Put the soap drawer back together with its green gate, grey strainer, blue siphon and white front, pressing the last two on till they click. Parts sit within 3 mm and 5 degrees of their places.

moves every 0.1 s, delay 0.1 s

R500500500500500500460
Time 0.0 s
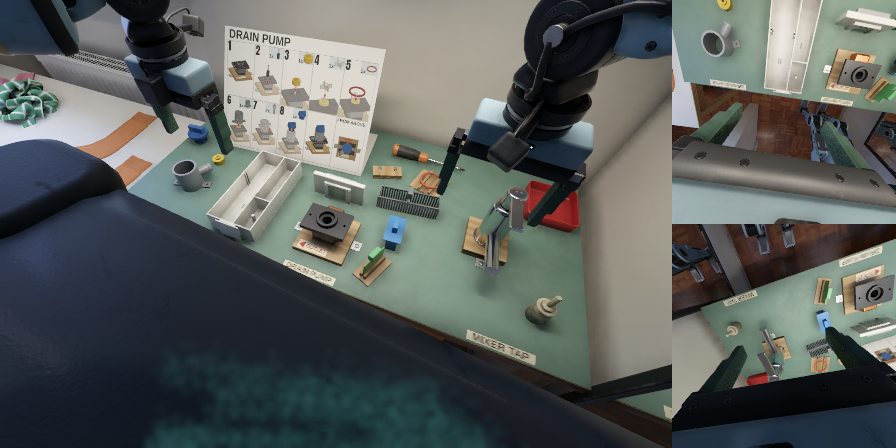C553 R552578319500600501411499546110e580488257 L443581358500600501589500455110e382522311

R497504501500501500460 L504501504
R491511503500502500460e502510509 L509503509
R484521507500504500460 L517505518
R478530510500506500469 L524508526
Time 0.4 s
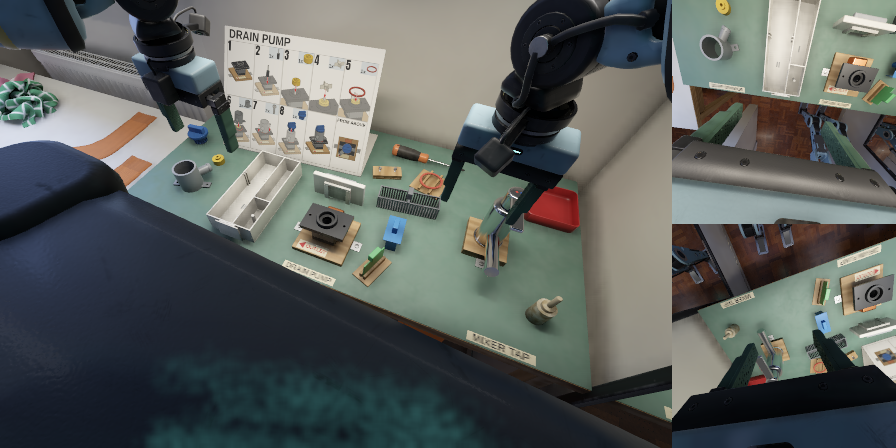C553 R548583320500600500413499549070e579491261 L446582361500600500589500455110e386518314

R472532512500507500500e495532525 L529507532e520486513
R470537511500508500500e499541527 L530510532e542485527
R471537512500508500500e491539525 L532510533
R471538511500507500500e487539523 L533510534
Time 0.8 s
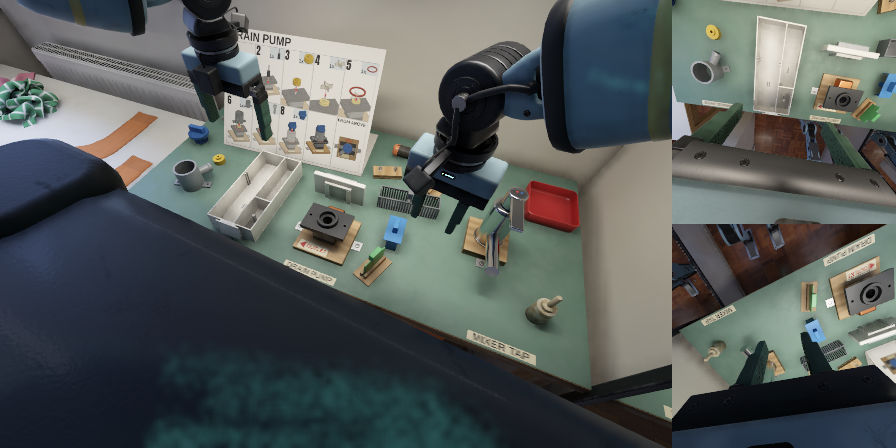C553 R536598326500600500419500559046e576506272 L460586376500600500589500454110e405512326

R470538511500508500500e489543521 L529510532
R470536512501508500500e488546518 L526508529500500500500
R473536510501507500500e489547515 L521507523
R478534508501505500500e490544511 L515504516
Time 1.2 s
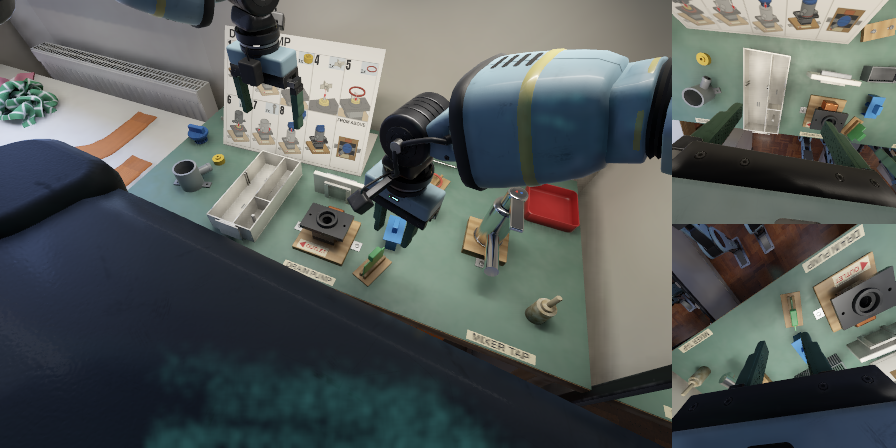C553 R524614331500600500426500568046e570526280 L471589388500600500589500454110e422514333

R486530504500503500500e493535507 L508503508
R494521502e497522503
R499512501e501513501
R500505500e502506500
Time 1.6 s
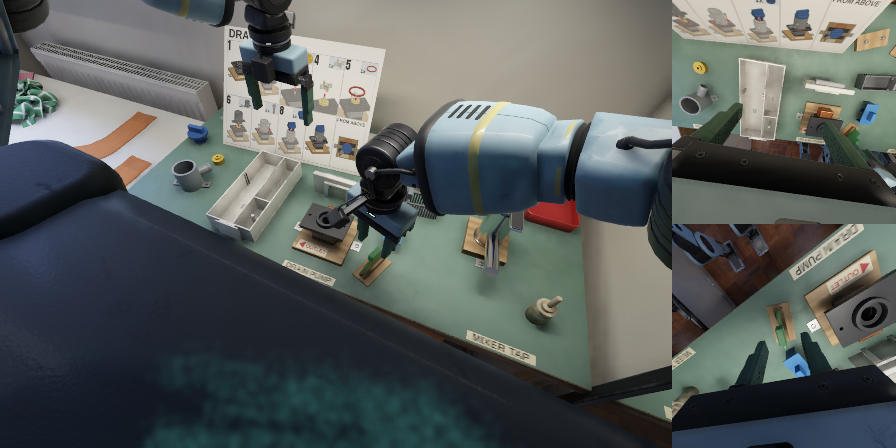C553 R520624332500600500428501570046e568537282 L473590390500600500589500454110e424515334

Re501501499
hold
hold
hold
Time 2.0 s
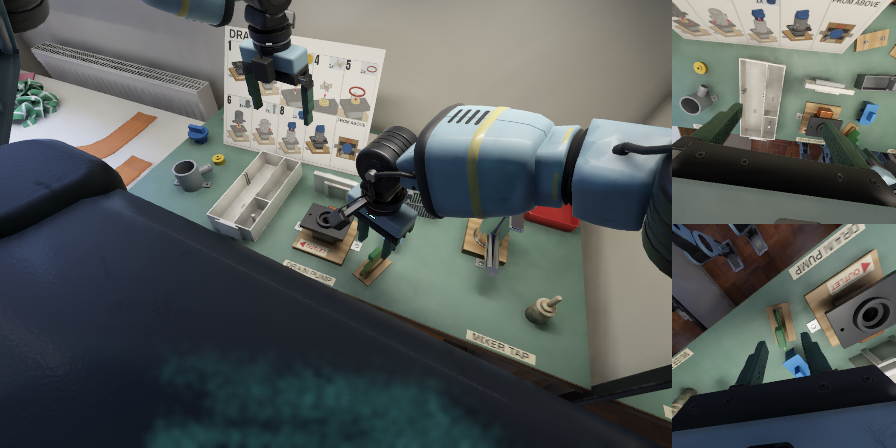C553 R520624333500600500428500570046e569538282 L473590390500600500589500454110e424515335

hold
R500501500
R501507499
R503514499
R503516499500501501500e504514500
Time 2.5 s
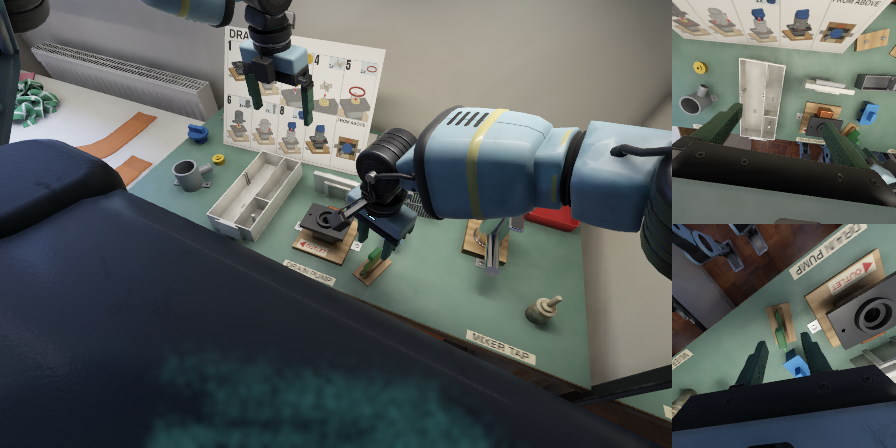C553 R521627332500600500428500570046e569540283 L473590390500600500589500454110e424515335

R503514499e506516499
R502509499e504511499
Re501504500
hold
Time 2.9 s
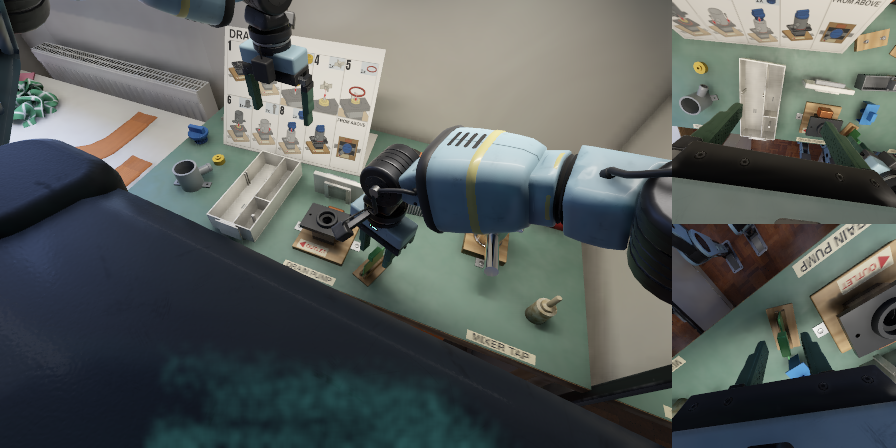C553 R522632332500600500429500570046e570545282 L473590390500600500589500454110e424515335

R500500500500500500460
R500499500500500500460
R500500500500500500461
hold
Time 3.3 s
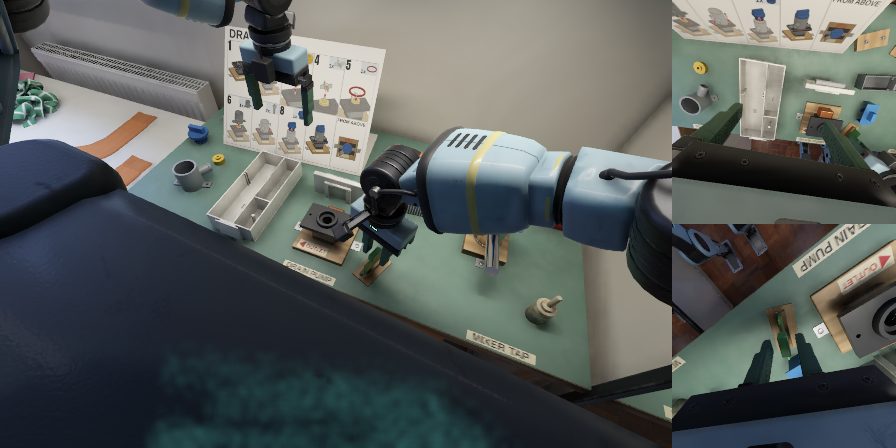C553 R522632332500600500429500570018e570544282 L473590390500600500589500454110e424515335

hold
hold
hold
hold
R500489500
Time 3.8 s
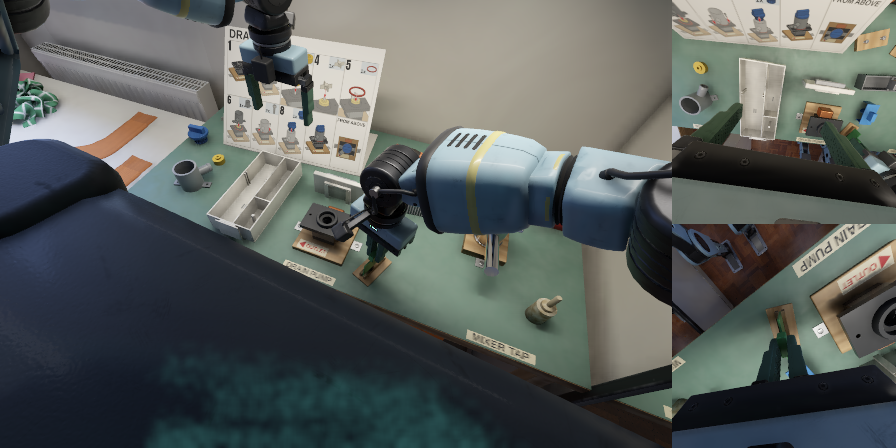C553 R522632332500600500429500570011e570544282 L473590390500600500589500454110e424515335

R500476500
R500461500
R501452500
R500449500
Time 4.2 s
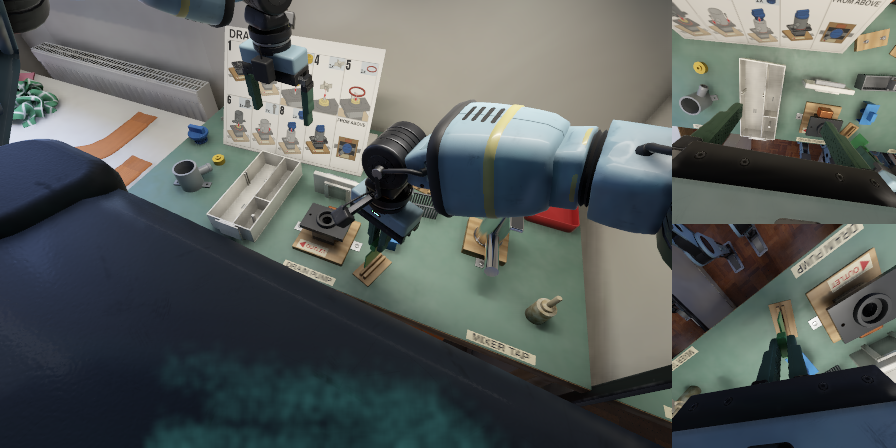C553 R522616332500600500429499570011e573535281 L473590390500600500589500454110e424515335

R500453500
R500464500
R500476500
R500489500
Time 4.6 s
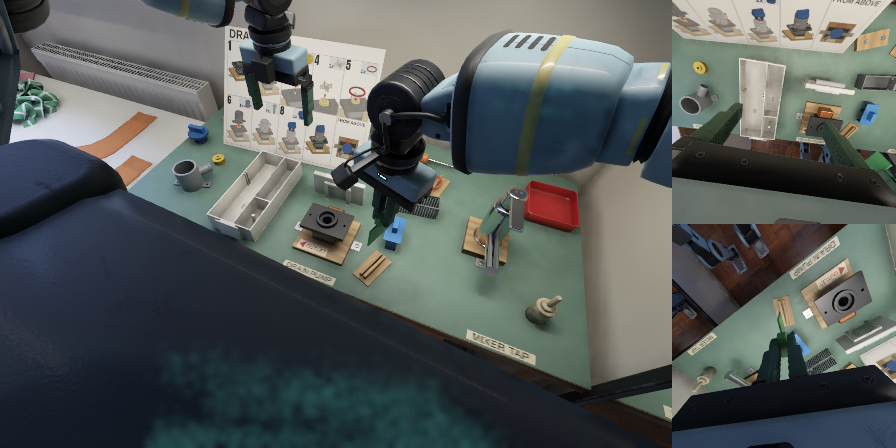C553 R522600332499600500429500570011e575526280 L473590390500600500589500454110e424515335

hold
hold
hold
B502503504
B505508512
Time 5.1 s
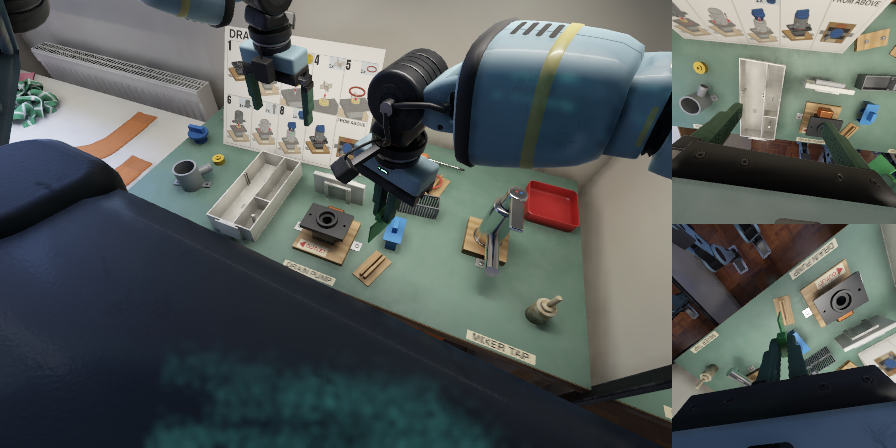C553 R521599332499600500429499570011e574526280 L473590390499600500589501454110e424515335

B509514522
B513520530
B517525537
B519529542
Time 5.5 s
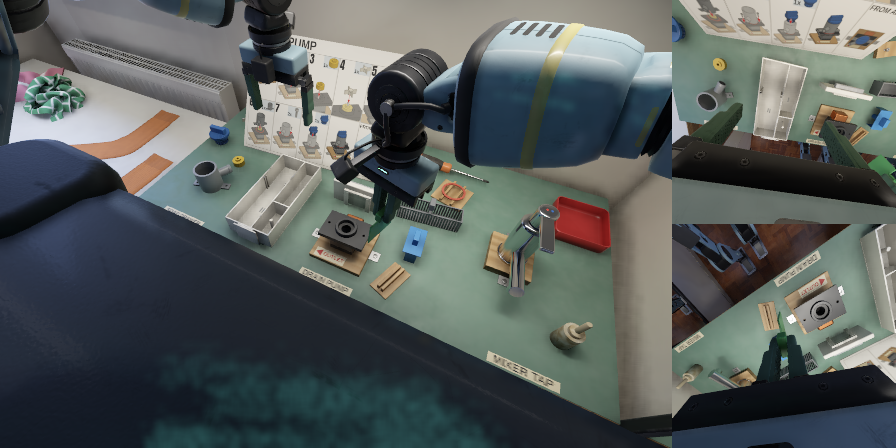C553 R522599332499600500429500570011e574526280 L473590390500600500589501454110e424515335

B520532548
B522535552
B523537554
B523537555
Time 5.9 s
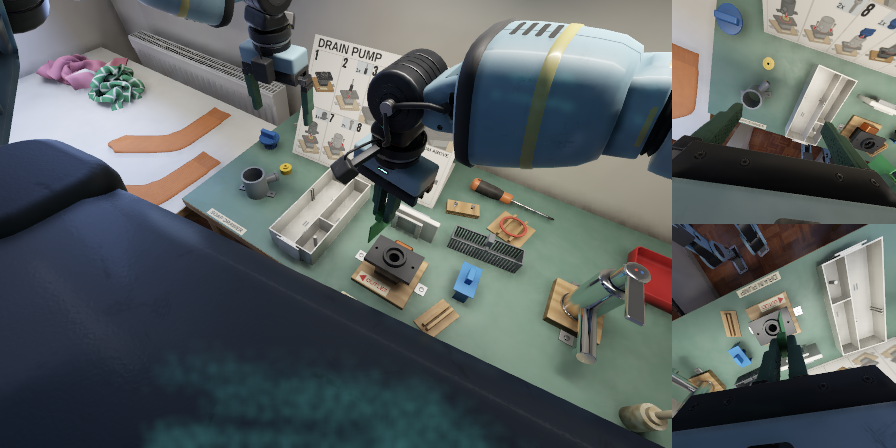C553 R522599332499600500429500570011e574526280 L473590390500600500589500454110e424515335

B522536554
B522535552
B520532548
B518529543
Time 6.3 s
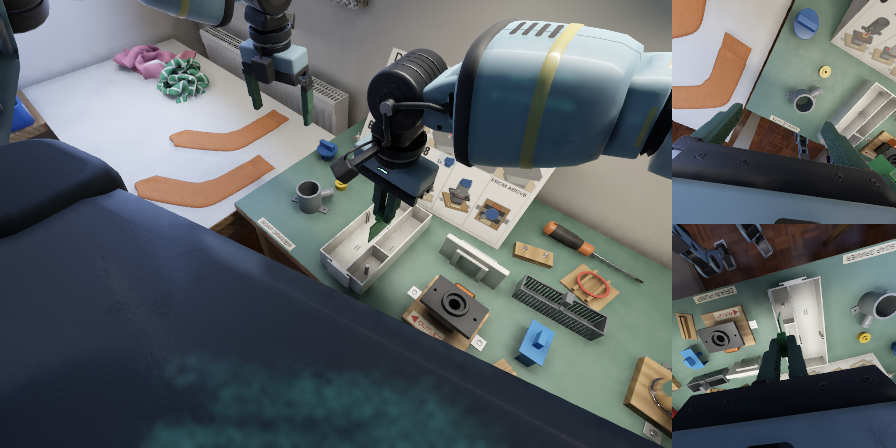C553 R522599332500600500429500570011e575526279 L473590390500600500589500454110e424515334

B516525537
B513520530
B510514522
L501499498500500500500 B506508514
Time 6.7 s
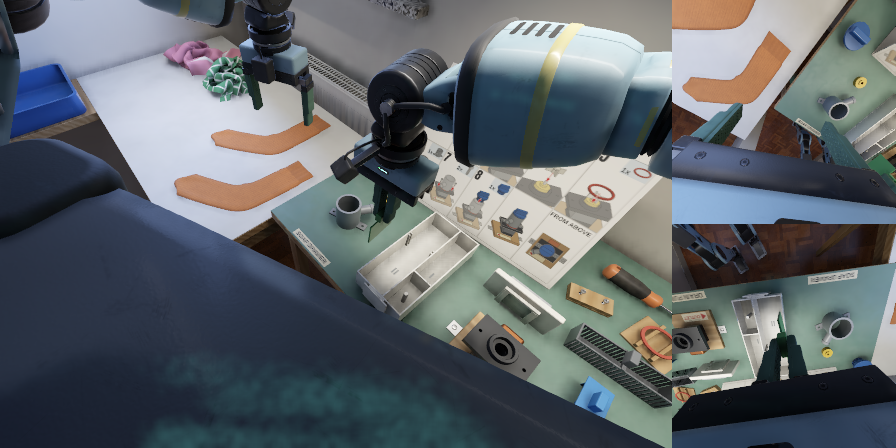C553 R522599332500600500429500570011e575526279 L474590390500600500589500454110e425515334

hold
hold
L501499499
hold
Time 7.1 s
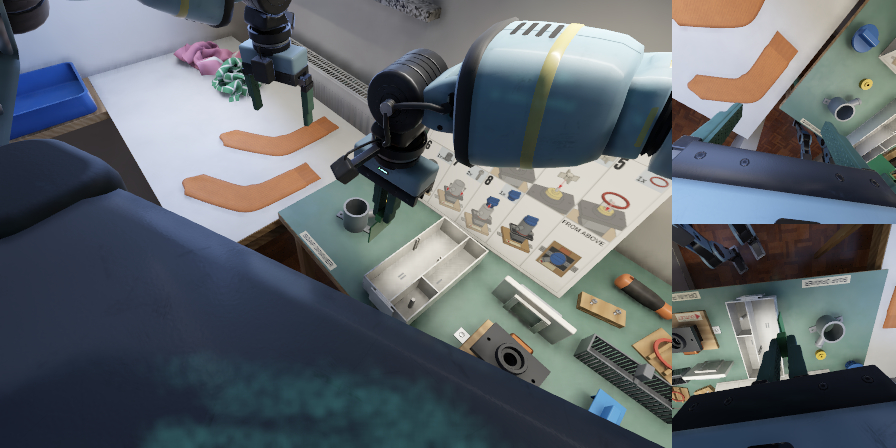C553 R522599332499600500429500570011e574526280 L473590390500600500589500454110e424515335

hold
hold
hold
hold
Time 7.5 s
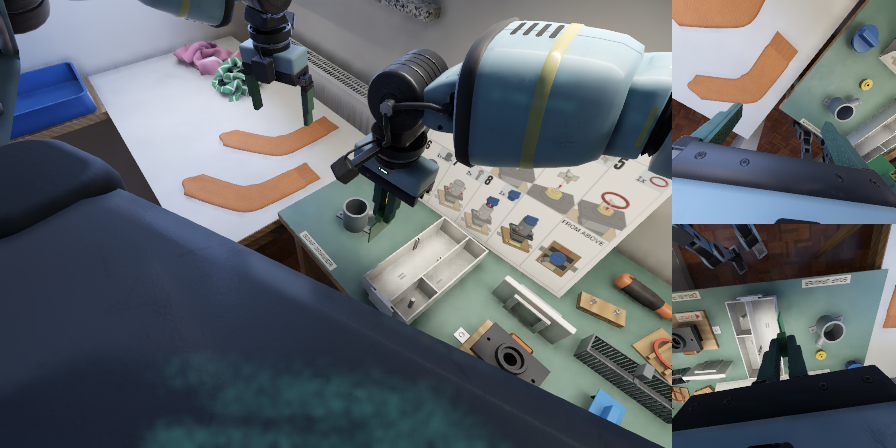C553 R522599332499600500429500570011e575526279 L473590390500600500589500454110e424515335

R504501501500506500500
R508503502500513500500
R513504503500522500500
R516505503500529500500
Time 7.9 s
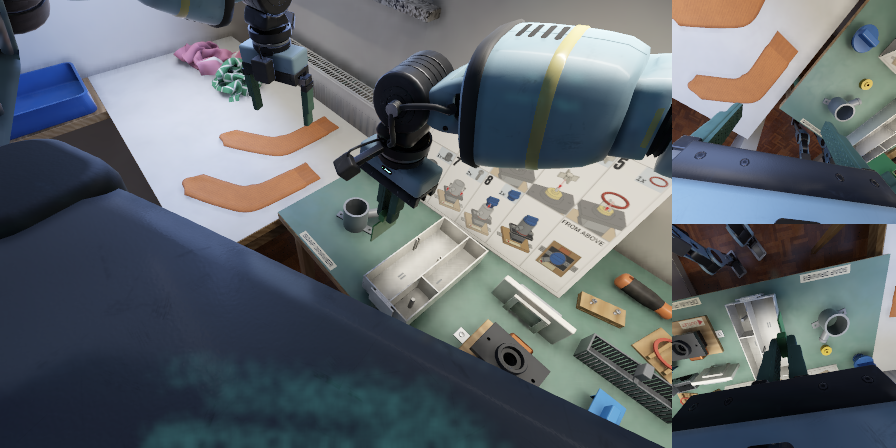C553 R525600332499600500443500582011e576526279 L473590390500600500589500454110e424515335

R519505503500533500500
R520506503500534500500
R520506504500534499500
R519506504500534499500
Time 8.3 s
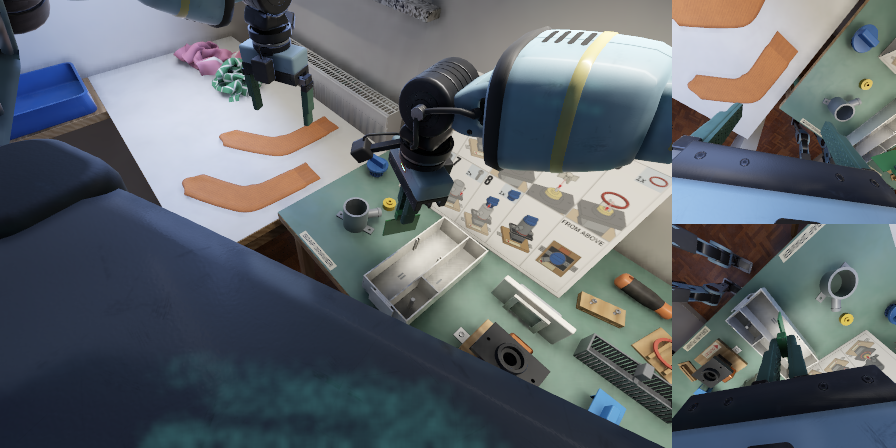C553 R532602334499600500484500599011e580526278 L473590390500600500589500454110e424515335

R519505504500534500500e506496497
R520506504500534500500e506496497
R519506504500534500500e506498497
R518508503500534500500e506500498
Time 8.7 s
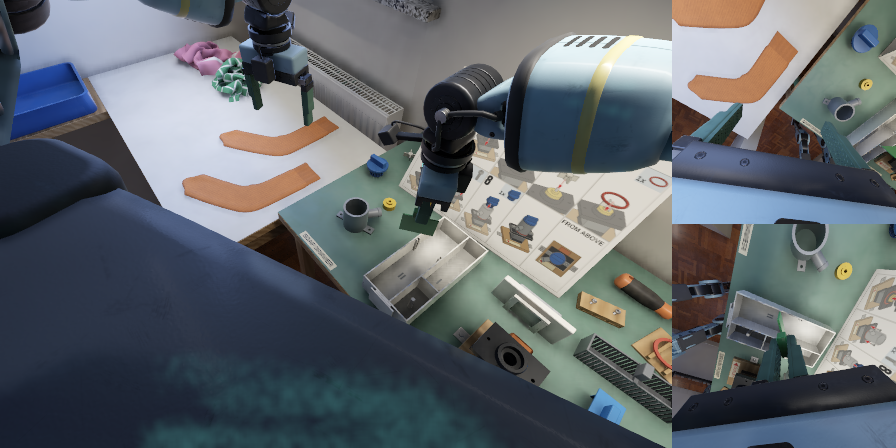C553 R541605336499600500541500591011e583525277 L473590390500600500589500454110e424515335

R517508503500534499500
R515511502500532499500
R512517502500523500500
R510524502500512500500
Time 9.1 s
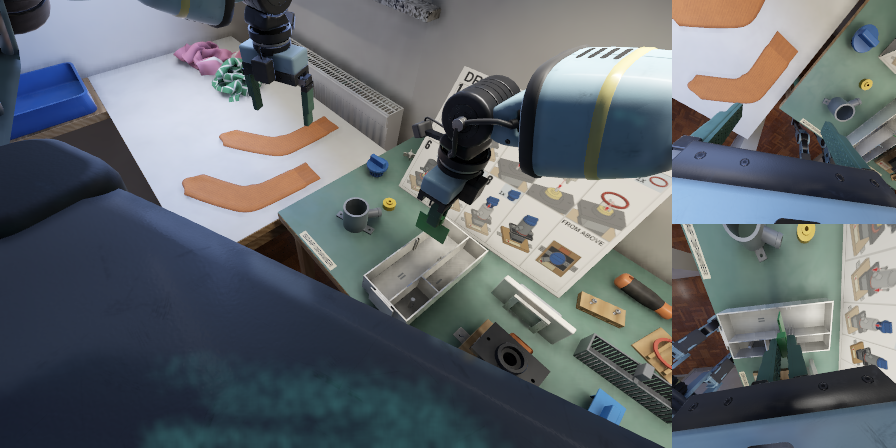C553 R548611337500600500576500565011e585526276 L473590390500600500589500454110e424515335

R507523501500505500500
R502517501
R500509500
hold
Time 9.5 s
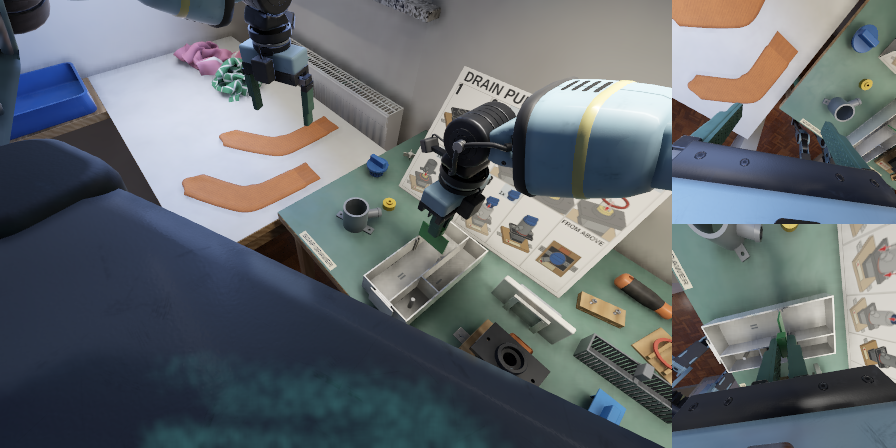C553 R550618337500600500579500561011e585531277 L473590390500600500589500454110e424515335

hold
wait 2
R500501500
R501503500
R501505500
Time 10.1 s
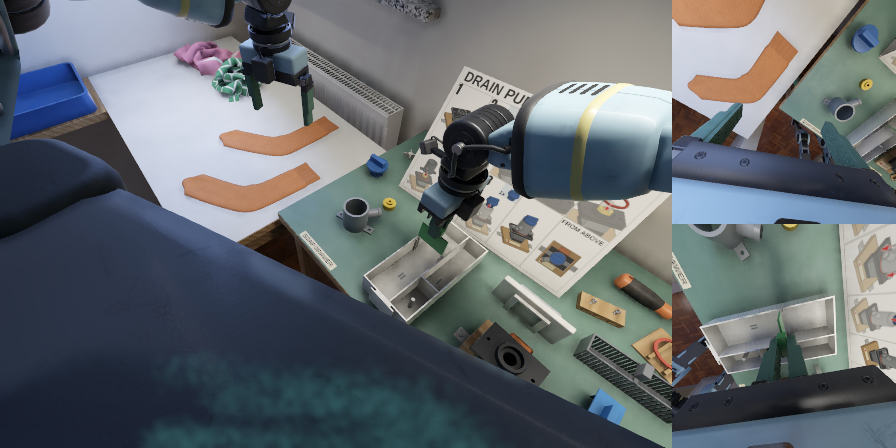C553 R550619337500600500579500561011e585531277 L473590390500600500589500454110e424515335

R501505500
R500505500
R500505500
R500505500
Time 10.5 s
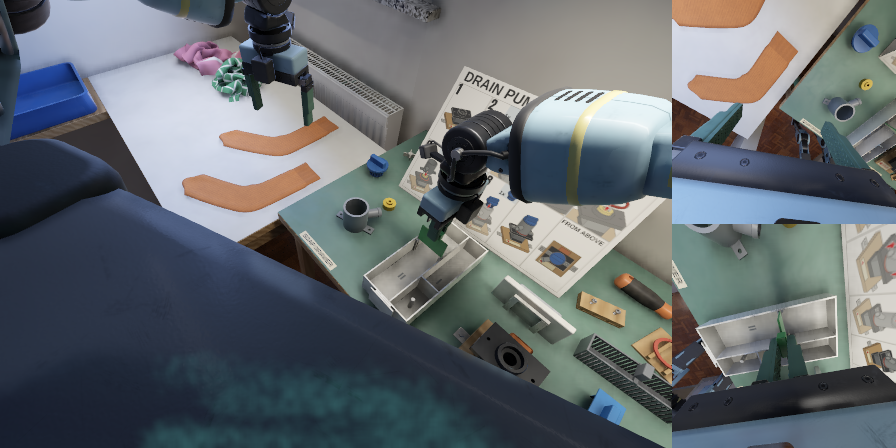C553 R550621337500600500579500561011e585533277 L473590390500600500589500454110e424515335

R500504500
R500504500
R500502500
hold
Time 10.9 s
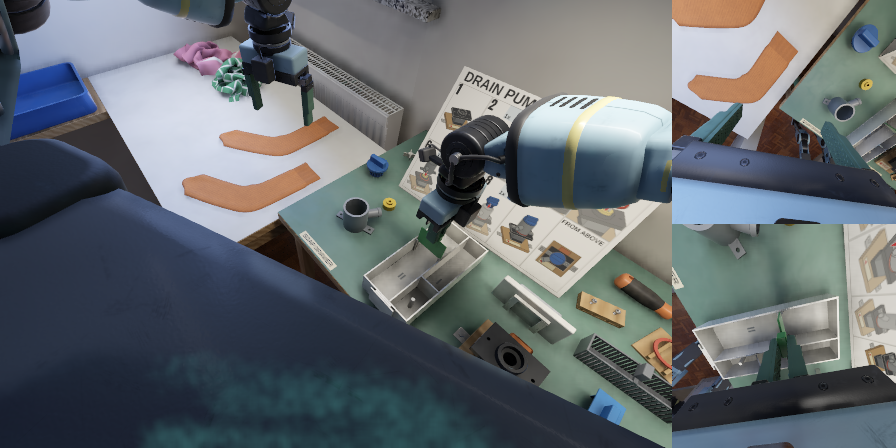C553 R550623337500600500579500561011e585534278 L473590390500600500589500454110e424515335

hold
R500507500
R500514500
R500518500
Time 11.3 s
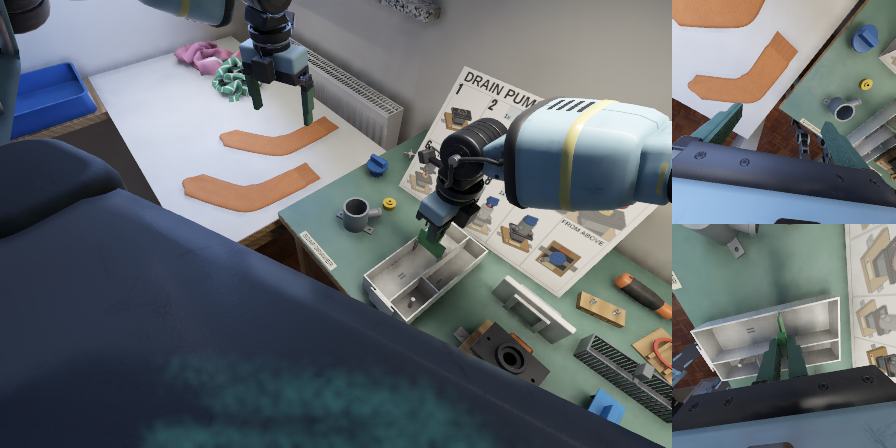C553 R550626337500600500579500561011e584536278 L473590390500600500589500454110e424515335

R500516500
R500513500
R500509500
R500505500
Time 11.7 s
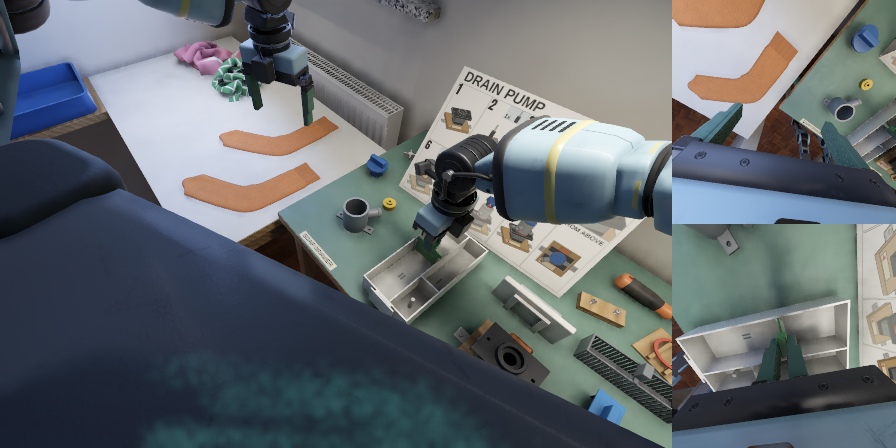C553 R550631337500600500579500561011e584540279 L473590390500600500589500454110e424515335

hold
hold
R500500500500500500523
hold
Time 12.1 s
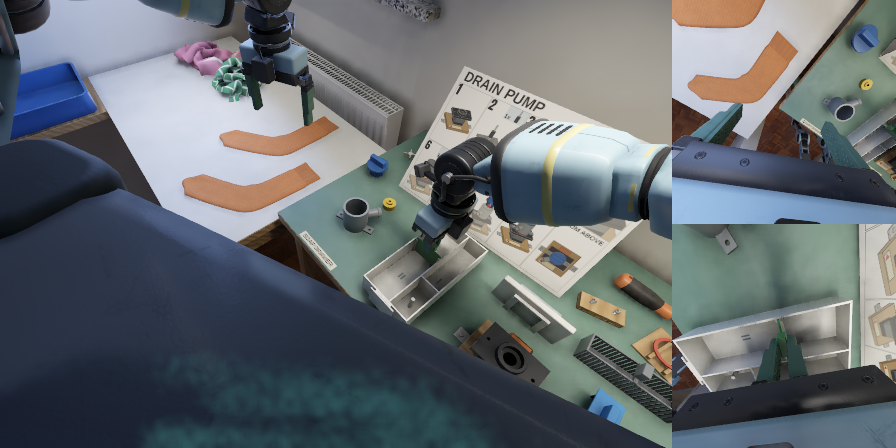C553 R550632337500600500579500561019e583540279 L473590390500600500589500454110e424515335

R500500500
hold
R500494500
R500485500
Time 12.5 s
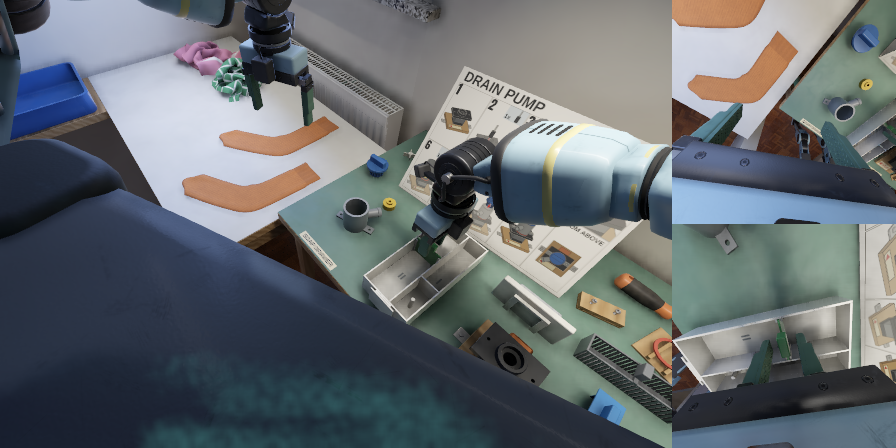C553 R550631337500600500579500561034e584539278 L473590390500600500589500454110e424515335

R506475496500503500512e507477495
R515468488500508500500
R526472480500514500500
R535487472499520500500e537481478
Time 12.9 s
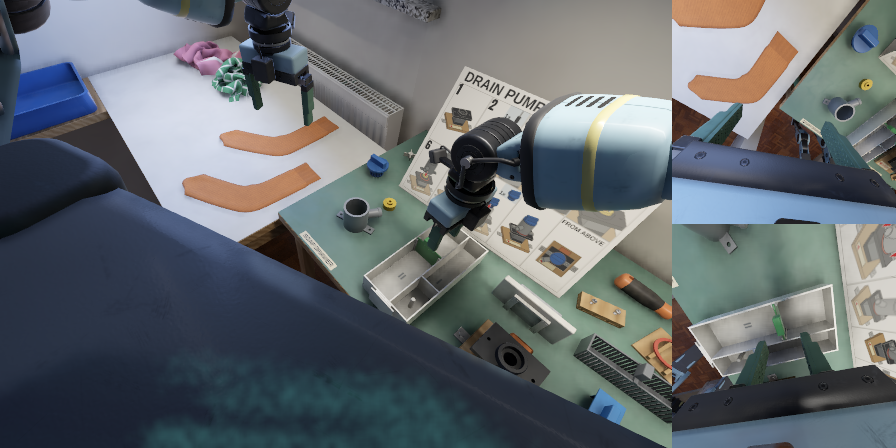C553 R556619332500600501586500552046e591528274 L474590390500600500589500454110e424515335

R541497468499523500500e541491475
R542500467500523500500e543496471
R541499468500523500500e541499467
R540500467499523500500e540506465
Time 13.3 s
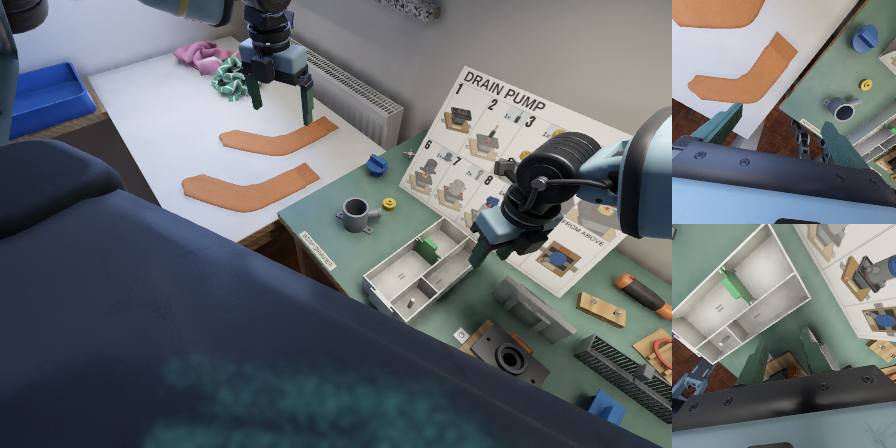C553 R574618318500600501598500520046e609525261 L473590390500600500589500454110e424515335

R541499467499523500500e537505463
R542501466499523500500e536508460
R542500467499523499500e532508458
R541500468500523499500e529511456
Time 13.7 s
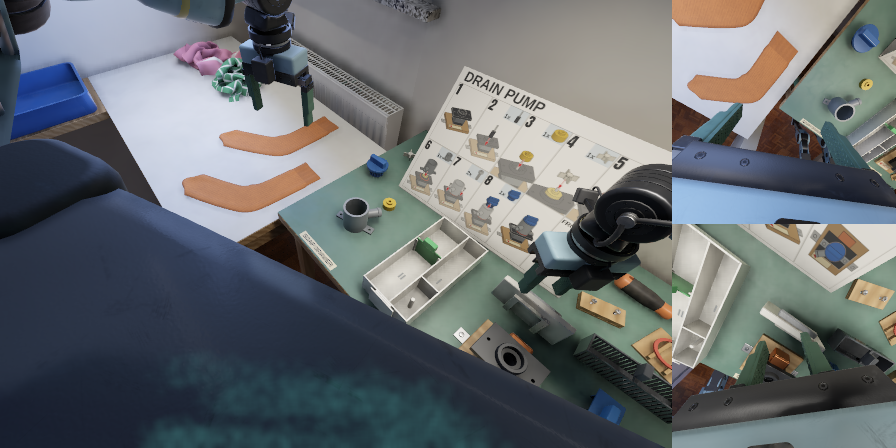C553 R592618303500600500599500484046e625528244 L473590390500600500589500454110e424515335

R541500468500523500500e525508456
R541502467499523500500e522511455
R541500468499522500500e519512453
R541499467500523500500
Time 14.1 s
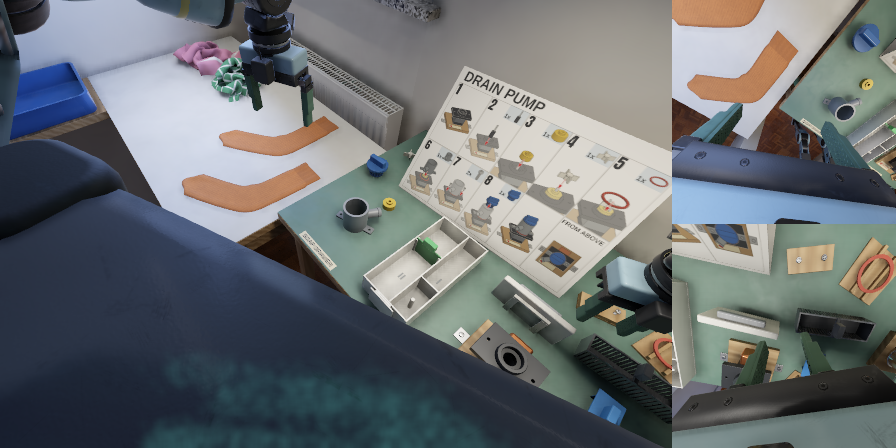C553 R610618289500600500588500452046e634533223 L473590390500600500589500454110e424515334

R539505469500522499500
R533512474499519499500e507513467
R522518482499512500500e504517480
R511519492500505500500
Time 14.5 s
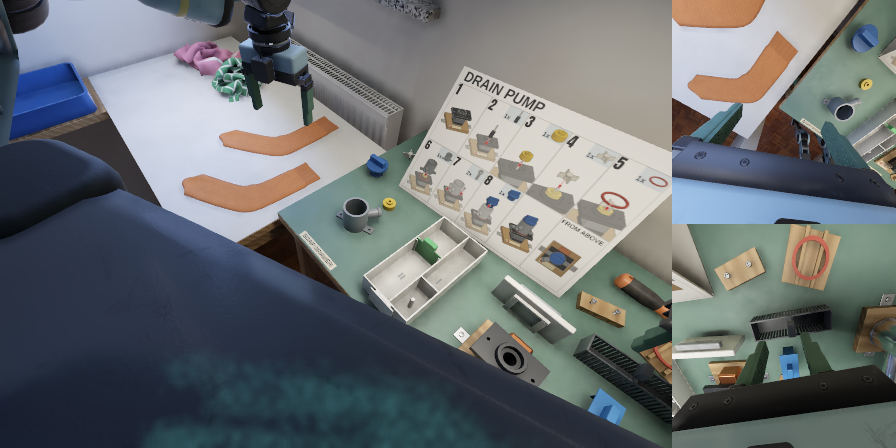C553 R623623278500600500571500430046e638538209 L473590390500600500589500454110e424515335

R503514499
hold
hold
R500500500500500500500
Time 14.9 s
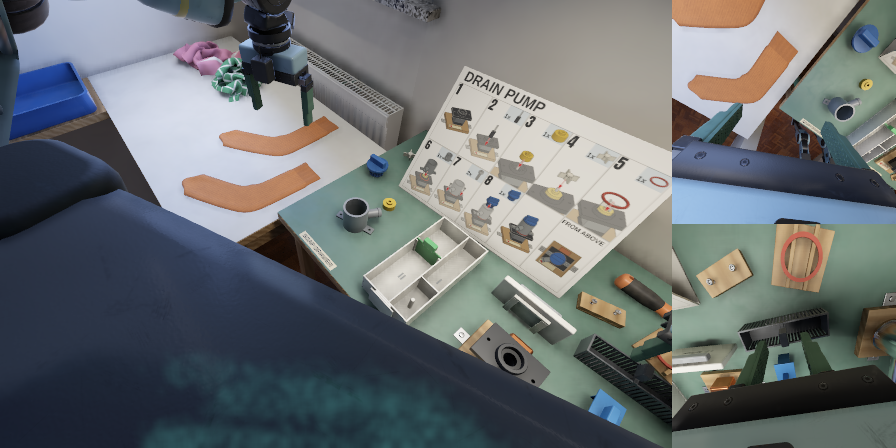C553 R624626277500600500571500429046e638540209 L473590390500600500589500454110e424515335

hold
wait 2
R500506500
R500513499
R499515499
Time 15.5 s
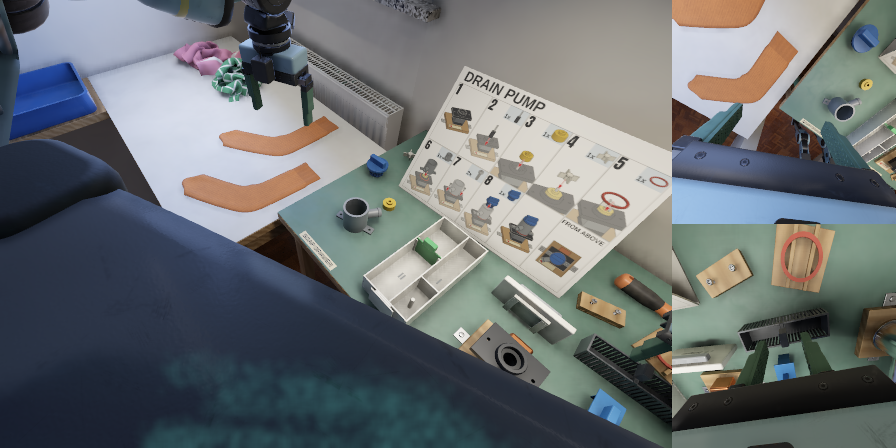C553 R624628277500600500571500429046e638541210 L473590390500600500589500454110e424515335

R499513499
R500507499500501500500
hold
hold
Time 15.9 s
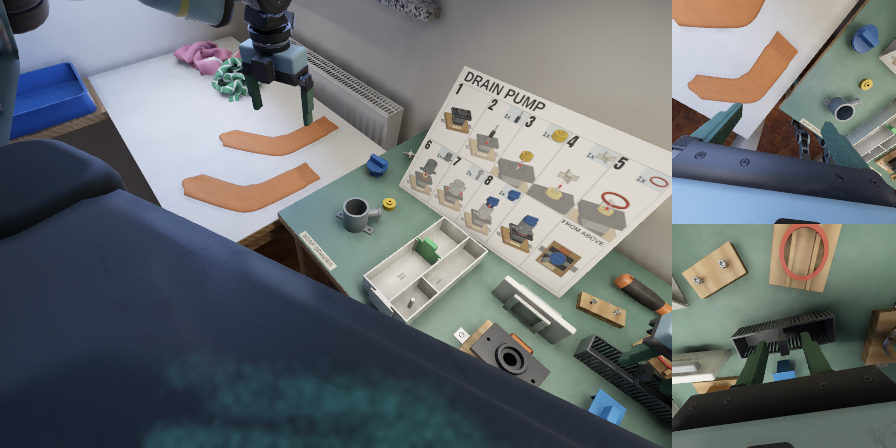C553 R624632277500600500570500429046e638542210 L473590390500600500589500454110e424515334

R500500500500500500460
R500500500500500500460
R500500500500500500460
R500500500500500500473
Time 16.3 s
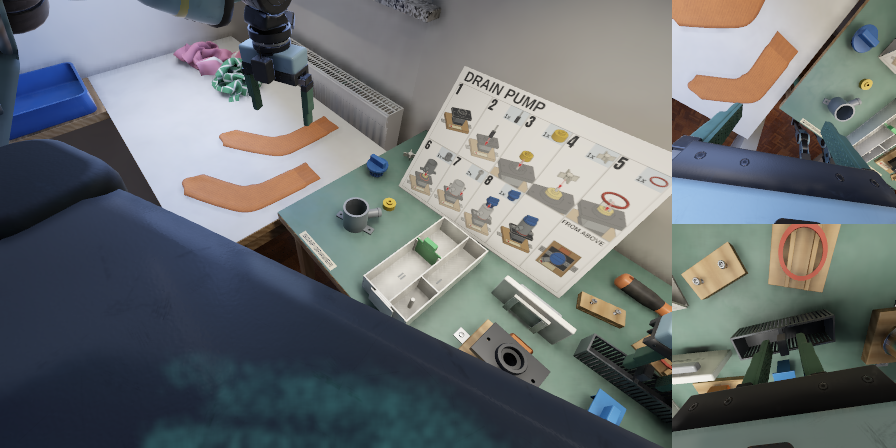C553 R624632277500600500570500429020e638542210 L473590390500600500589500454110e424515334

hold
hold
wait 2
R500490500
R500477500
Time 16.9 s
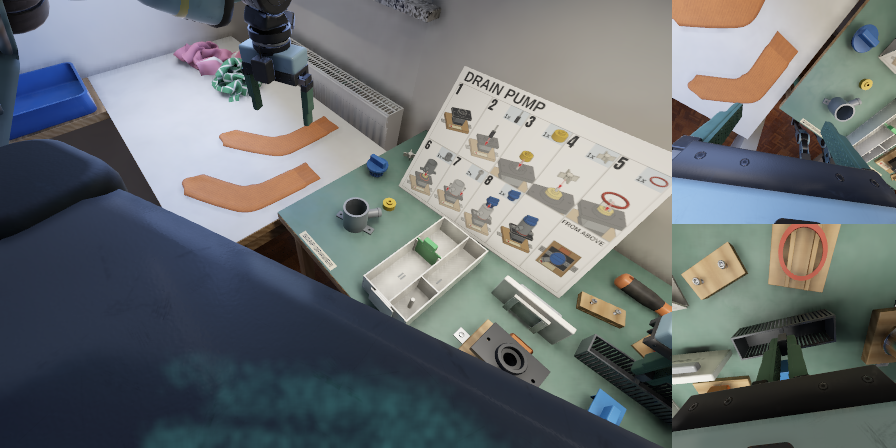C553 R624632277500600500570500429011e638542210 L473590390500600500589500454110e424515334

R500462501
R498453502500499500500e499482493
R490452509500493500500
R480457516499487500500
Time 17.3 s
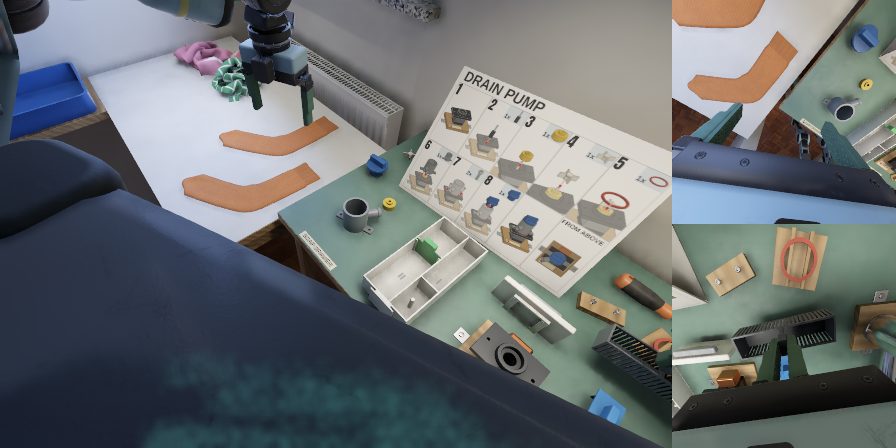C553 R624615278500600501571500430011e638535207 L473590390500600500589500454110e424515335

R470469524499480500500
R463478531500475500500
R460485532500473501500e489488542
R459488533500473501500e486489544
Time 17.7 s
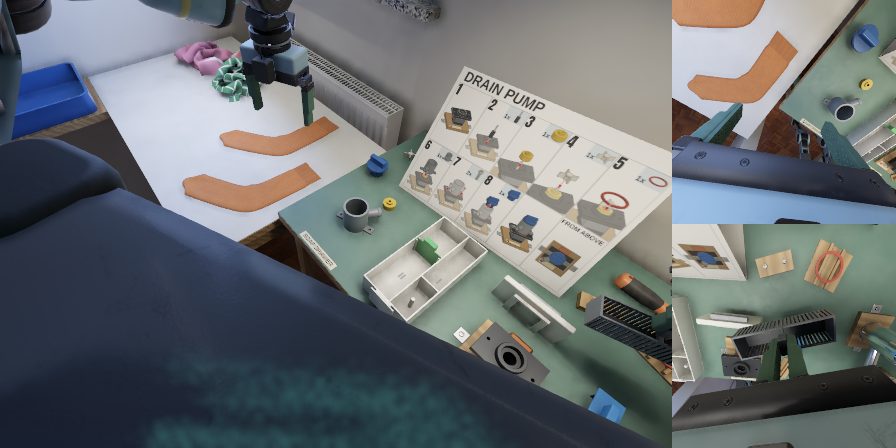C553 R610603289500600500590500456011e635529221 L473590390500600500589500454110e424515335

R459492533500473500500e483493545
R458496533500472500500e481496544
R458500534501472501500e478500544
R458504534501473501500e476503543
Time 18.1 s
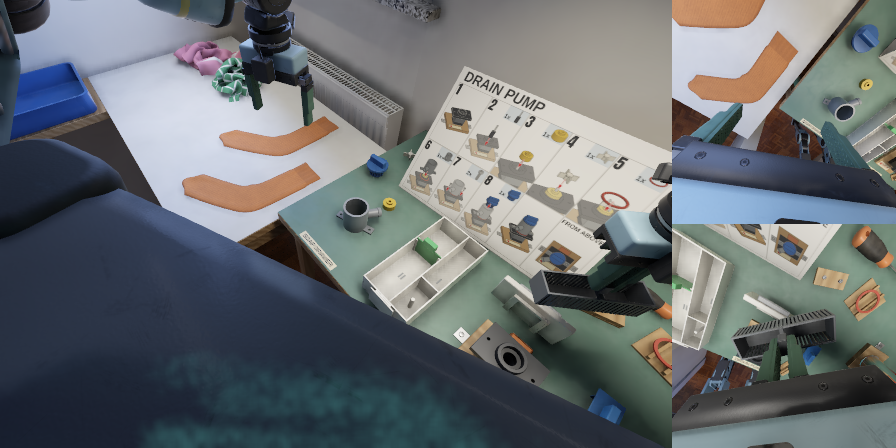C553 R592599303500600499600500496011e626527241 L473590390500600500589500454110e424515335

R459508533501473500500
R459512533500473500500
R459513533500473500500
R461516531501474501500
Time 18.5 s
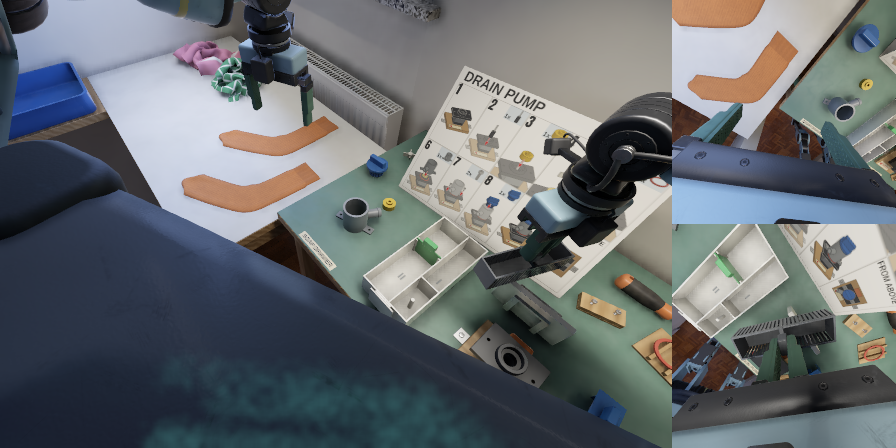C553 R574603318500600499593500537011e613531259 L473590390500600500589500454110e424515334

R469525524501479501500
R479531517501486500500
R490529509501493500500
R497521503
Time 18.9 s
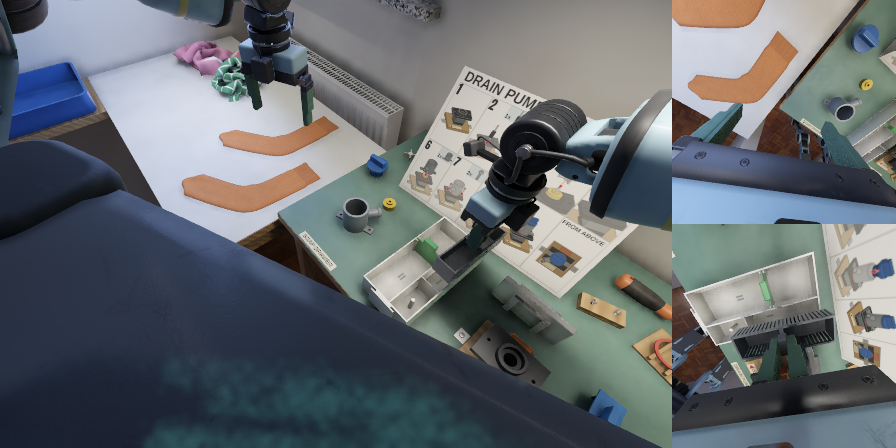C553 R562614327500600500579500561011e604539268 L473590390500600500589500454110e424515334

R501511500
R501503500500500500500
hold
hold
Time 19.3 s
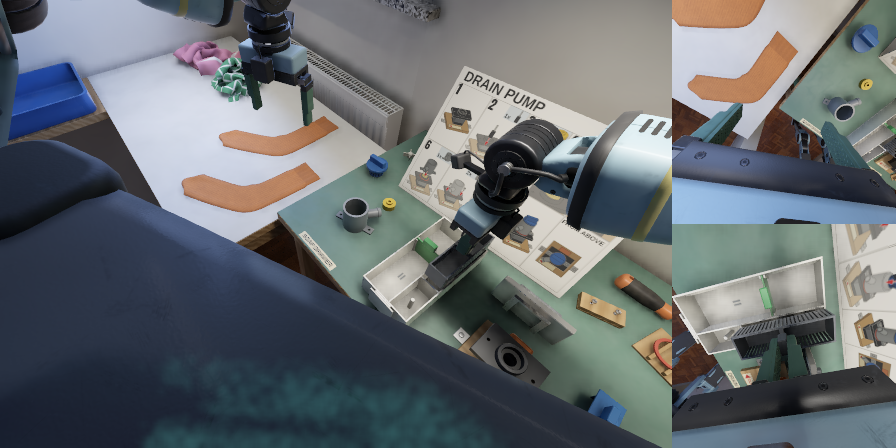C553 R562618328500600500579500562011e604541268 L473590390500600500589500454110e424515334

hold
R500500499
hold
R500500500
hold
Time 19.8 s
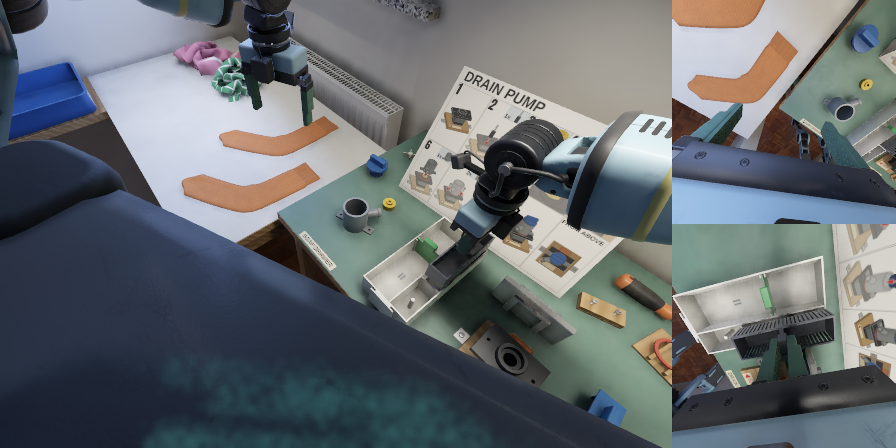C553 R562618328500600500579500561011e604541268 L473590390500600500589500454110e424515334

R500502500
R500504500
R500504500500501500500
R500504500
R500504500
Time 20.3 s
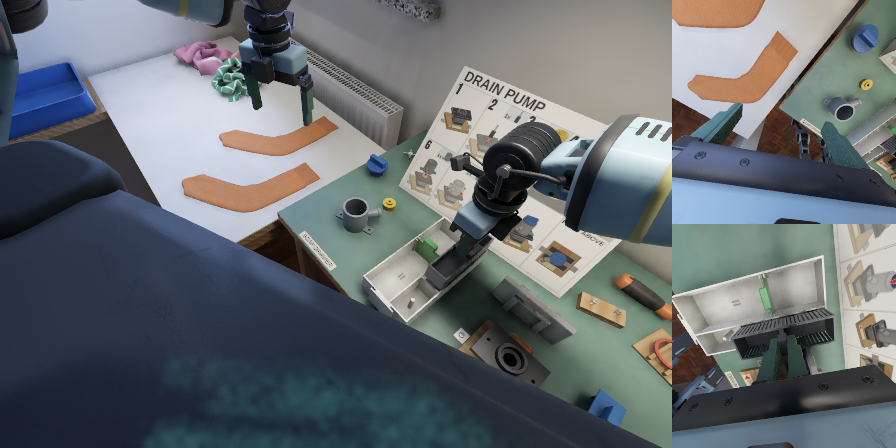C553 R562619328500600500579500561011e603542268 L473590390500600500589500454110e424515334

R499505499
R499505500
R500504500
hold
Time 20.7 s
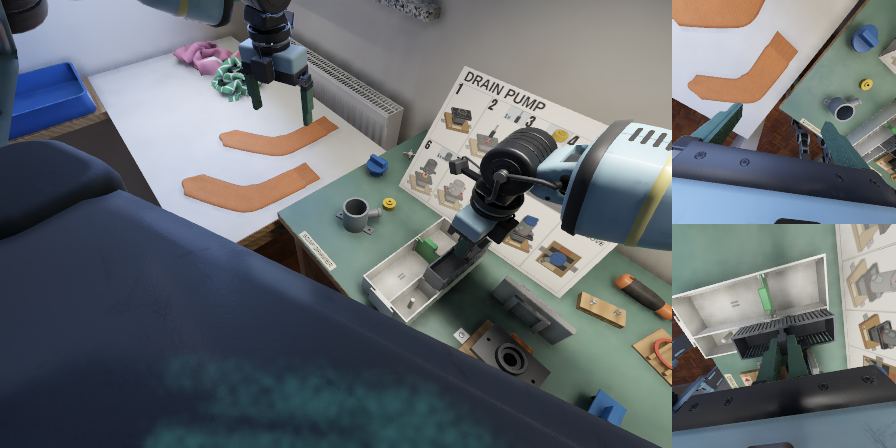C553 R561621328500600500579500561011e603543268 L473590390500600500589500454110e424515334

hold
R500500500
hold
R500501500
R500507500e497501501
R500514500
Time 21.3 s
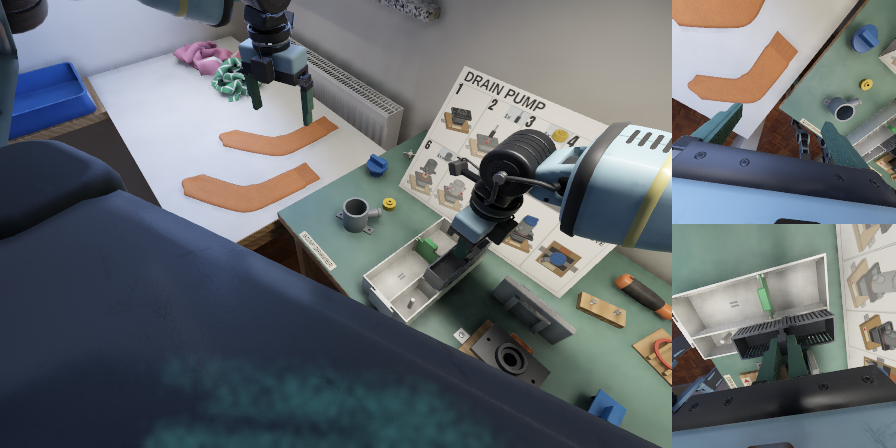C553 R561622328500600500579500561011e603543268 L473590390500600500589500454110e424515334

R500517500
R500518499
R500513500
R500509500
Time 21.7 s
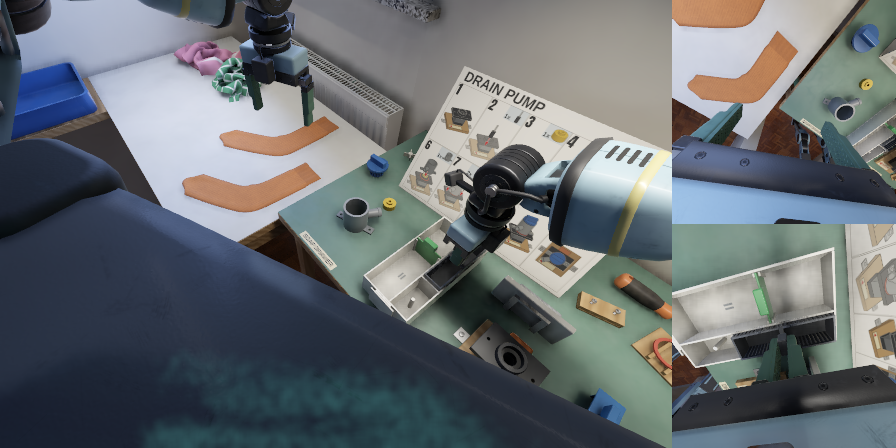C553 R562630328500600500579500561011e602547269 L473590390500600500589500454110e424515335

R500505500
hold
hold
R500500500500500500523
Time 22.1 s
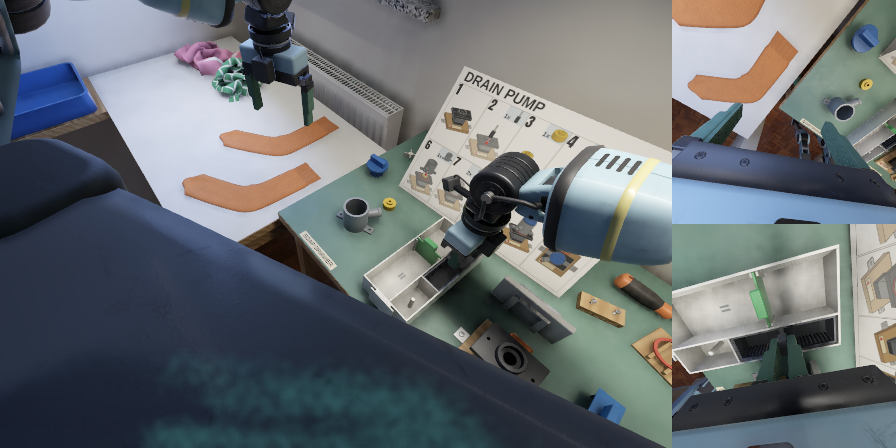C553 R562632328500600500579500561011e601548269 L473590390500600500589500454110e424515335

hold
hold
hold
R500494500
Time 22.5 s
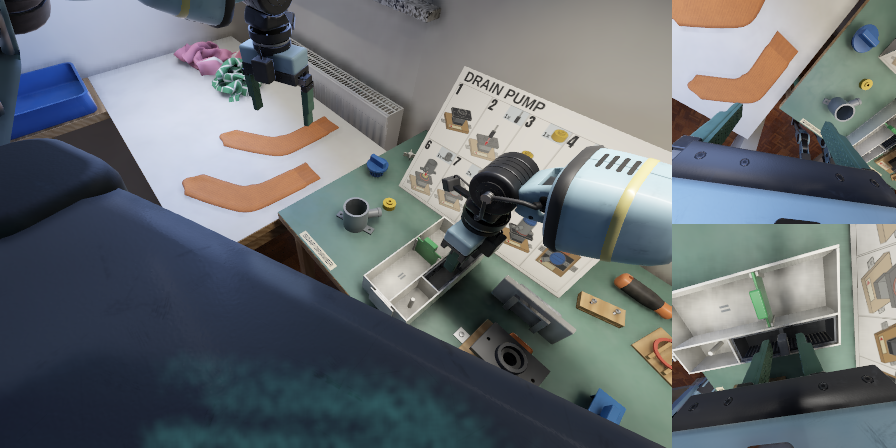C553 R562632328500600500579500561034e601548269 L473590390500600500589500454110e424515335

R500485500
R504474496500500500528
R509465487
R516465476500499500500
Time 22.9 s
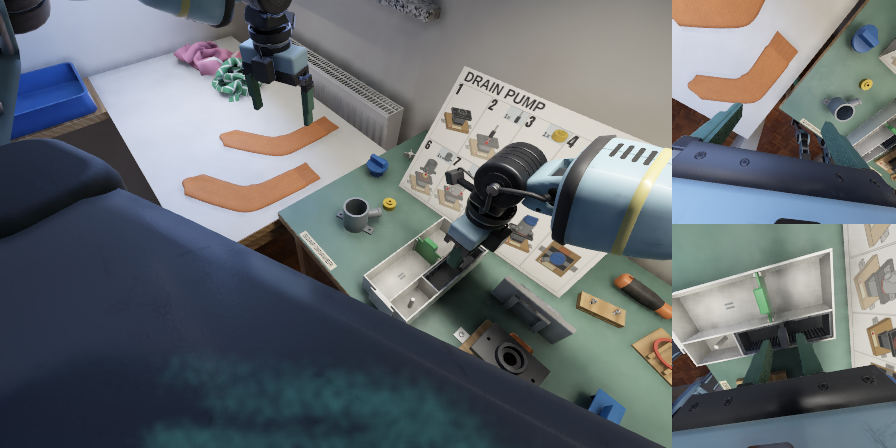C553 R563623326500600500579499561043e606542266 L473590390500600500589500454110e424515334

R523474466500498500500
R527483460
R528487458499499500500e532485463
R529489456499498500500e530487460
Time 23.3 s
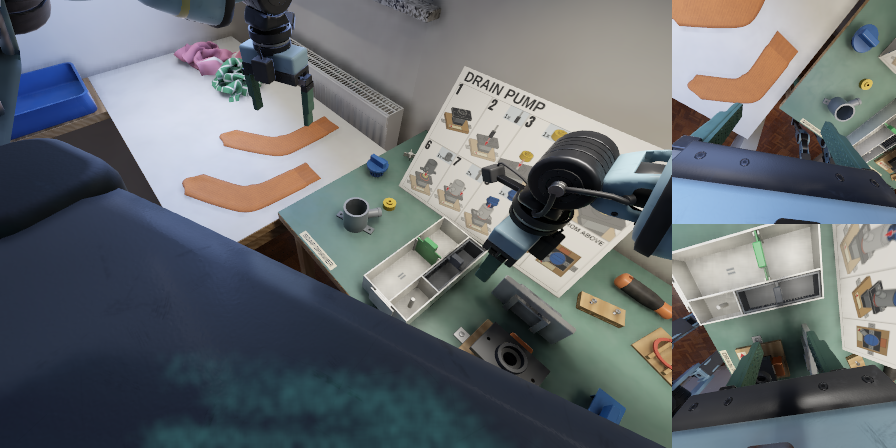C553 R572613312500600501578499562062e620534252 L473590390500600500589500454110e424515335

R529492456e528492457
R529497456499499500500e526497455
R529502456499498500500e523501454
R529507456e521504452
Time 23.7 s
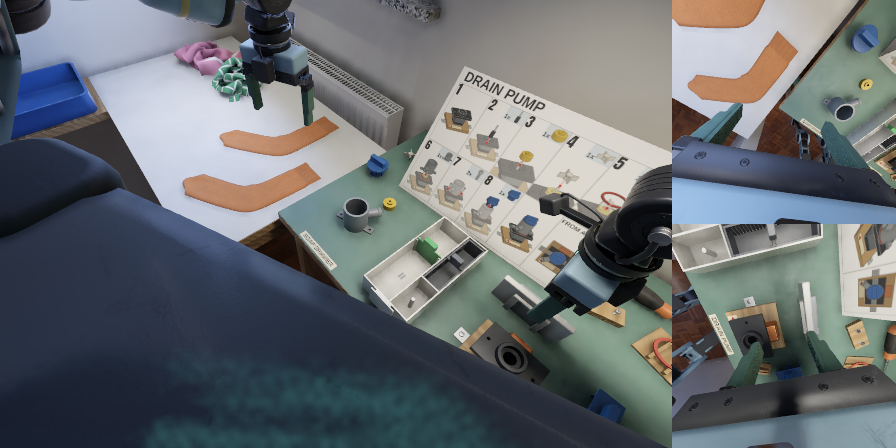C553 R585610293500600501577499564062e631532233 L474590391500600500589500454110e424515335

R529509457499498500500e518506451
R528512458e515509450
R527514458500499500500e511511448
R524519463500499500500e506511455
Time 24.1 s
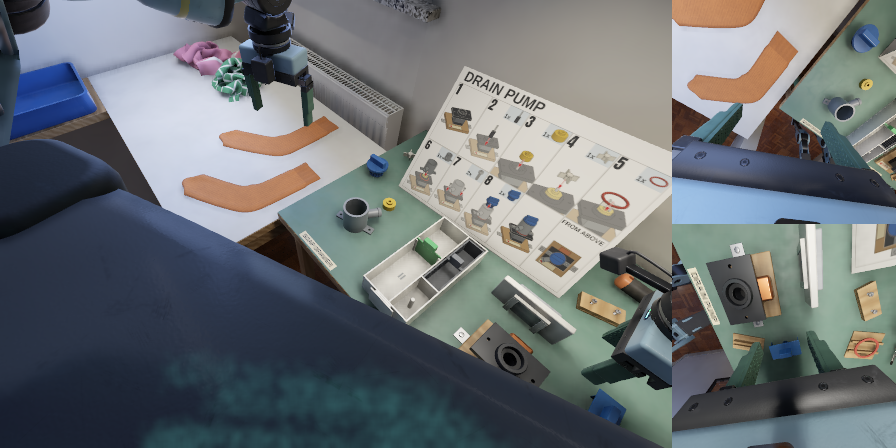C553 R597614274500600500575500566062e637536210 L473590390500600500589500454110e424515334

R518527472499499500500
R511529482499499500500
R505524492
R502515499
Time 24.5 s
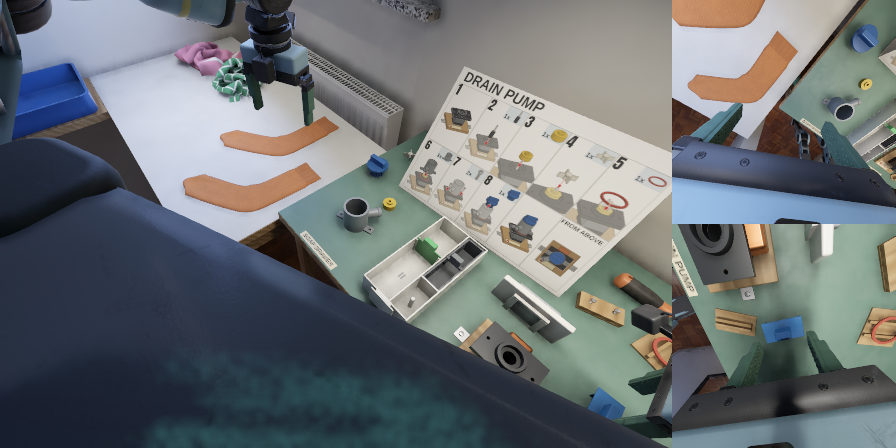C553 R604626263500600500574500567062e638541202 L474590391500600500589500454110e424515335

hold
hold
hold
hold
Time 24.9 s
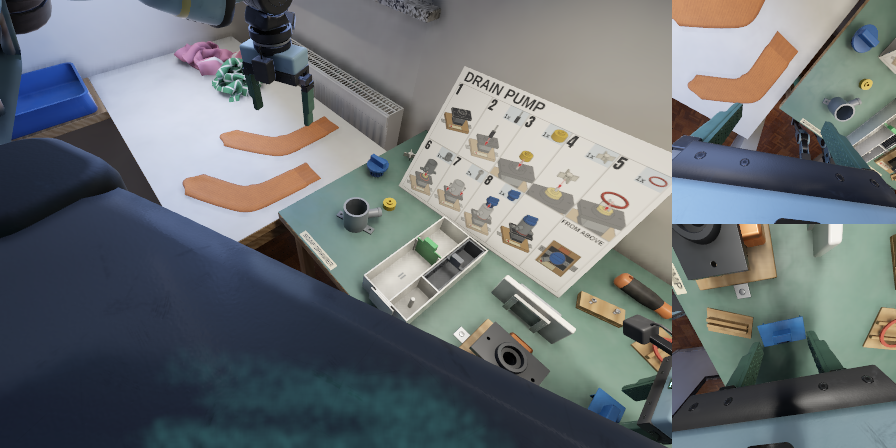C553 R604628263500600500574500567062e638542203 L473590391500600500589500454110e424515335

R499500500
hold
R500500500
hold
R500503500
R499509500
R499512499
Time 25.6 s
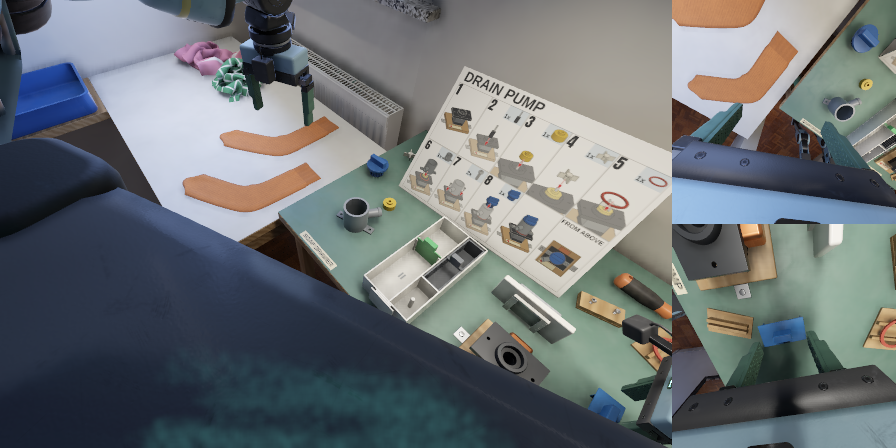C553 R604629263500600500574500567062e638543203 L473590391500600500589500454110e424515335

R499512499
R499509500500501500500
R499504500
hold
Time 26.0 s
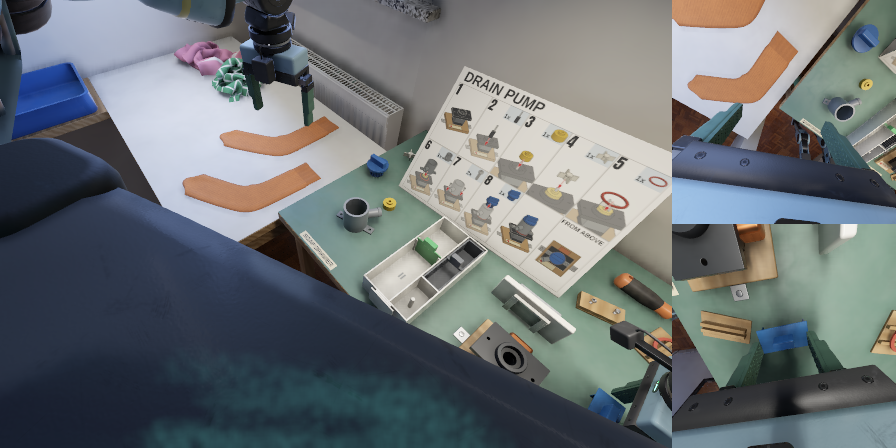C553 R603634263500600500575500567062e638544205 L473590391500600500589500454110e424515335

hold
R500500500500500500460
R500500500500500500460
R500500500500500500460
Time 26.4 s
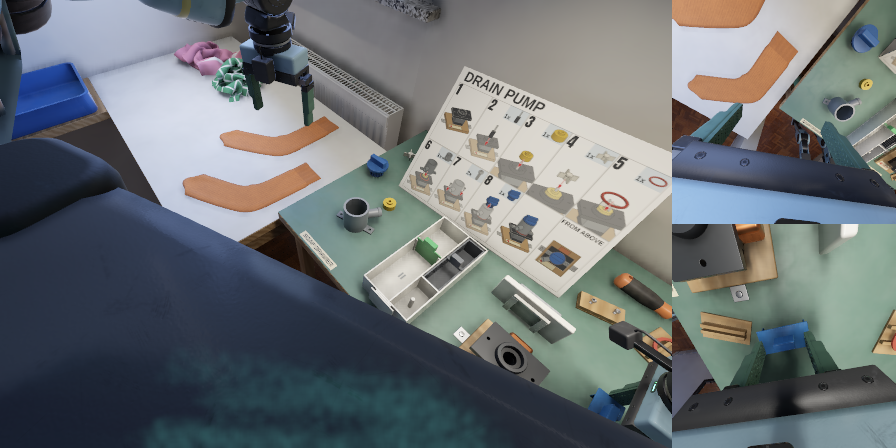C553 R603634263500600500575500567040e638544205 L473590391500600500589500454110e424515335

R500500500500500500460
hold
hold
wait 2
R501490500
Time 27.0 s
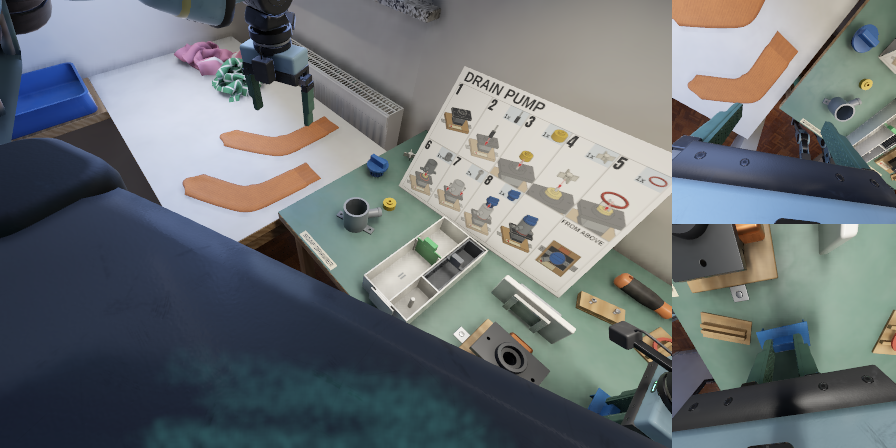C553 R603634263500600500575500567027e638544205 L473590391500600500589500454110e424515335

R501477500
R499462501
R497453502
R489452508
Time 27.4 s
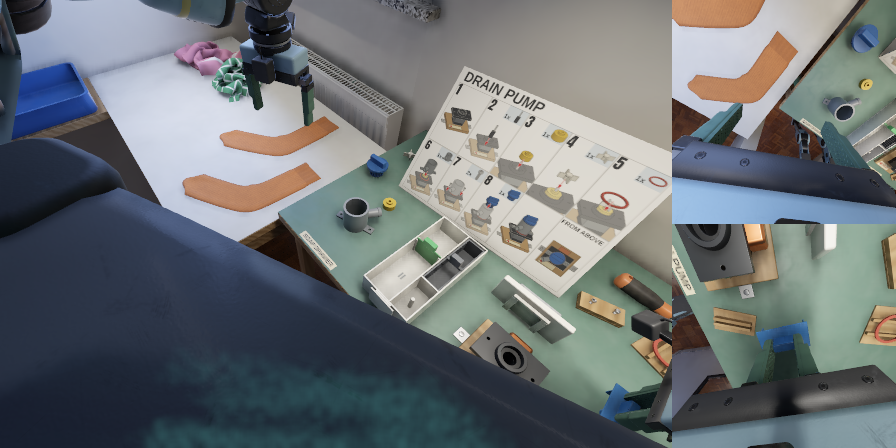C553 R603619264500600500575499567027e638540200 L473590391500600500589500454110e424515335

R480458514
R469469522499501500500e497481536
R462479528e493482549
R458485531500501500500e489485554
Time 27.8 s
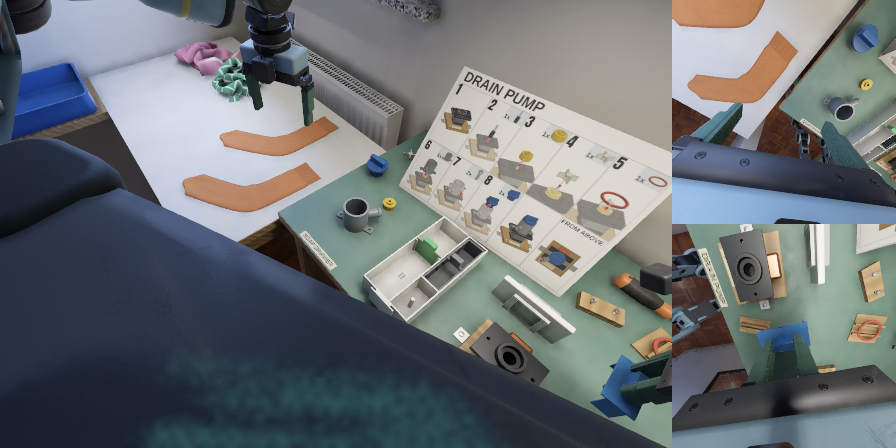C553 R591604272500600500575500566027e637532214 L473590390500600500589500454110e424515335

R457487531500502500500e484487555
R457492530e481490553
R457496531501501501500e477493551
R456500531501502501500e473496550
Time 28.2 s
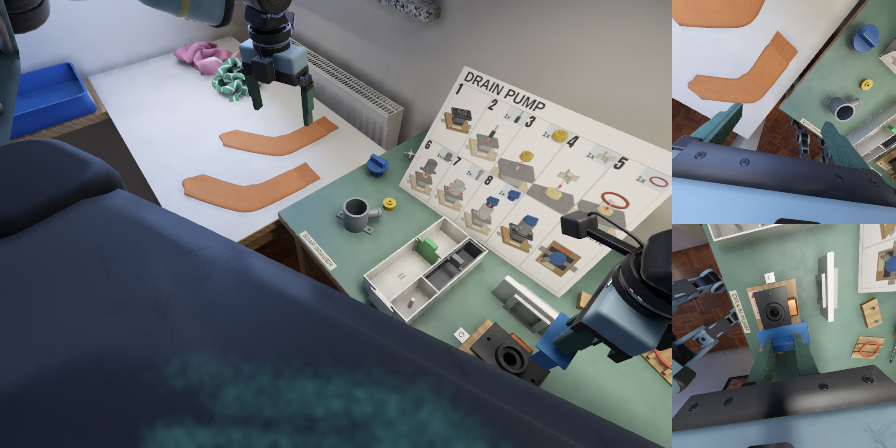C553 R574600284501600499576500564027e631528232 L473590390500600500589500454110e424515335

R456504531
R457508531500501500500
R457512530500501500500
R458514530501501500500
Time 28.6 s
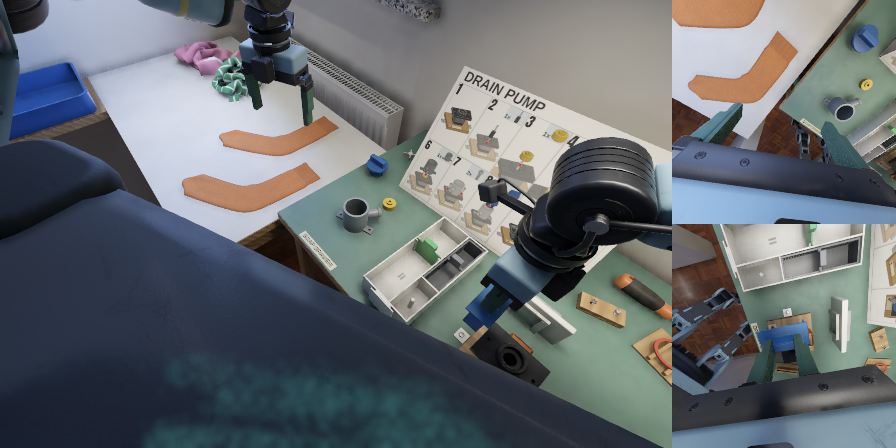C553 R553603299500600499578501562027e614529258 L473590390500600500589500454110e424515334

R460517528501501500500
R468525522501501500500e468514527
R478531516
R490528509
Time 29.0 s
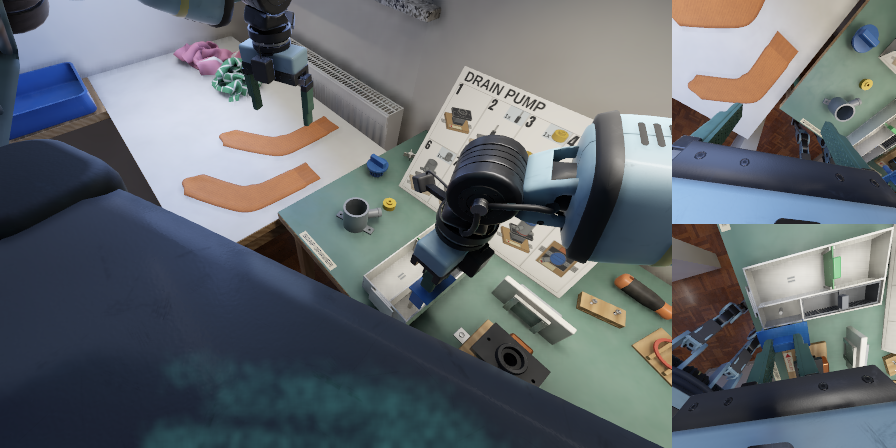C553 R539613309501600500579500561027e600535270 L473590390500600500589500454110e424515334

R497521502
R501511500
hold
hold
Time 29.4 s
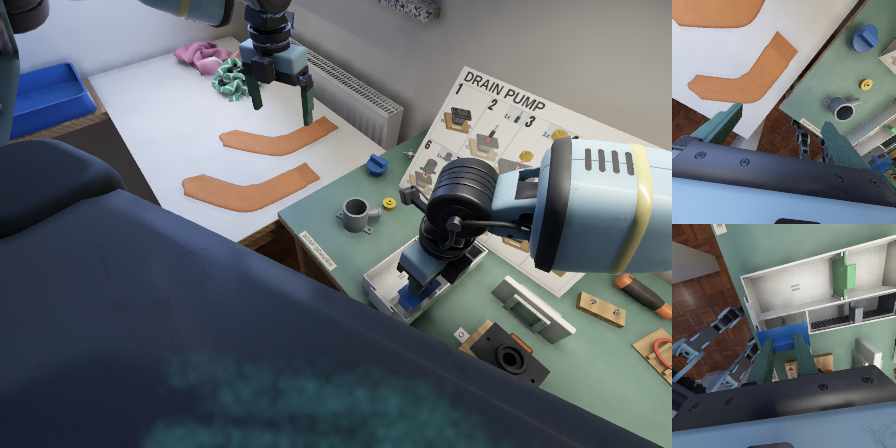C553 R538619310500600500579500561027e599539271 L473590390500600500589500454110e424515335

hold
R500501500
hold
R500500500
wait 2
R500502501
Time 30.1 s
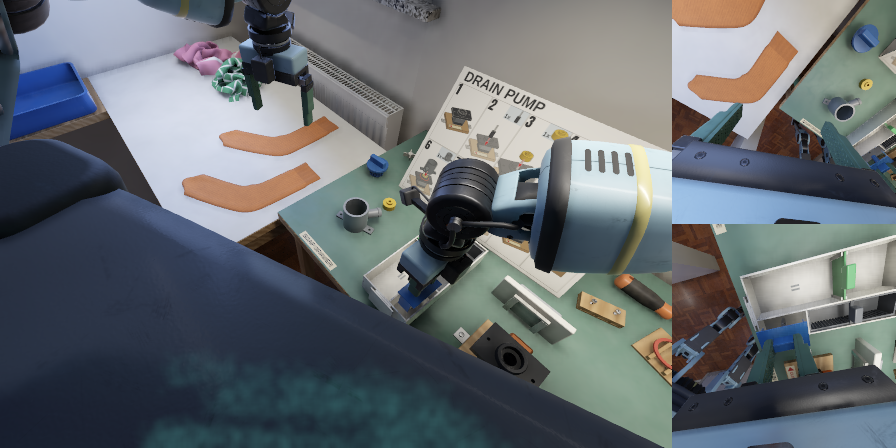C553 R538619310500600500579500561027e599539271 L473590390500600500589500454110e424515335

R499504501
R499506501
R499506501
R500505500
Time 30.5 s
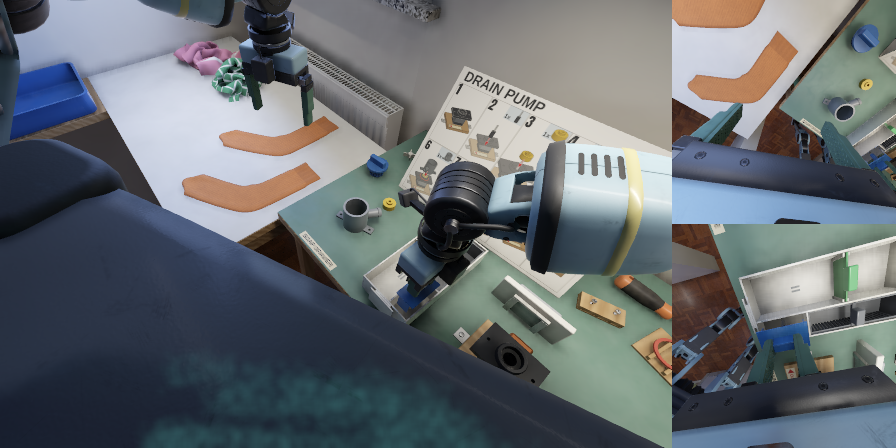C553 R538621310500600500579500561027e598541271 L473590390500600500589500454110e424515335

R500505500
R500505500
R500505500
R500505500
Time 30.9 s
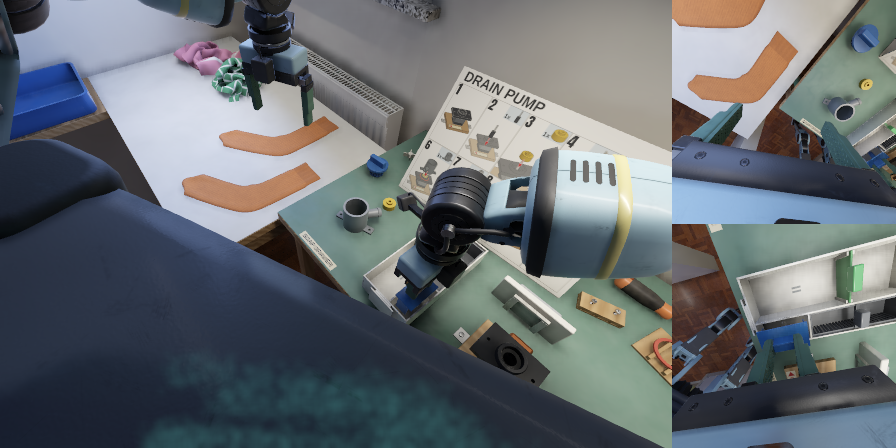C553 R538624310500600500579500561027e598542272 L473590390500600500589500454110e424515335

R500505500
R500505500
R500505500
hold
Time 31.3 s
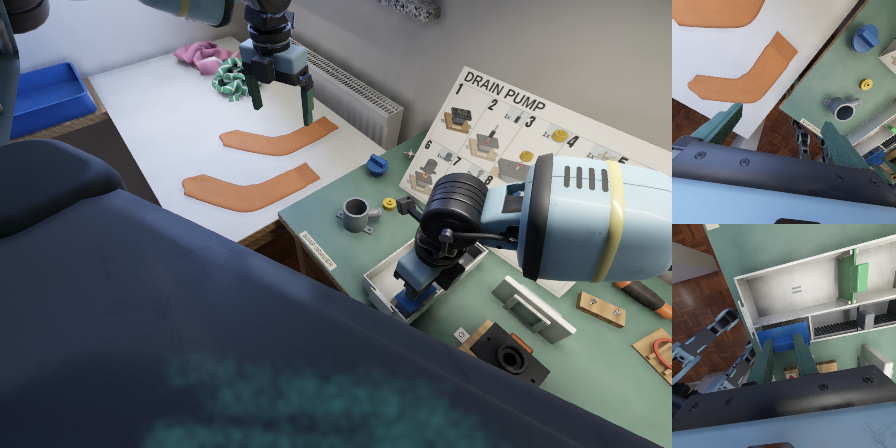C553 R538626310500600500579500561027e598543272 L473590390500600500589500454110e424515335

R500501500
hold
hold
R500508500
R500515500
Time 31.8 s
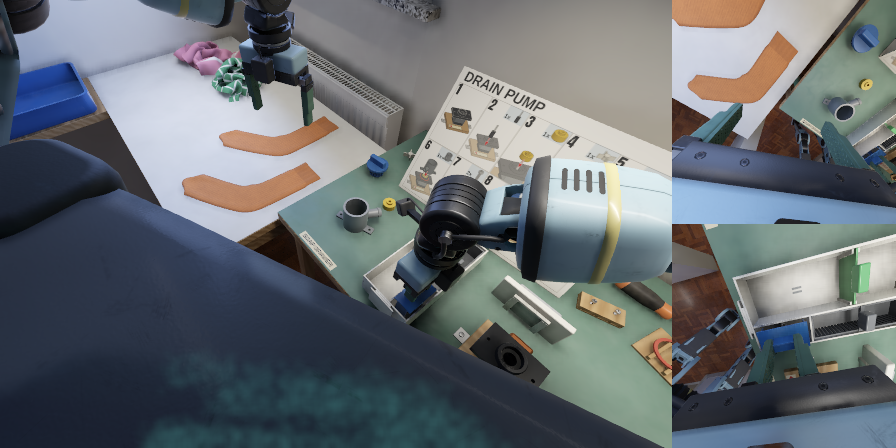C553 R538627310500600500579500561027e597544272 L473590390500600500589500454110e424515335

R500514500
R500509500
R500507500
R500508500
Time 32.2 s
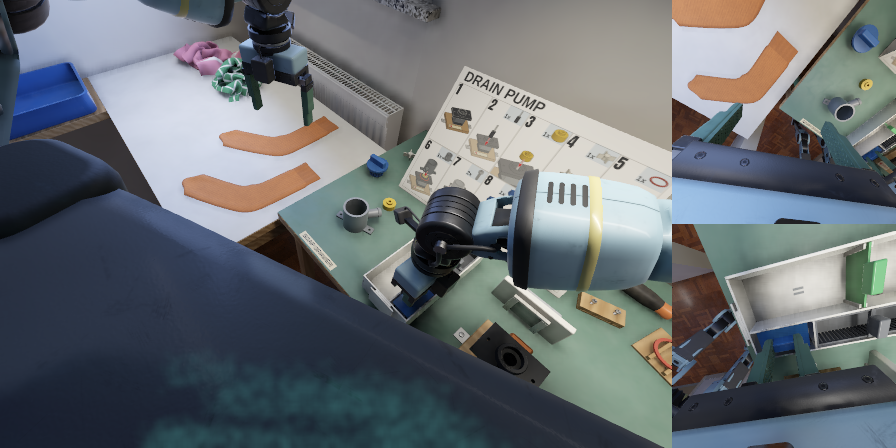C553 R538631310501600500579500561027e597547272 L473590390500600500589500454110e424515335

R500510500
R500512500
R500512500
R500511500
R500507500
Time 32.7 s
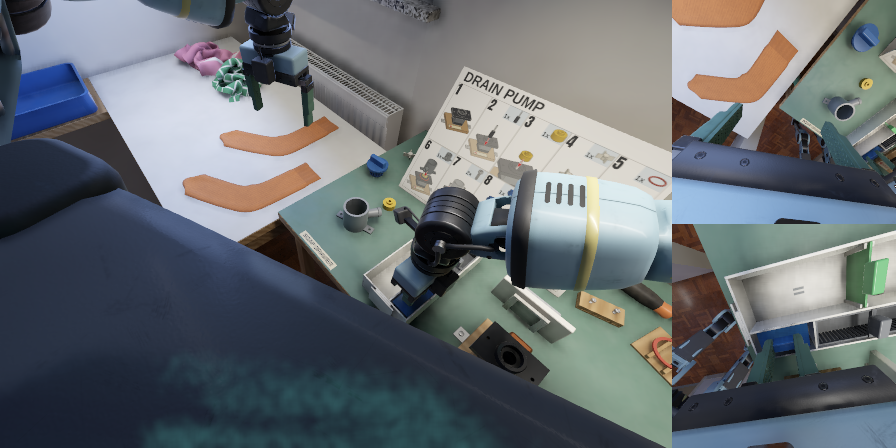C553 R538632311501600500579500561027e597547273 L473590390500600500589500454110e424515335

R500502500
R500499500
R500498500
hold
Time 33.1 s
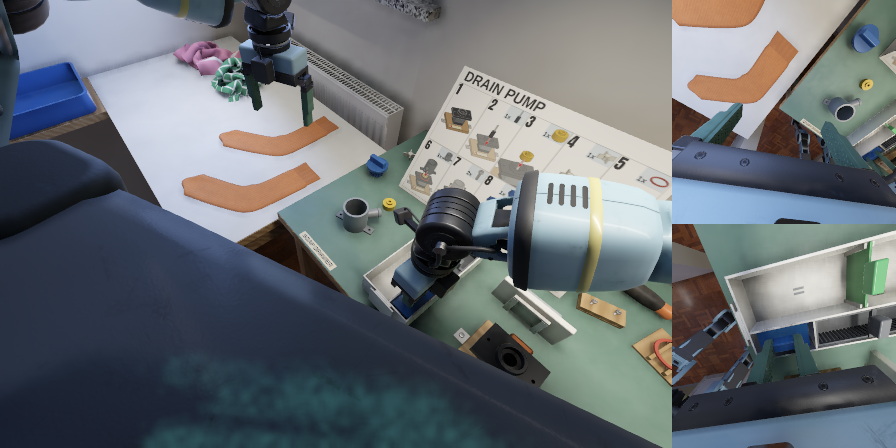C553 R538631310500600500579500561027e597547272 L473590390500600500589500454110e424515334

R500498500
hold
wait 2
R500501500
R500503500500500500511
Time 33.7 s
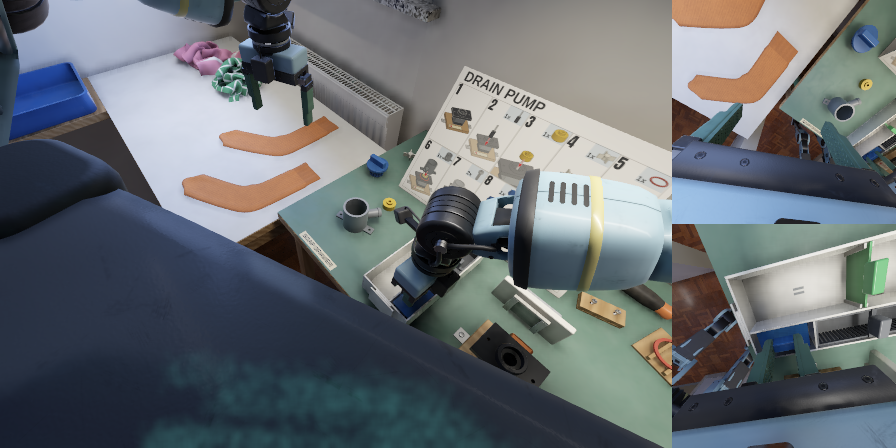C553 R538631310500600499579500561027e597547272 L473590390500600500589500454110e424515334

hold
hold
hold
R500499500
R500492500
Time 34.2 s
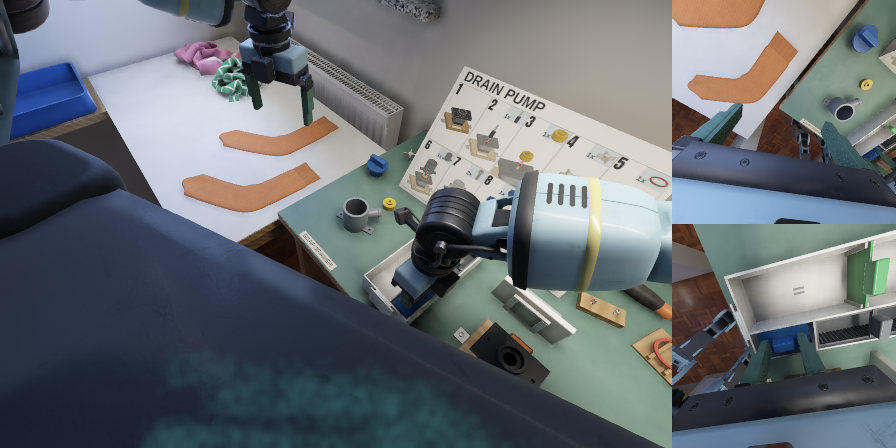C553 R538632310500600499579500561038e597547272 L473590390500600500589500454110e424515334

R501482500500500500509
R509472499e510479494
R520468498
R533477497
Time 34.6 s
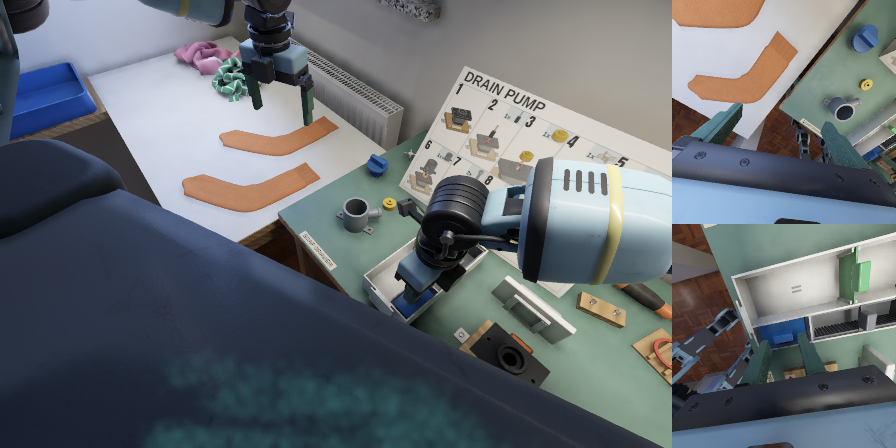C553 R541623310500600500579500562038e601540269 L473590390500600500589500454110e424515334

R543491496
R548498496500500500500
R549500496
R548500496
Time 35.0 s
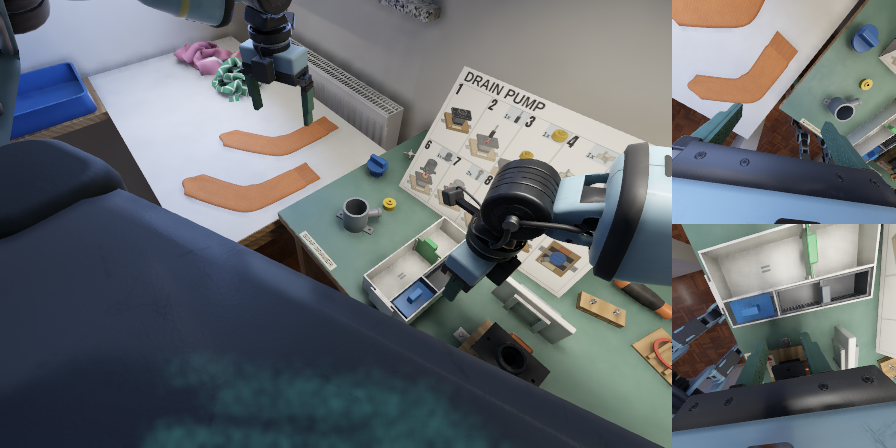C553 R559618308500600500579500561047e614538259 L473590390500600500589500454110e424515334

R548501496
R548500496e521497474
R548502496e519497475
R541508496500500500500e514503479
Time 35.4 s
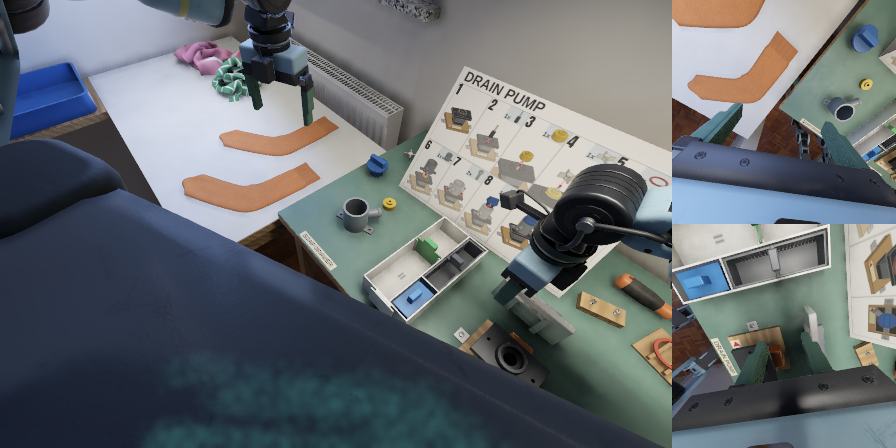C553 R580618306500600500579500562047e624537247 L473590390500600500589500454110e424515334

R532515497e510508485
R518516499
R506516499
R501508501
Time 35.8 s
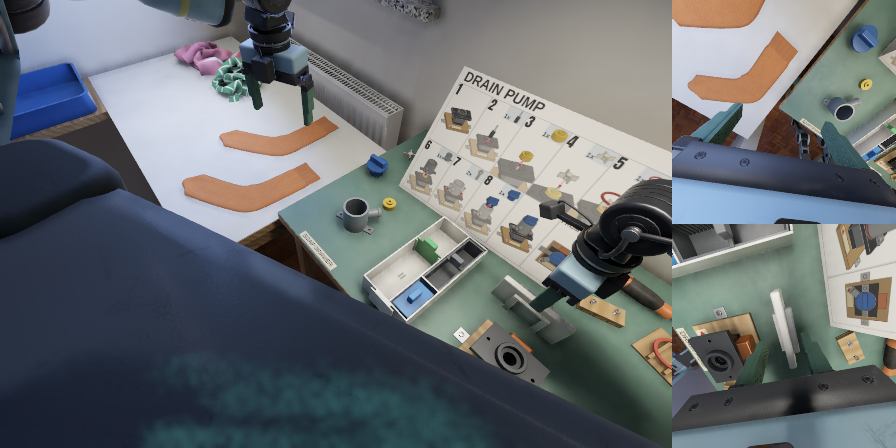C553 R591624305500600500579500562047e626541244 L473590390500600500589500454110e424515335

hold
hold
hold
hold
R500504500
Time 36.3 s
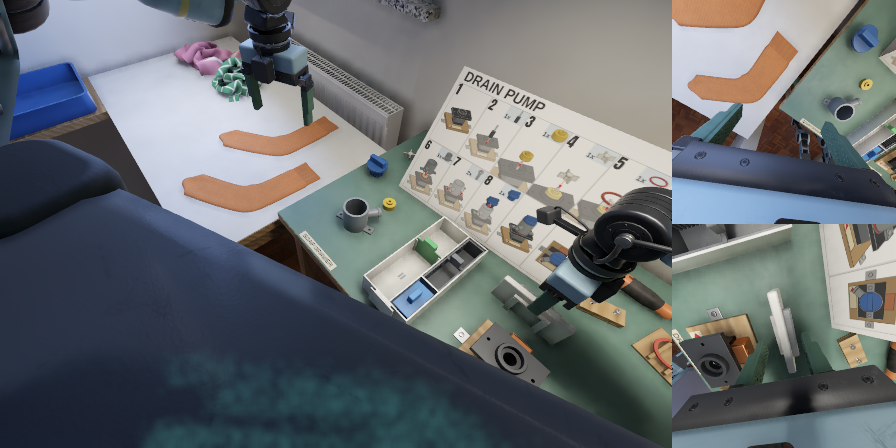C553 R592626305500600500579500562047e626541244 L473590390500600500589500454110e424515335

R500508500
R501509500
R501507500
hold
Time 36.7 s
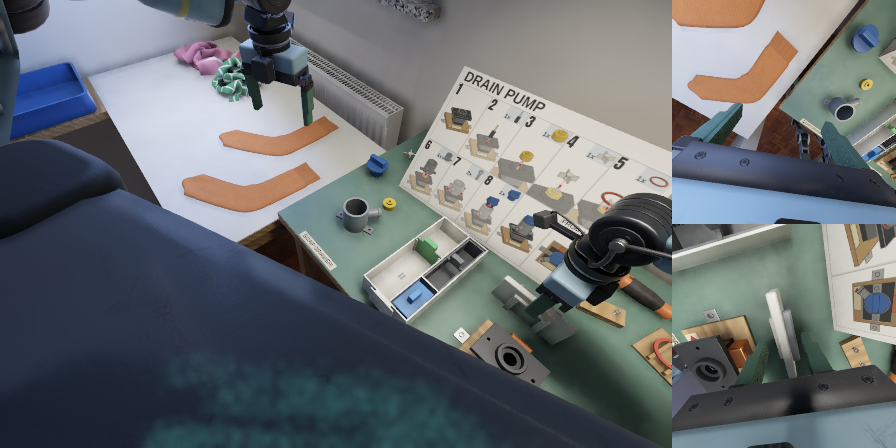C553 R592629305500600500579500562047e626543244 L473590390500600500589500454110e424515334

hold
R500500500500500500460
R500500500500500500460
R500500500500500500460
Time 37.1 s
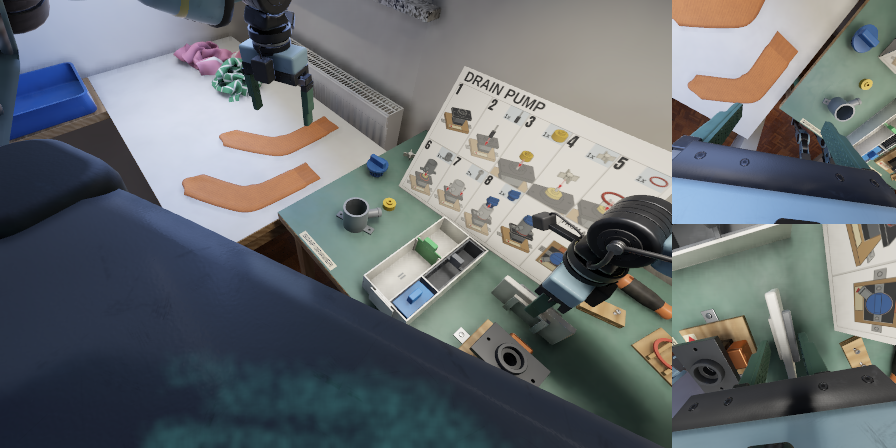C553 R592629305500600500579500562025e626543244 L473590390500600500589500454110e424515335

hold
hold
hold
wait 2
R500489500
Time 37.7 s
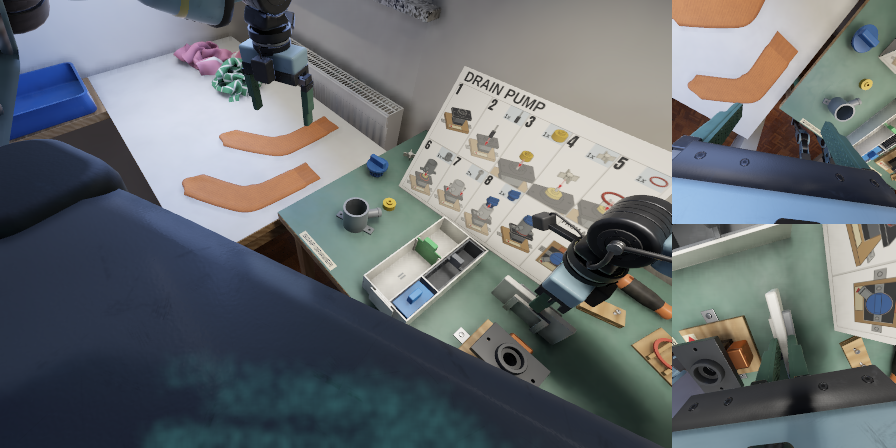C553 R592629305500600500579500562012e626543244 L473590390500600500589500454110e424515335

R500476500
R500461500
R497454500500499500500
R490457501500491500500e498476498
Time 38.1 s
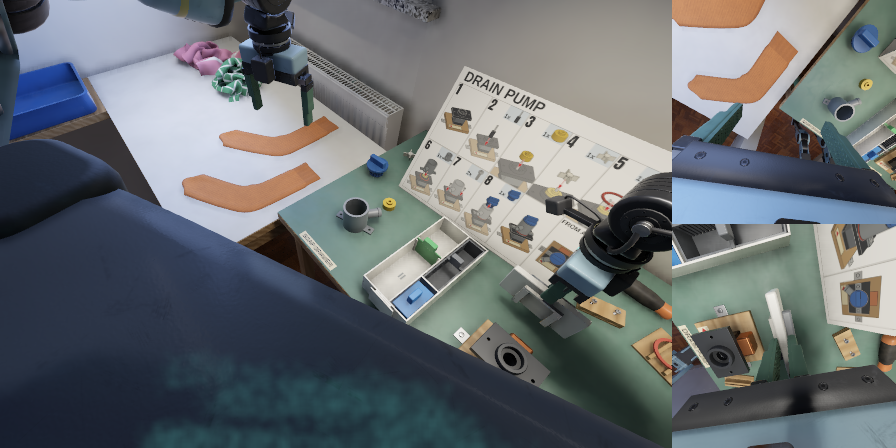C553 R591614305500600501578500562012e627536241 L473590390500600500589500454110e424515335

R483468501499482500500
R478481500499473500500
R476492500500466501500
R473496501500463501500
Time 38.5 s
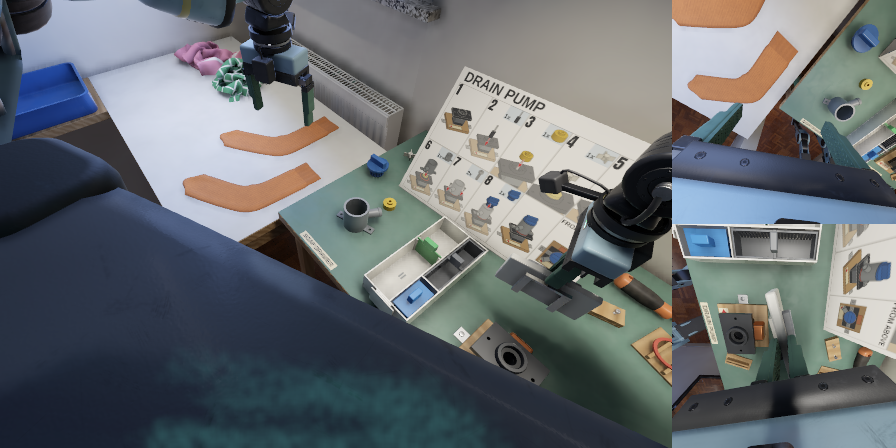C553 R583605305500600500549500587012e625531244 L474590390500600500589500454110e424515335

R471498500500462500500
R469500500500462500500e489498516
R469500500500463501500e488498517
R470500500500463501500e487500517
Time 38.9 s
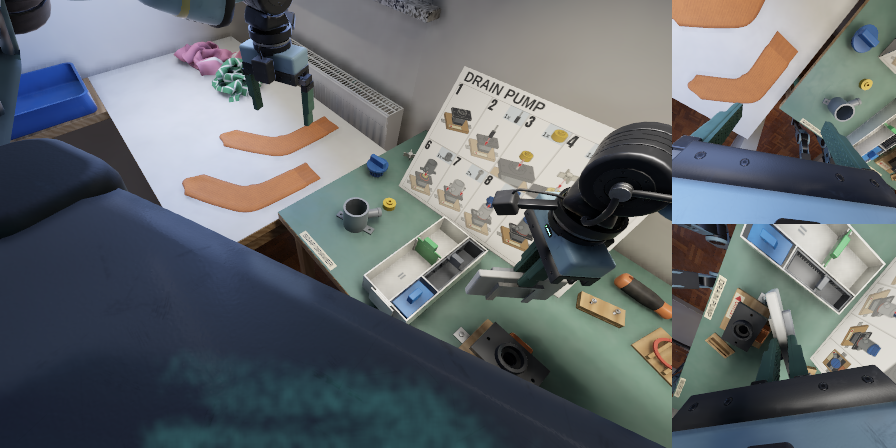C553 R569604305500600500495500600012e620531251 L473590390500600500589500454110e424515334

R470500500500462501500e486501516
R469500500500462500500
R469500500500462500500
R470500500500462501500
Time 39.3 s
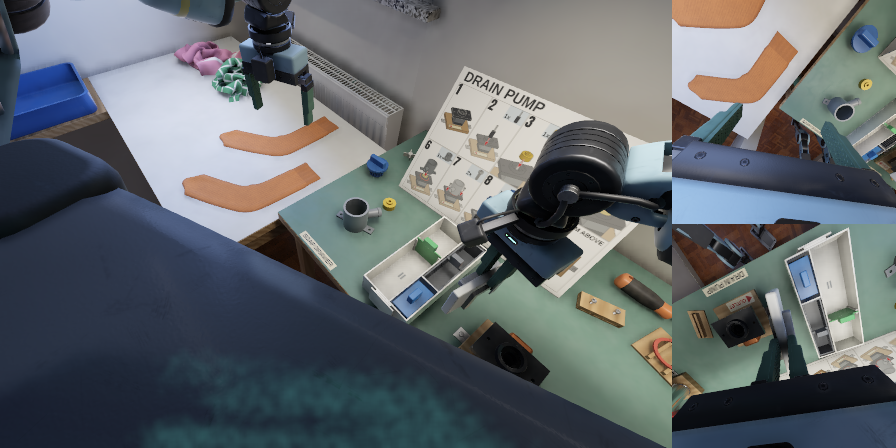C553 R556604306500600500441500581012e613531259 L473590390500600500589500454110e424515335

R470500501500462501500
R469500501500462501500
R469500500500462500500e480500517
R470499500500463500500e479499516
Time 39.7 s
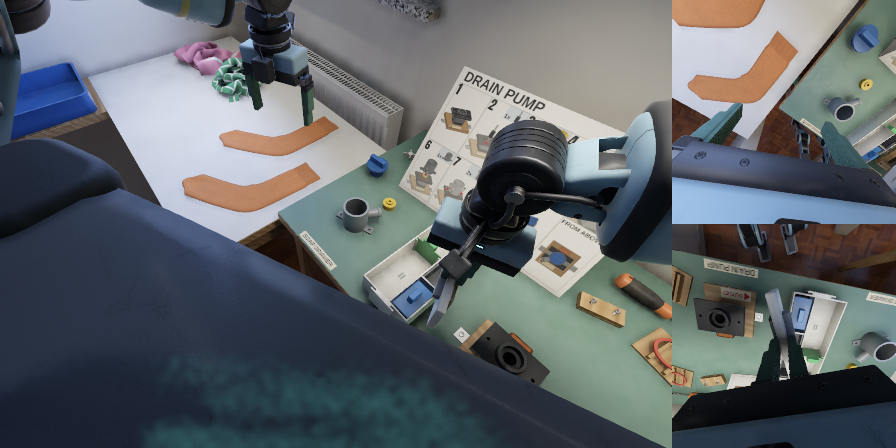C553 R543604306500600500407500536012e606533266 L473590390500600500589500454110e424515335

R470499500500462500500e479501515
R470499500500462501500e479502514
R470501500500463501500
R472503500500462501500
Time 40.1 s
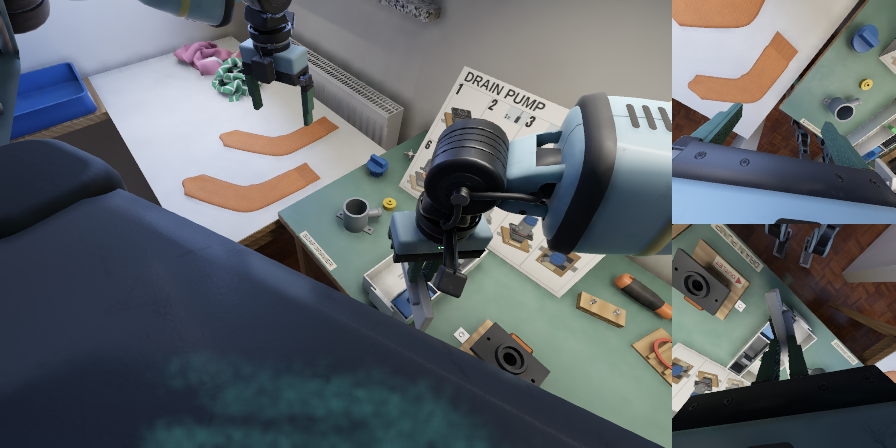C553 R530604306500600499402500480012e596533272 L473590390500600500589500454110e424515335

R474506500501463500500
R478514500501472500500
R483522501500482500500
R490523500500491501500
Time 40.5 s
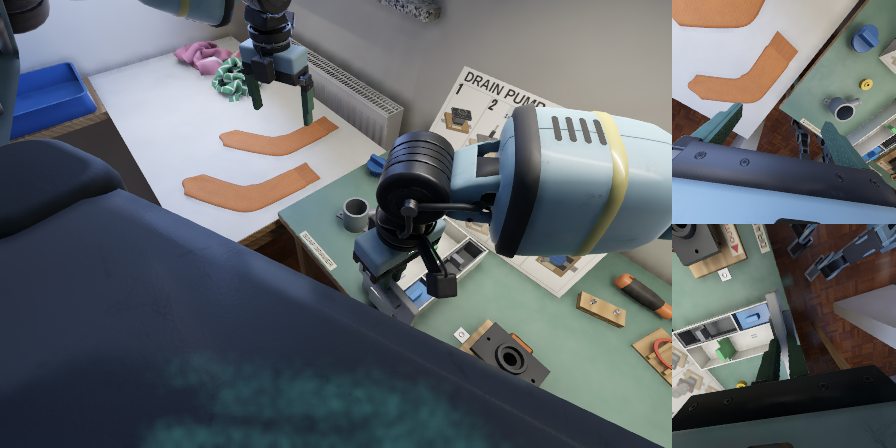C553 R520610306500600500419500441012e588538277 L473590390500600500589500454110e424515335

R497519500
R500511500
hold
hold
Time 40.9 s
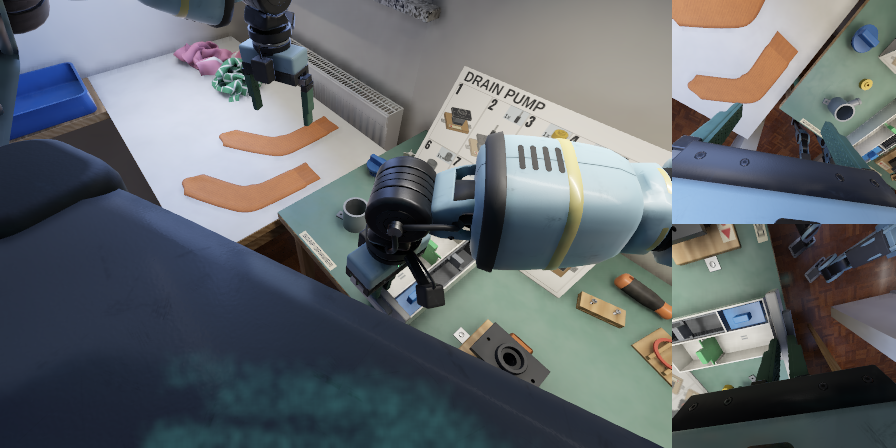C553 R519616306500600500421500439012e587542277 L473590390500600500589500454110e424515335

hold
hold
R503502503
R505504505
R504504505
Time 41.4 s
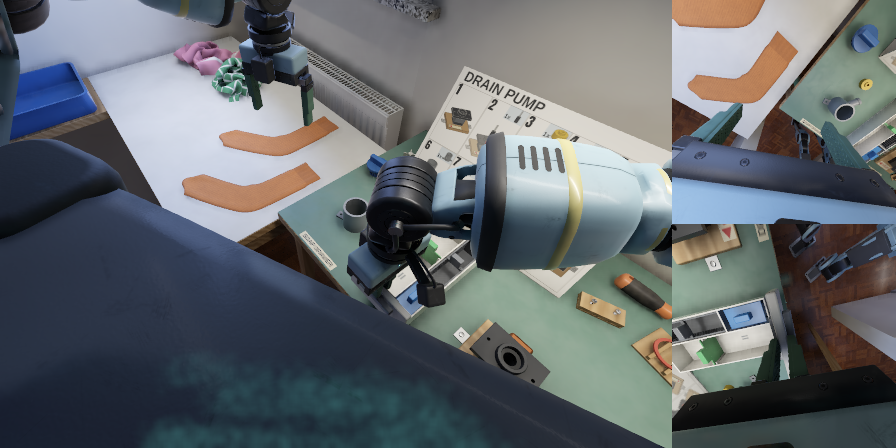C553 R520616307500600500421500439012e588542277 L473590390500600500589500454110e424515335

R502504503
R502503502
R502502502
R501502502500500499500
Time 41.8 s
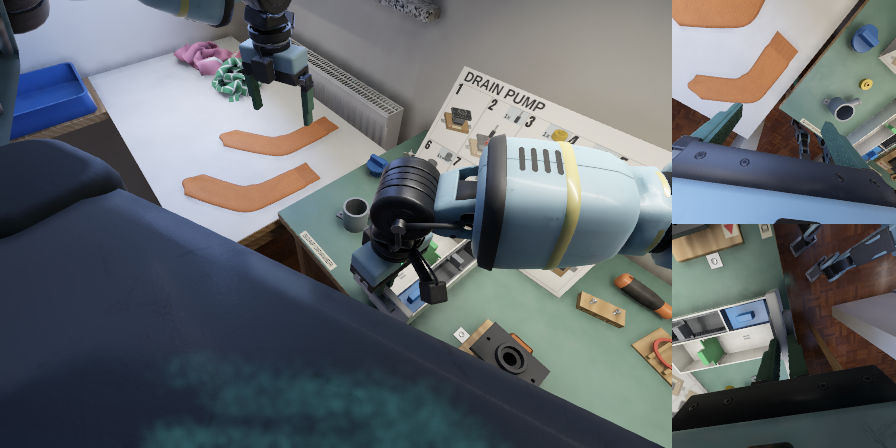C553 R521618308500600500421500439012e588543277 L473590390500600500589500454110e424515335

R499501501
R499500499
R501500498
R501500499
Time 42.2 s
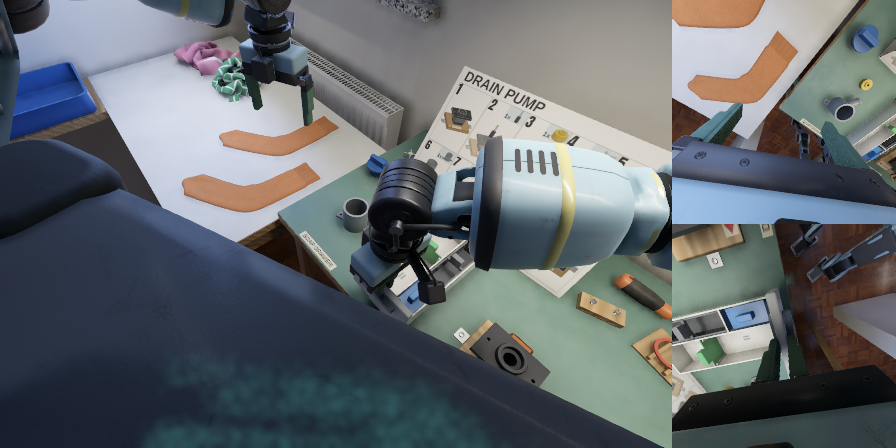C553 R521618308500600500421500439012e588543277 L473590390500600500589500454110e424515335

R500500501
R499501501
hold
R500501500
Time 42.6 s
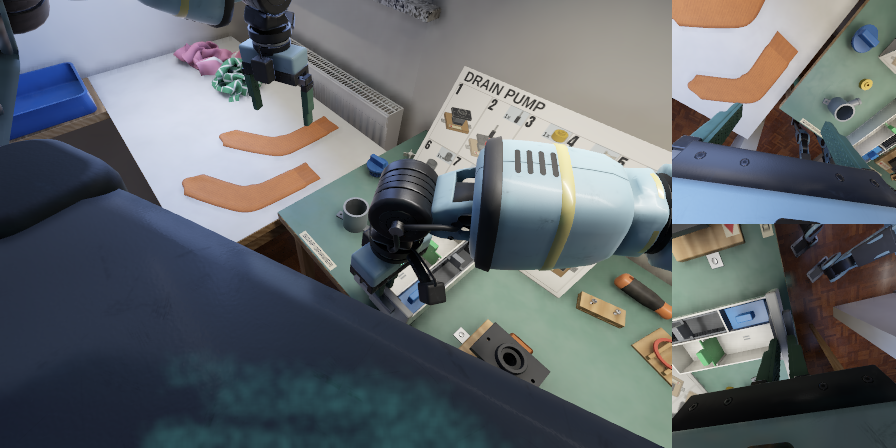C553 R521618308500600500421500439012e588543277 L473590390500600500589500454110e424515335

hold
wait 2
R500508500
R500517500
R500521499
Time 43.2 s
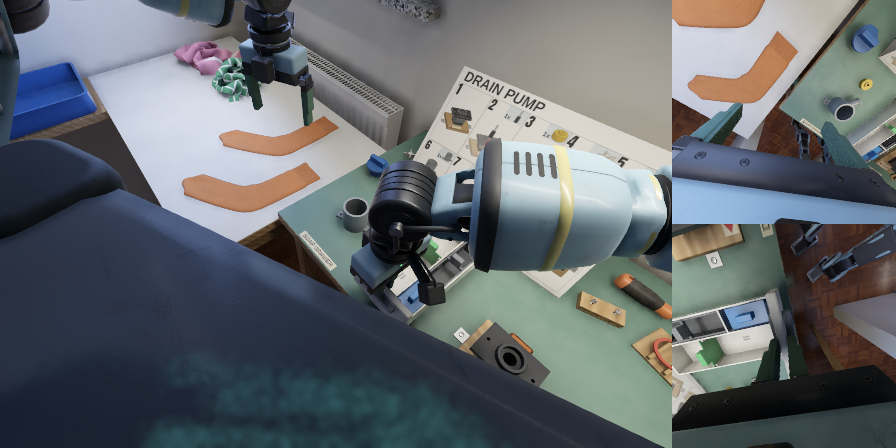C553 R521621308500600500421500439012e587545277 L473590390500600500589500454110e424515335

R500519500
R499515500
R499511499
R500508500
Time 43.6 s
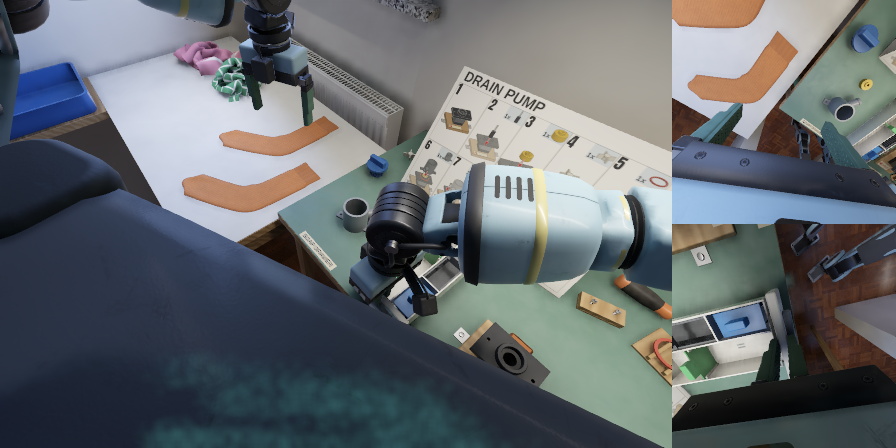C553 R521629308500600500421500439012e586549277 L473590390500600500589500454110e424515334

R500508500
R500510500
R500512500
hold
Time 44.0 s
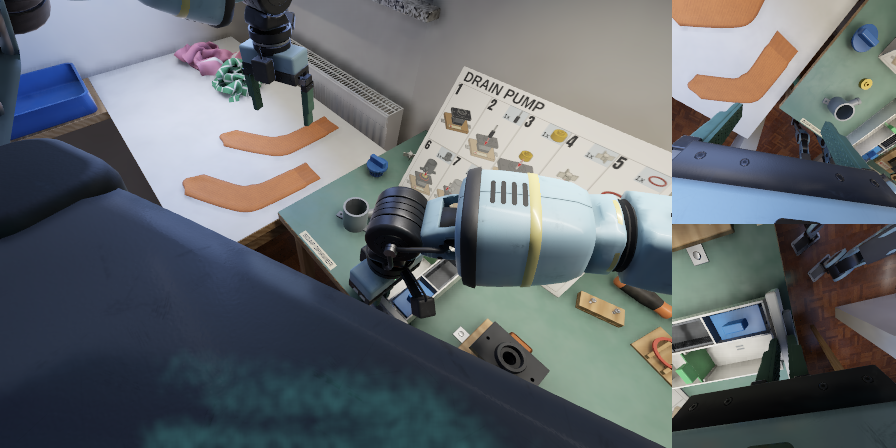C553 R521629309500600501421501439012e586550278 L473590390500600500589500454110e424515335

R500511500
R500507500
R500502500
R500500500
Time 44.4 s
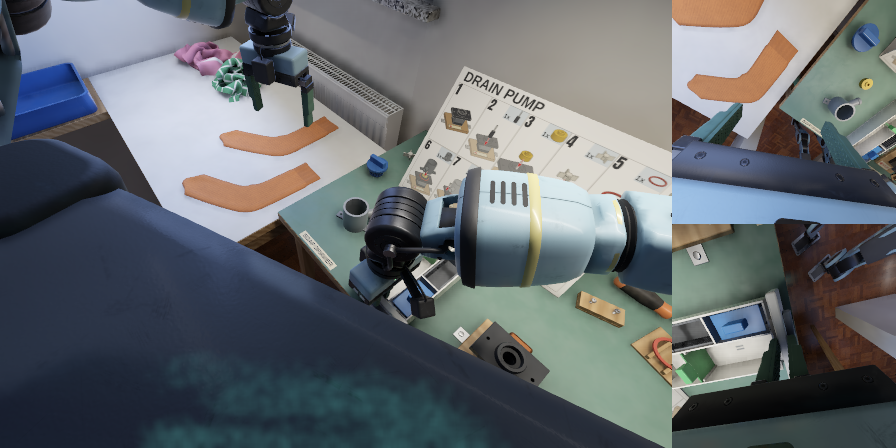C553 R521629308500600501421501439012e586550277 L473590390500600500589500454110e424515335

R500498500
hold
hold
hold
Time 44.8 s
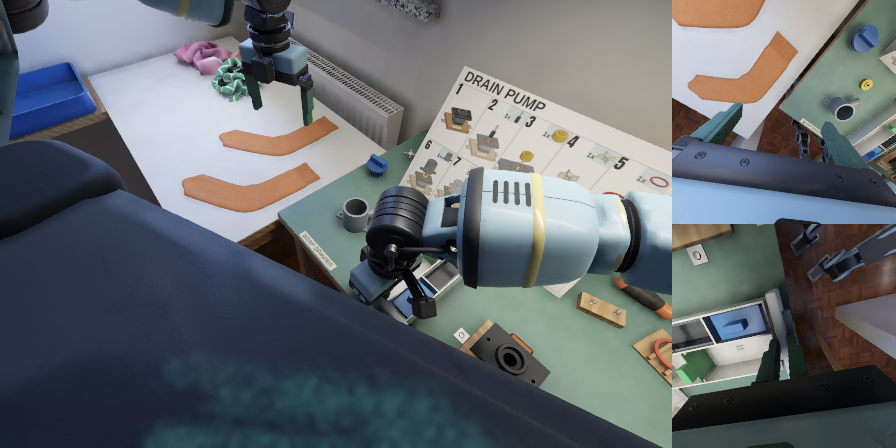C553 R521629308500600500421500439012e586549277 L473590390500600500589500454110e424515334

hold
hold
R500501500
R500503500500500500523
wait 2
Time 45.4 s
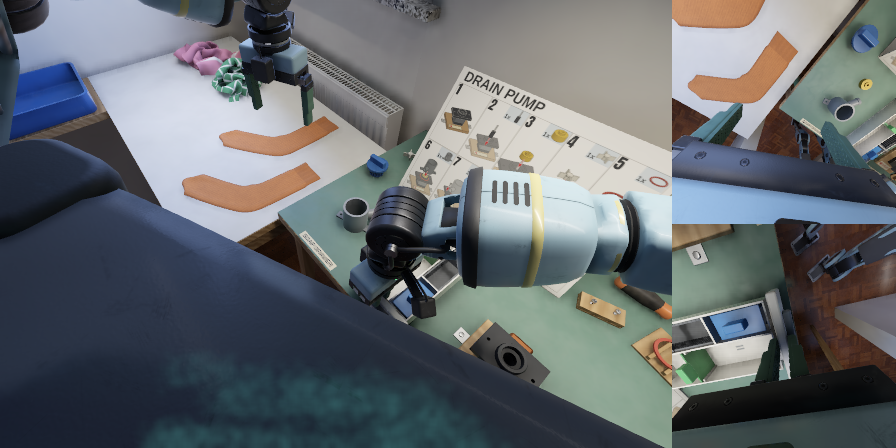C553 R521629308500600500421500439020e586550277 L473590390500600500589500454110e424515335

hold
R500499500500500500535
R500493500
R500485500e501487501
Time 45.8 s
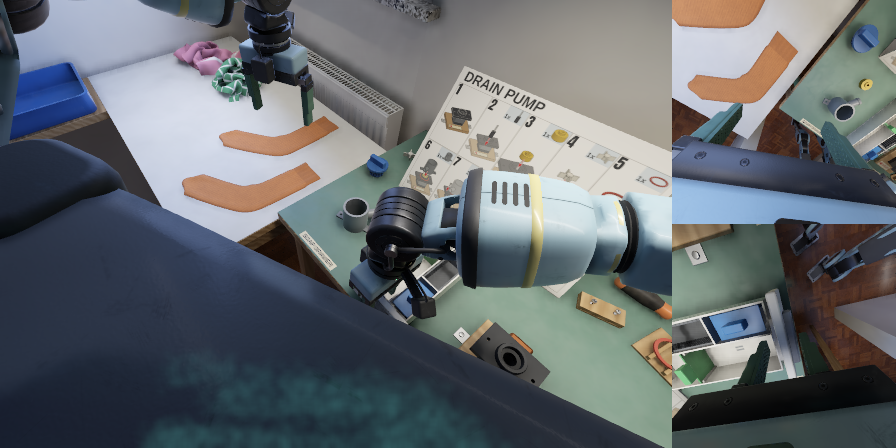C553 R521629308500600500421500439056e587549277 L473590390500600500589500454110e424515334

R500474500
R500465500
R501463500
R501467500
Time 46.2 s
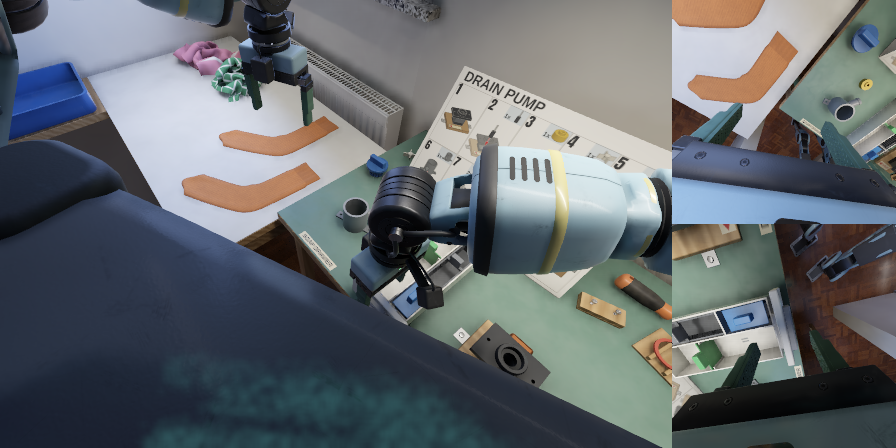C553 R521616308500600500421500439070e588540277 L473590390500600500589500454110e424515334

R500476500
R500485500
R500493500
hold
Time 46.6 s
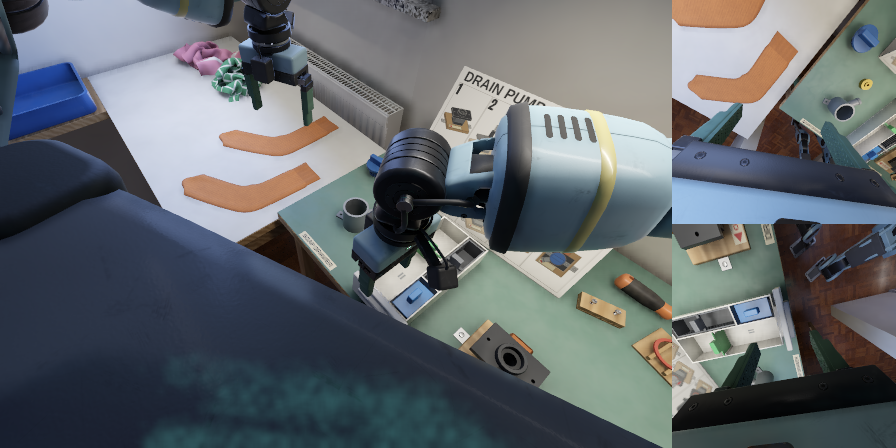C553 R521607308500600500421500439070e589536276 L473590390500600500589500454110e424515334

hold
hold
hold
hold
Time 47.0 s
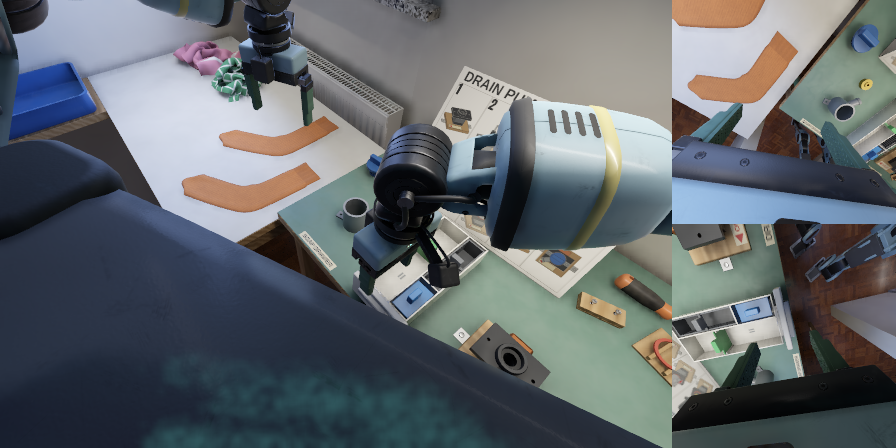C553 R521607308500600500421500439070e589536276 L473590390500600500589500454110e424515334

hold
hold
hold
hold
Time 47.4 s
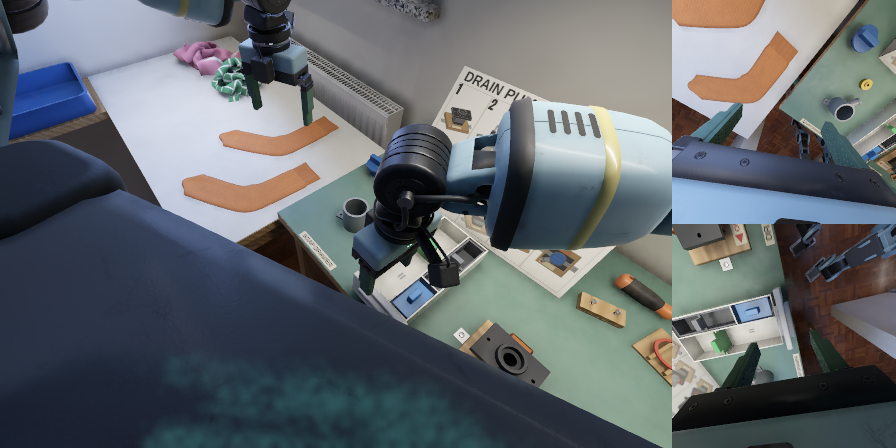C553 R521607308500600500421500439070e589536276 L473590390500600500589500454110e424515334

done
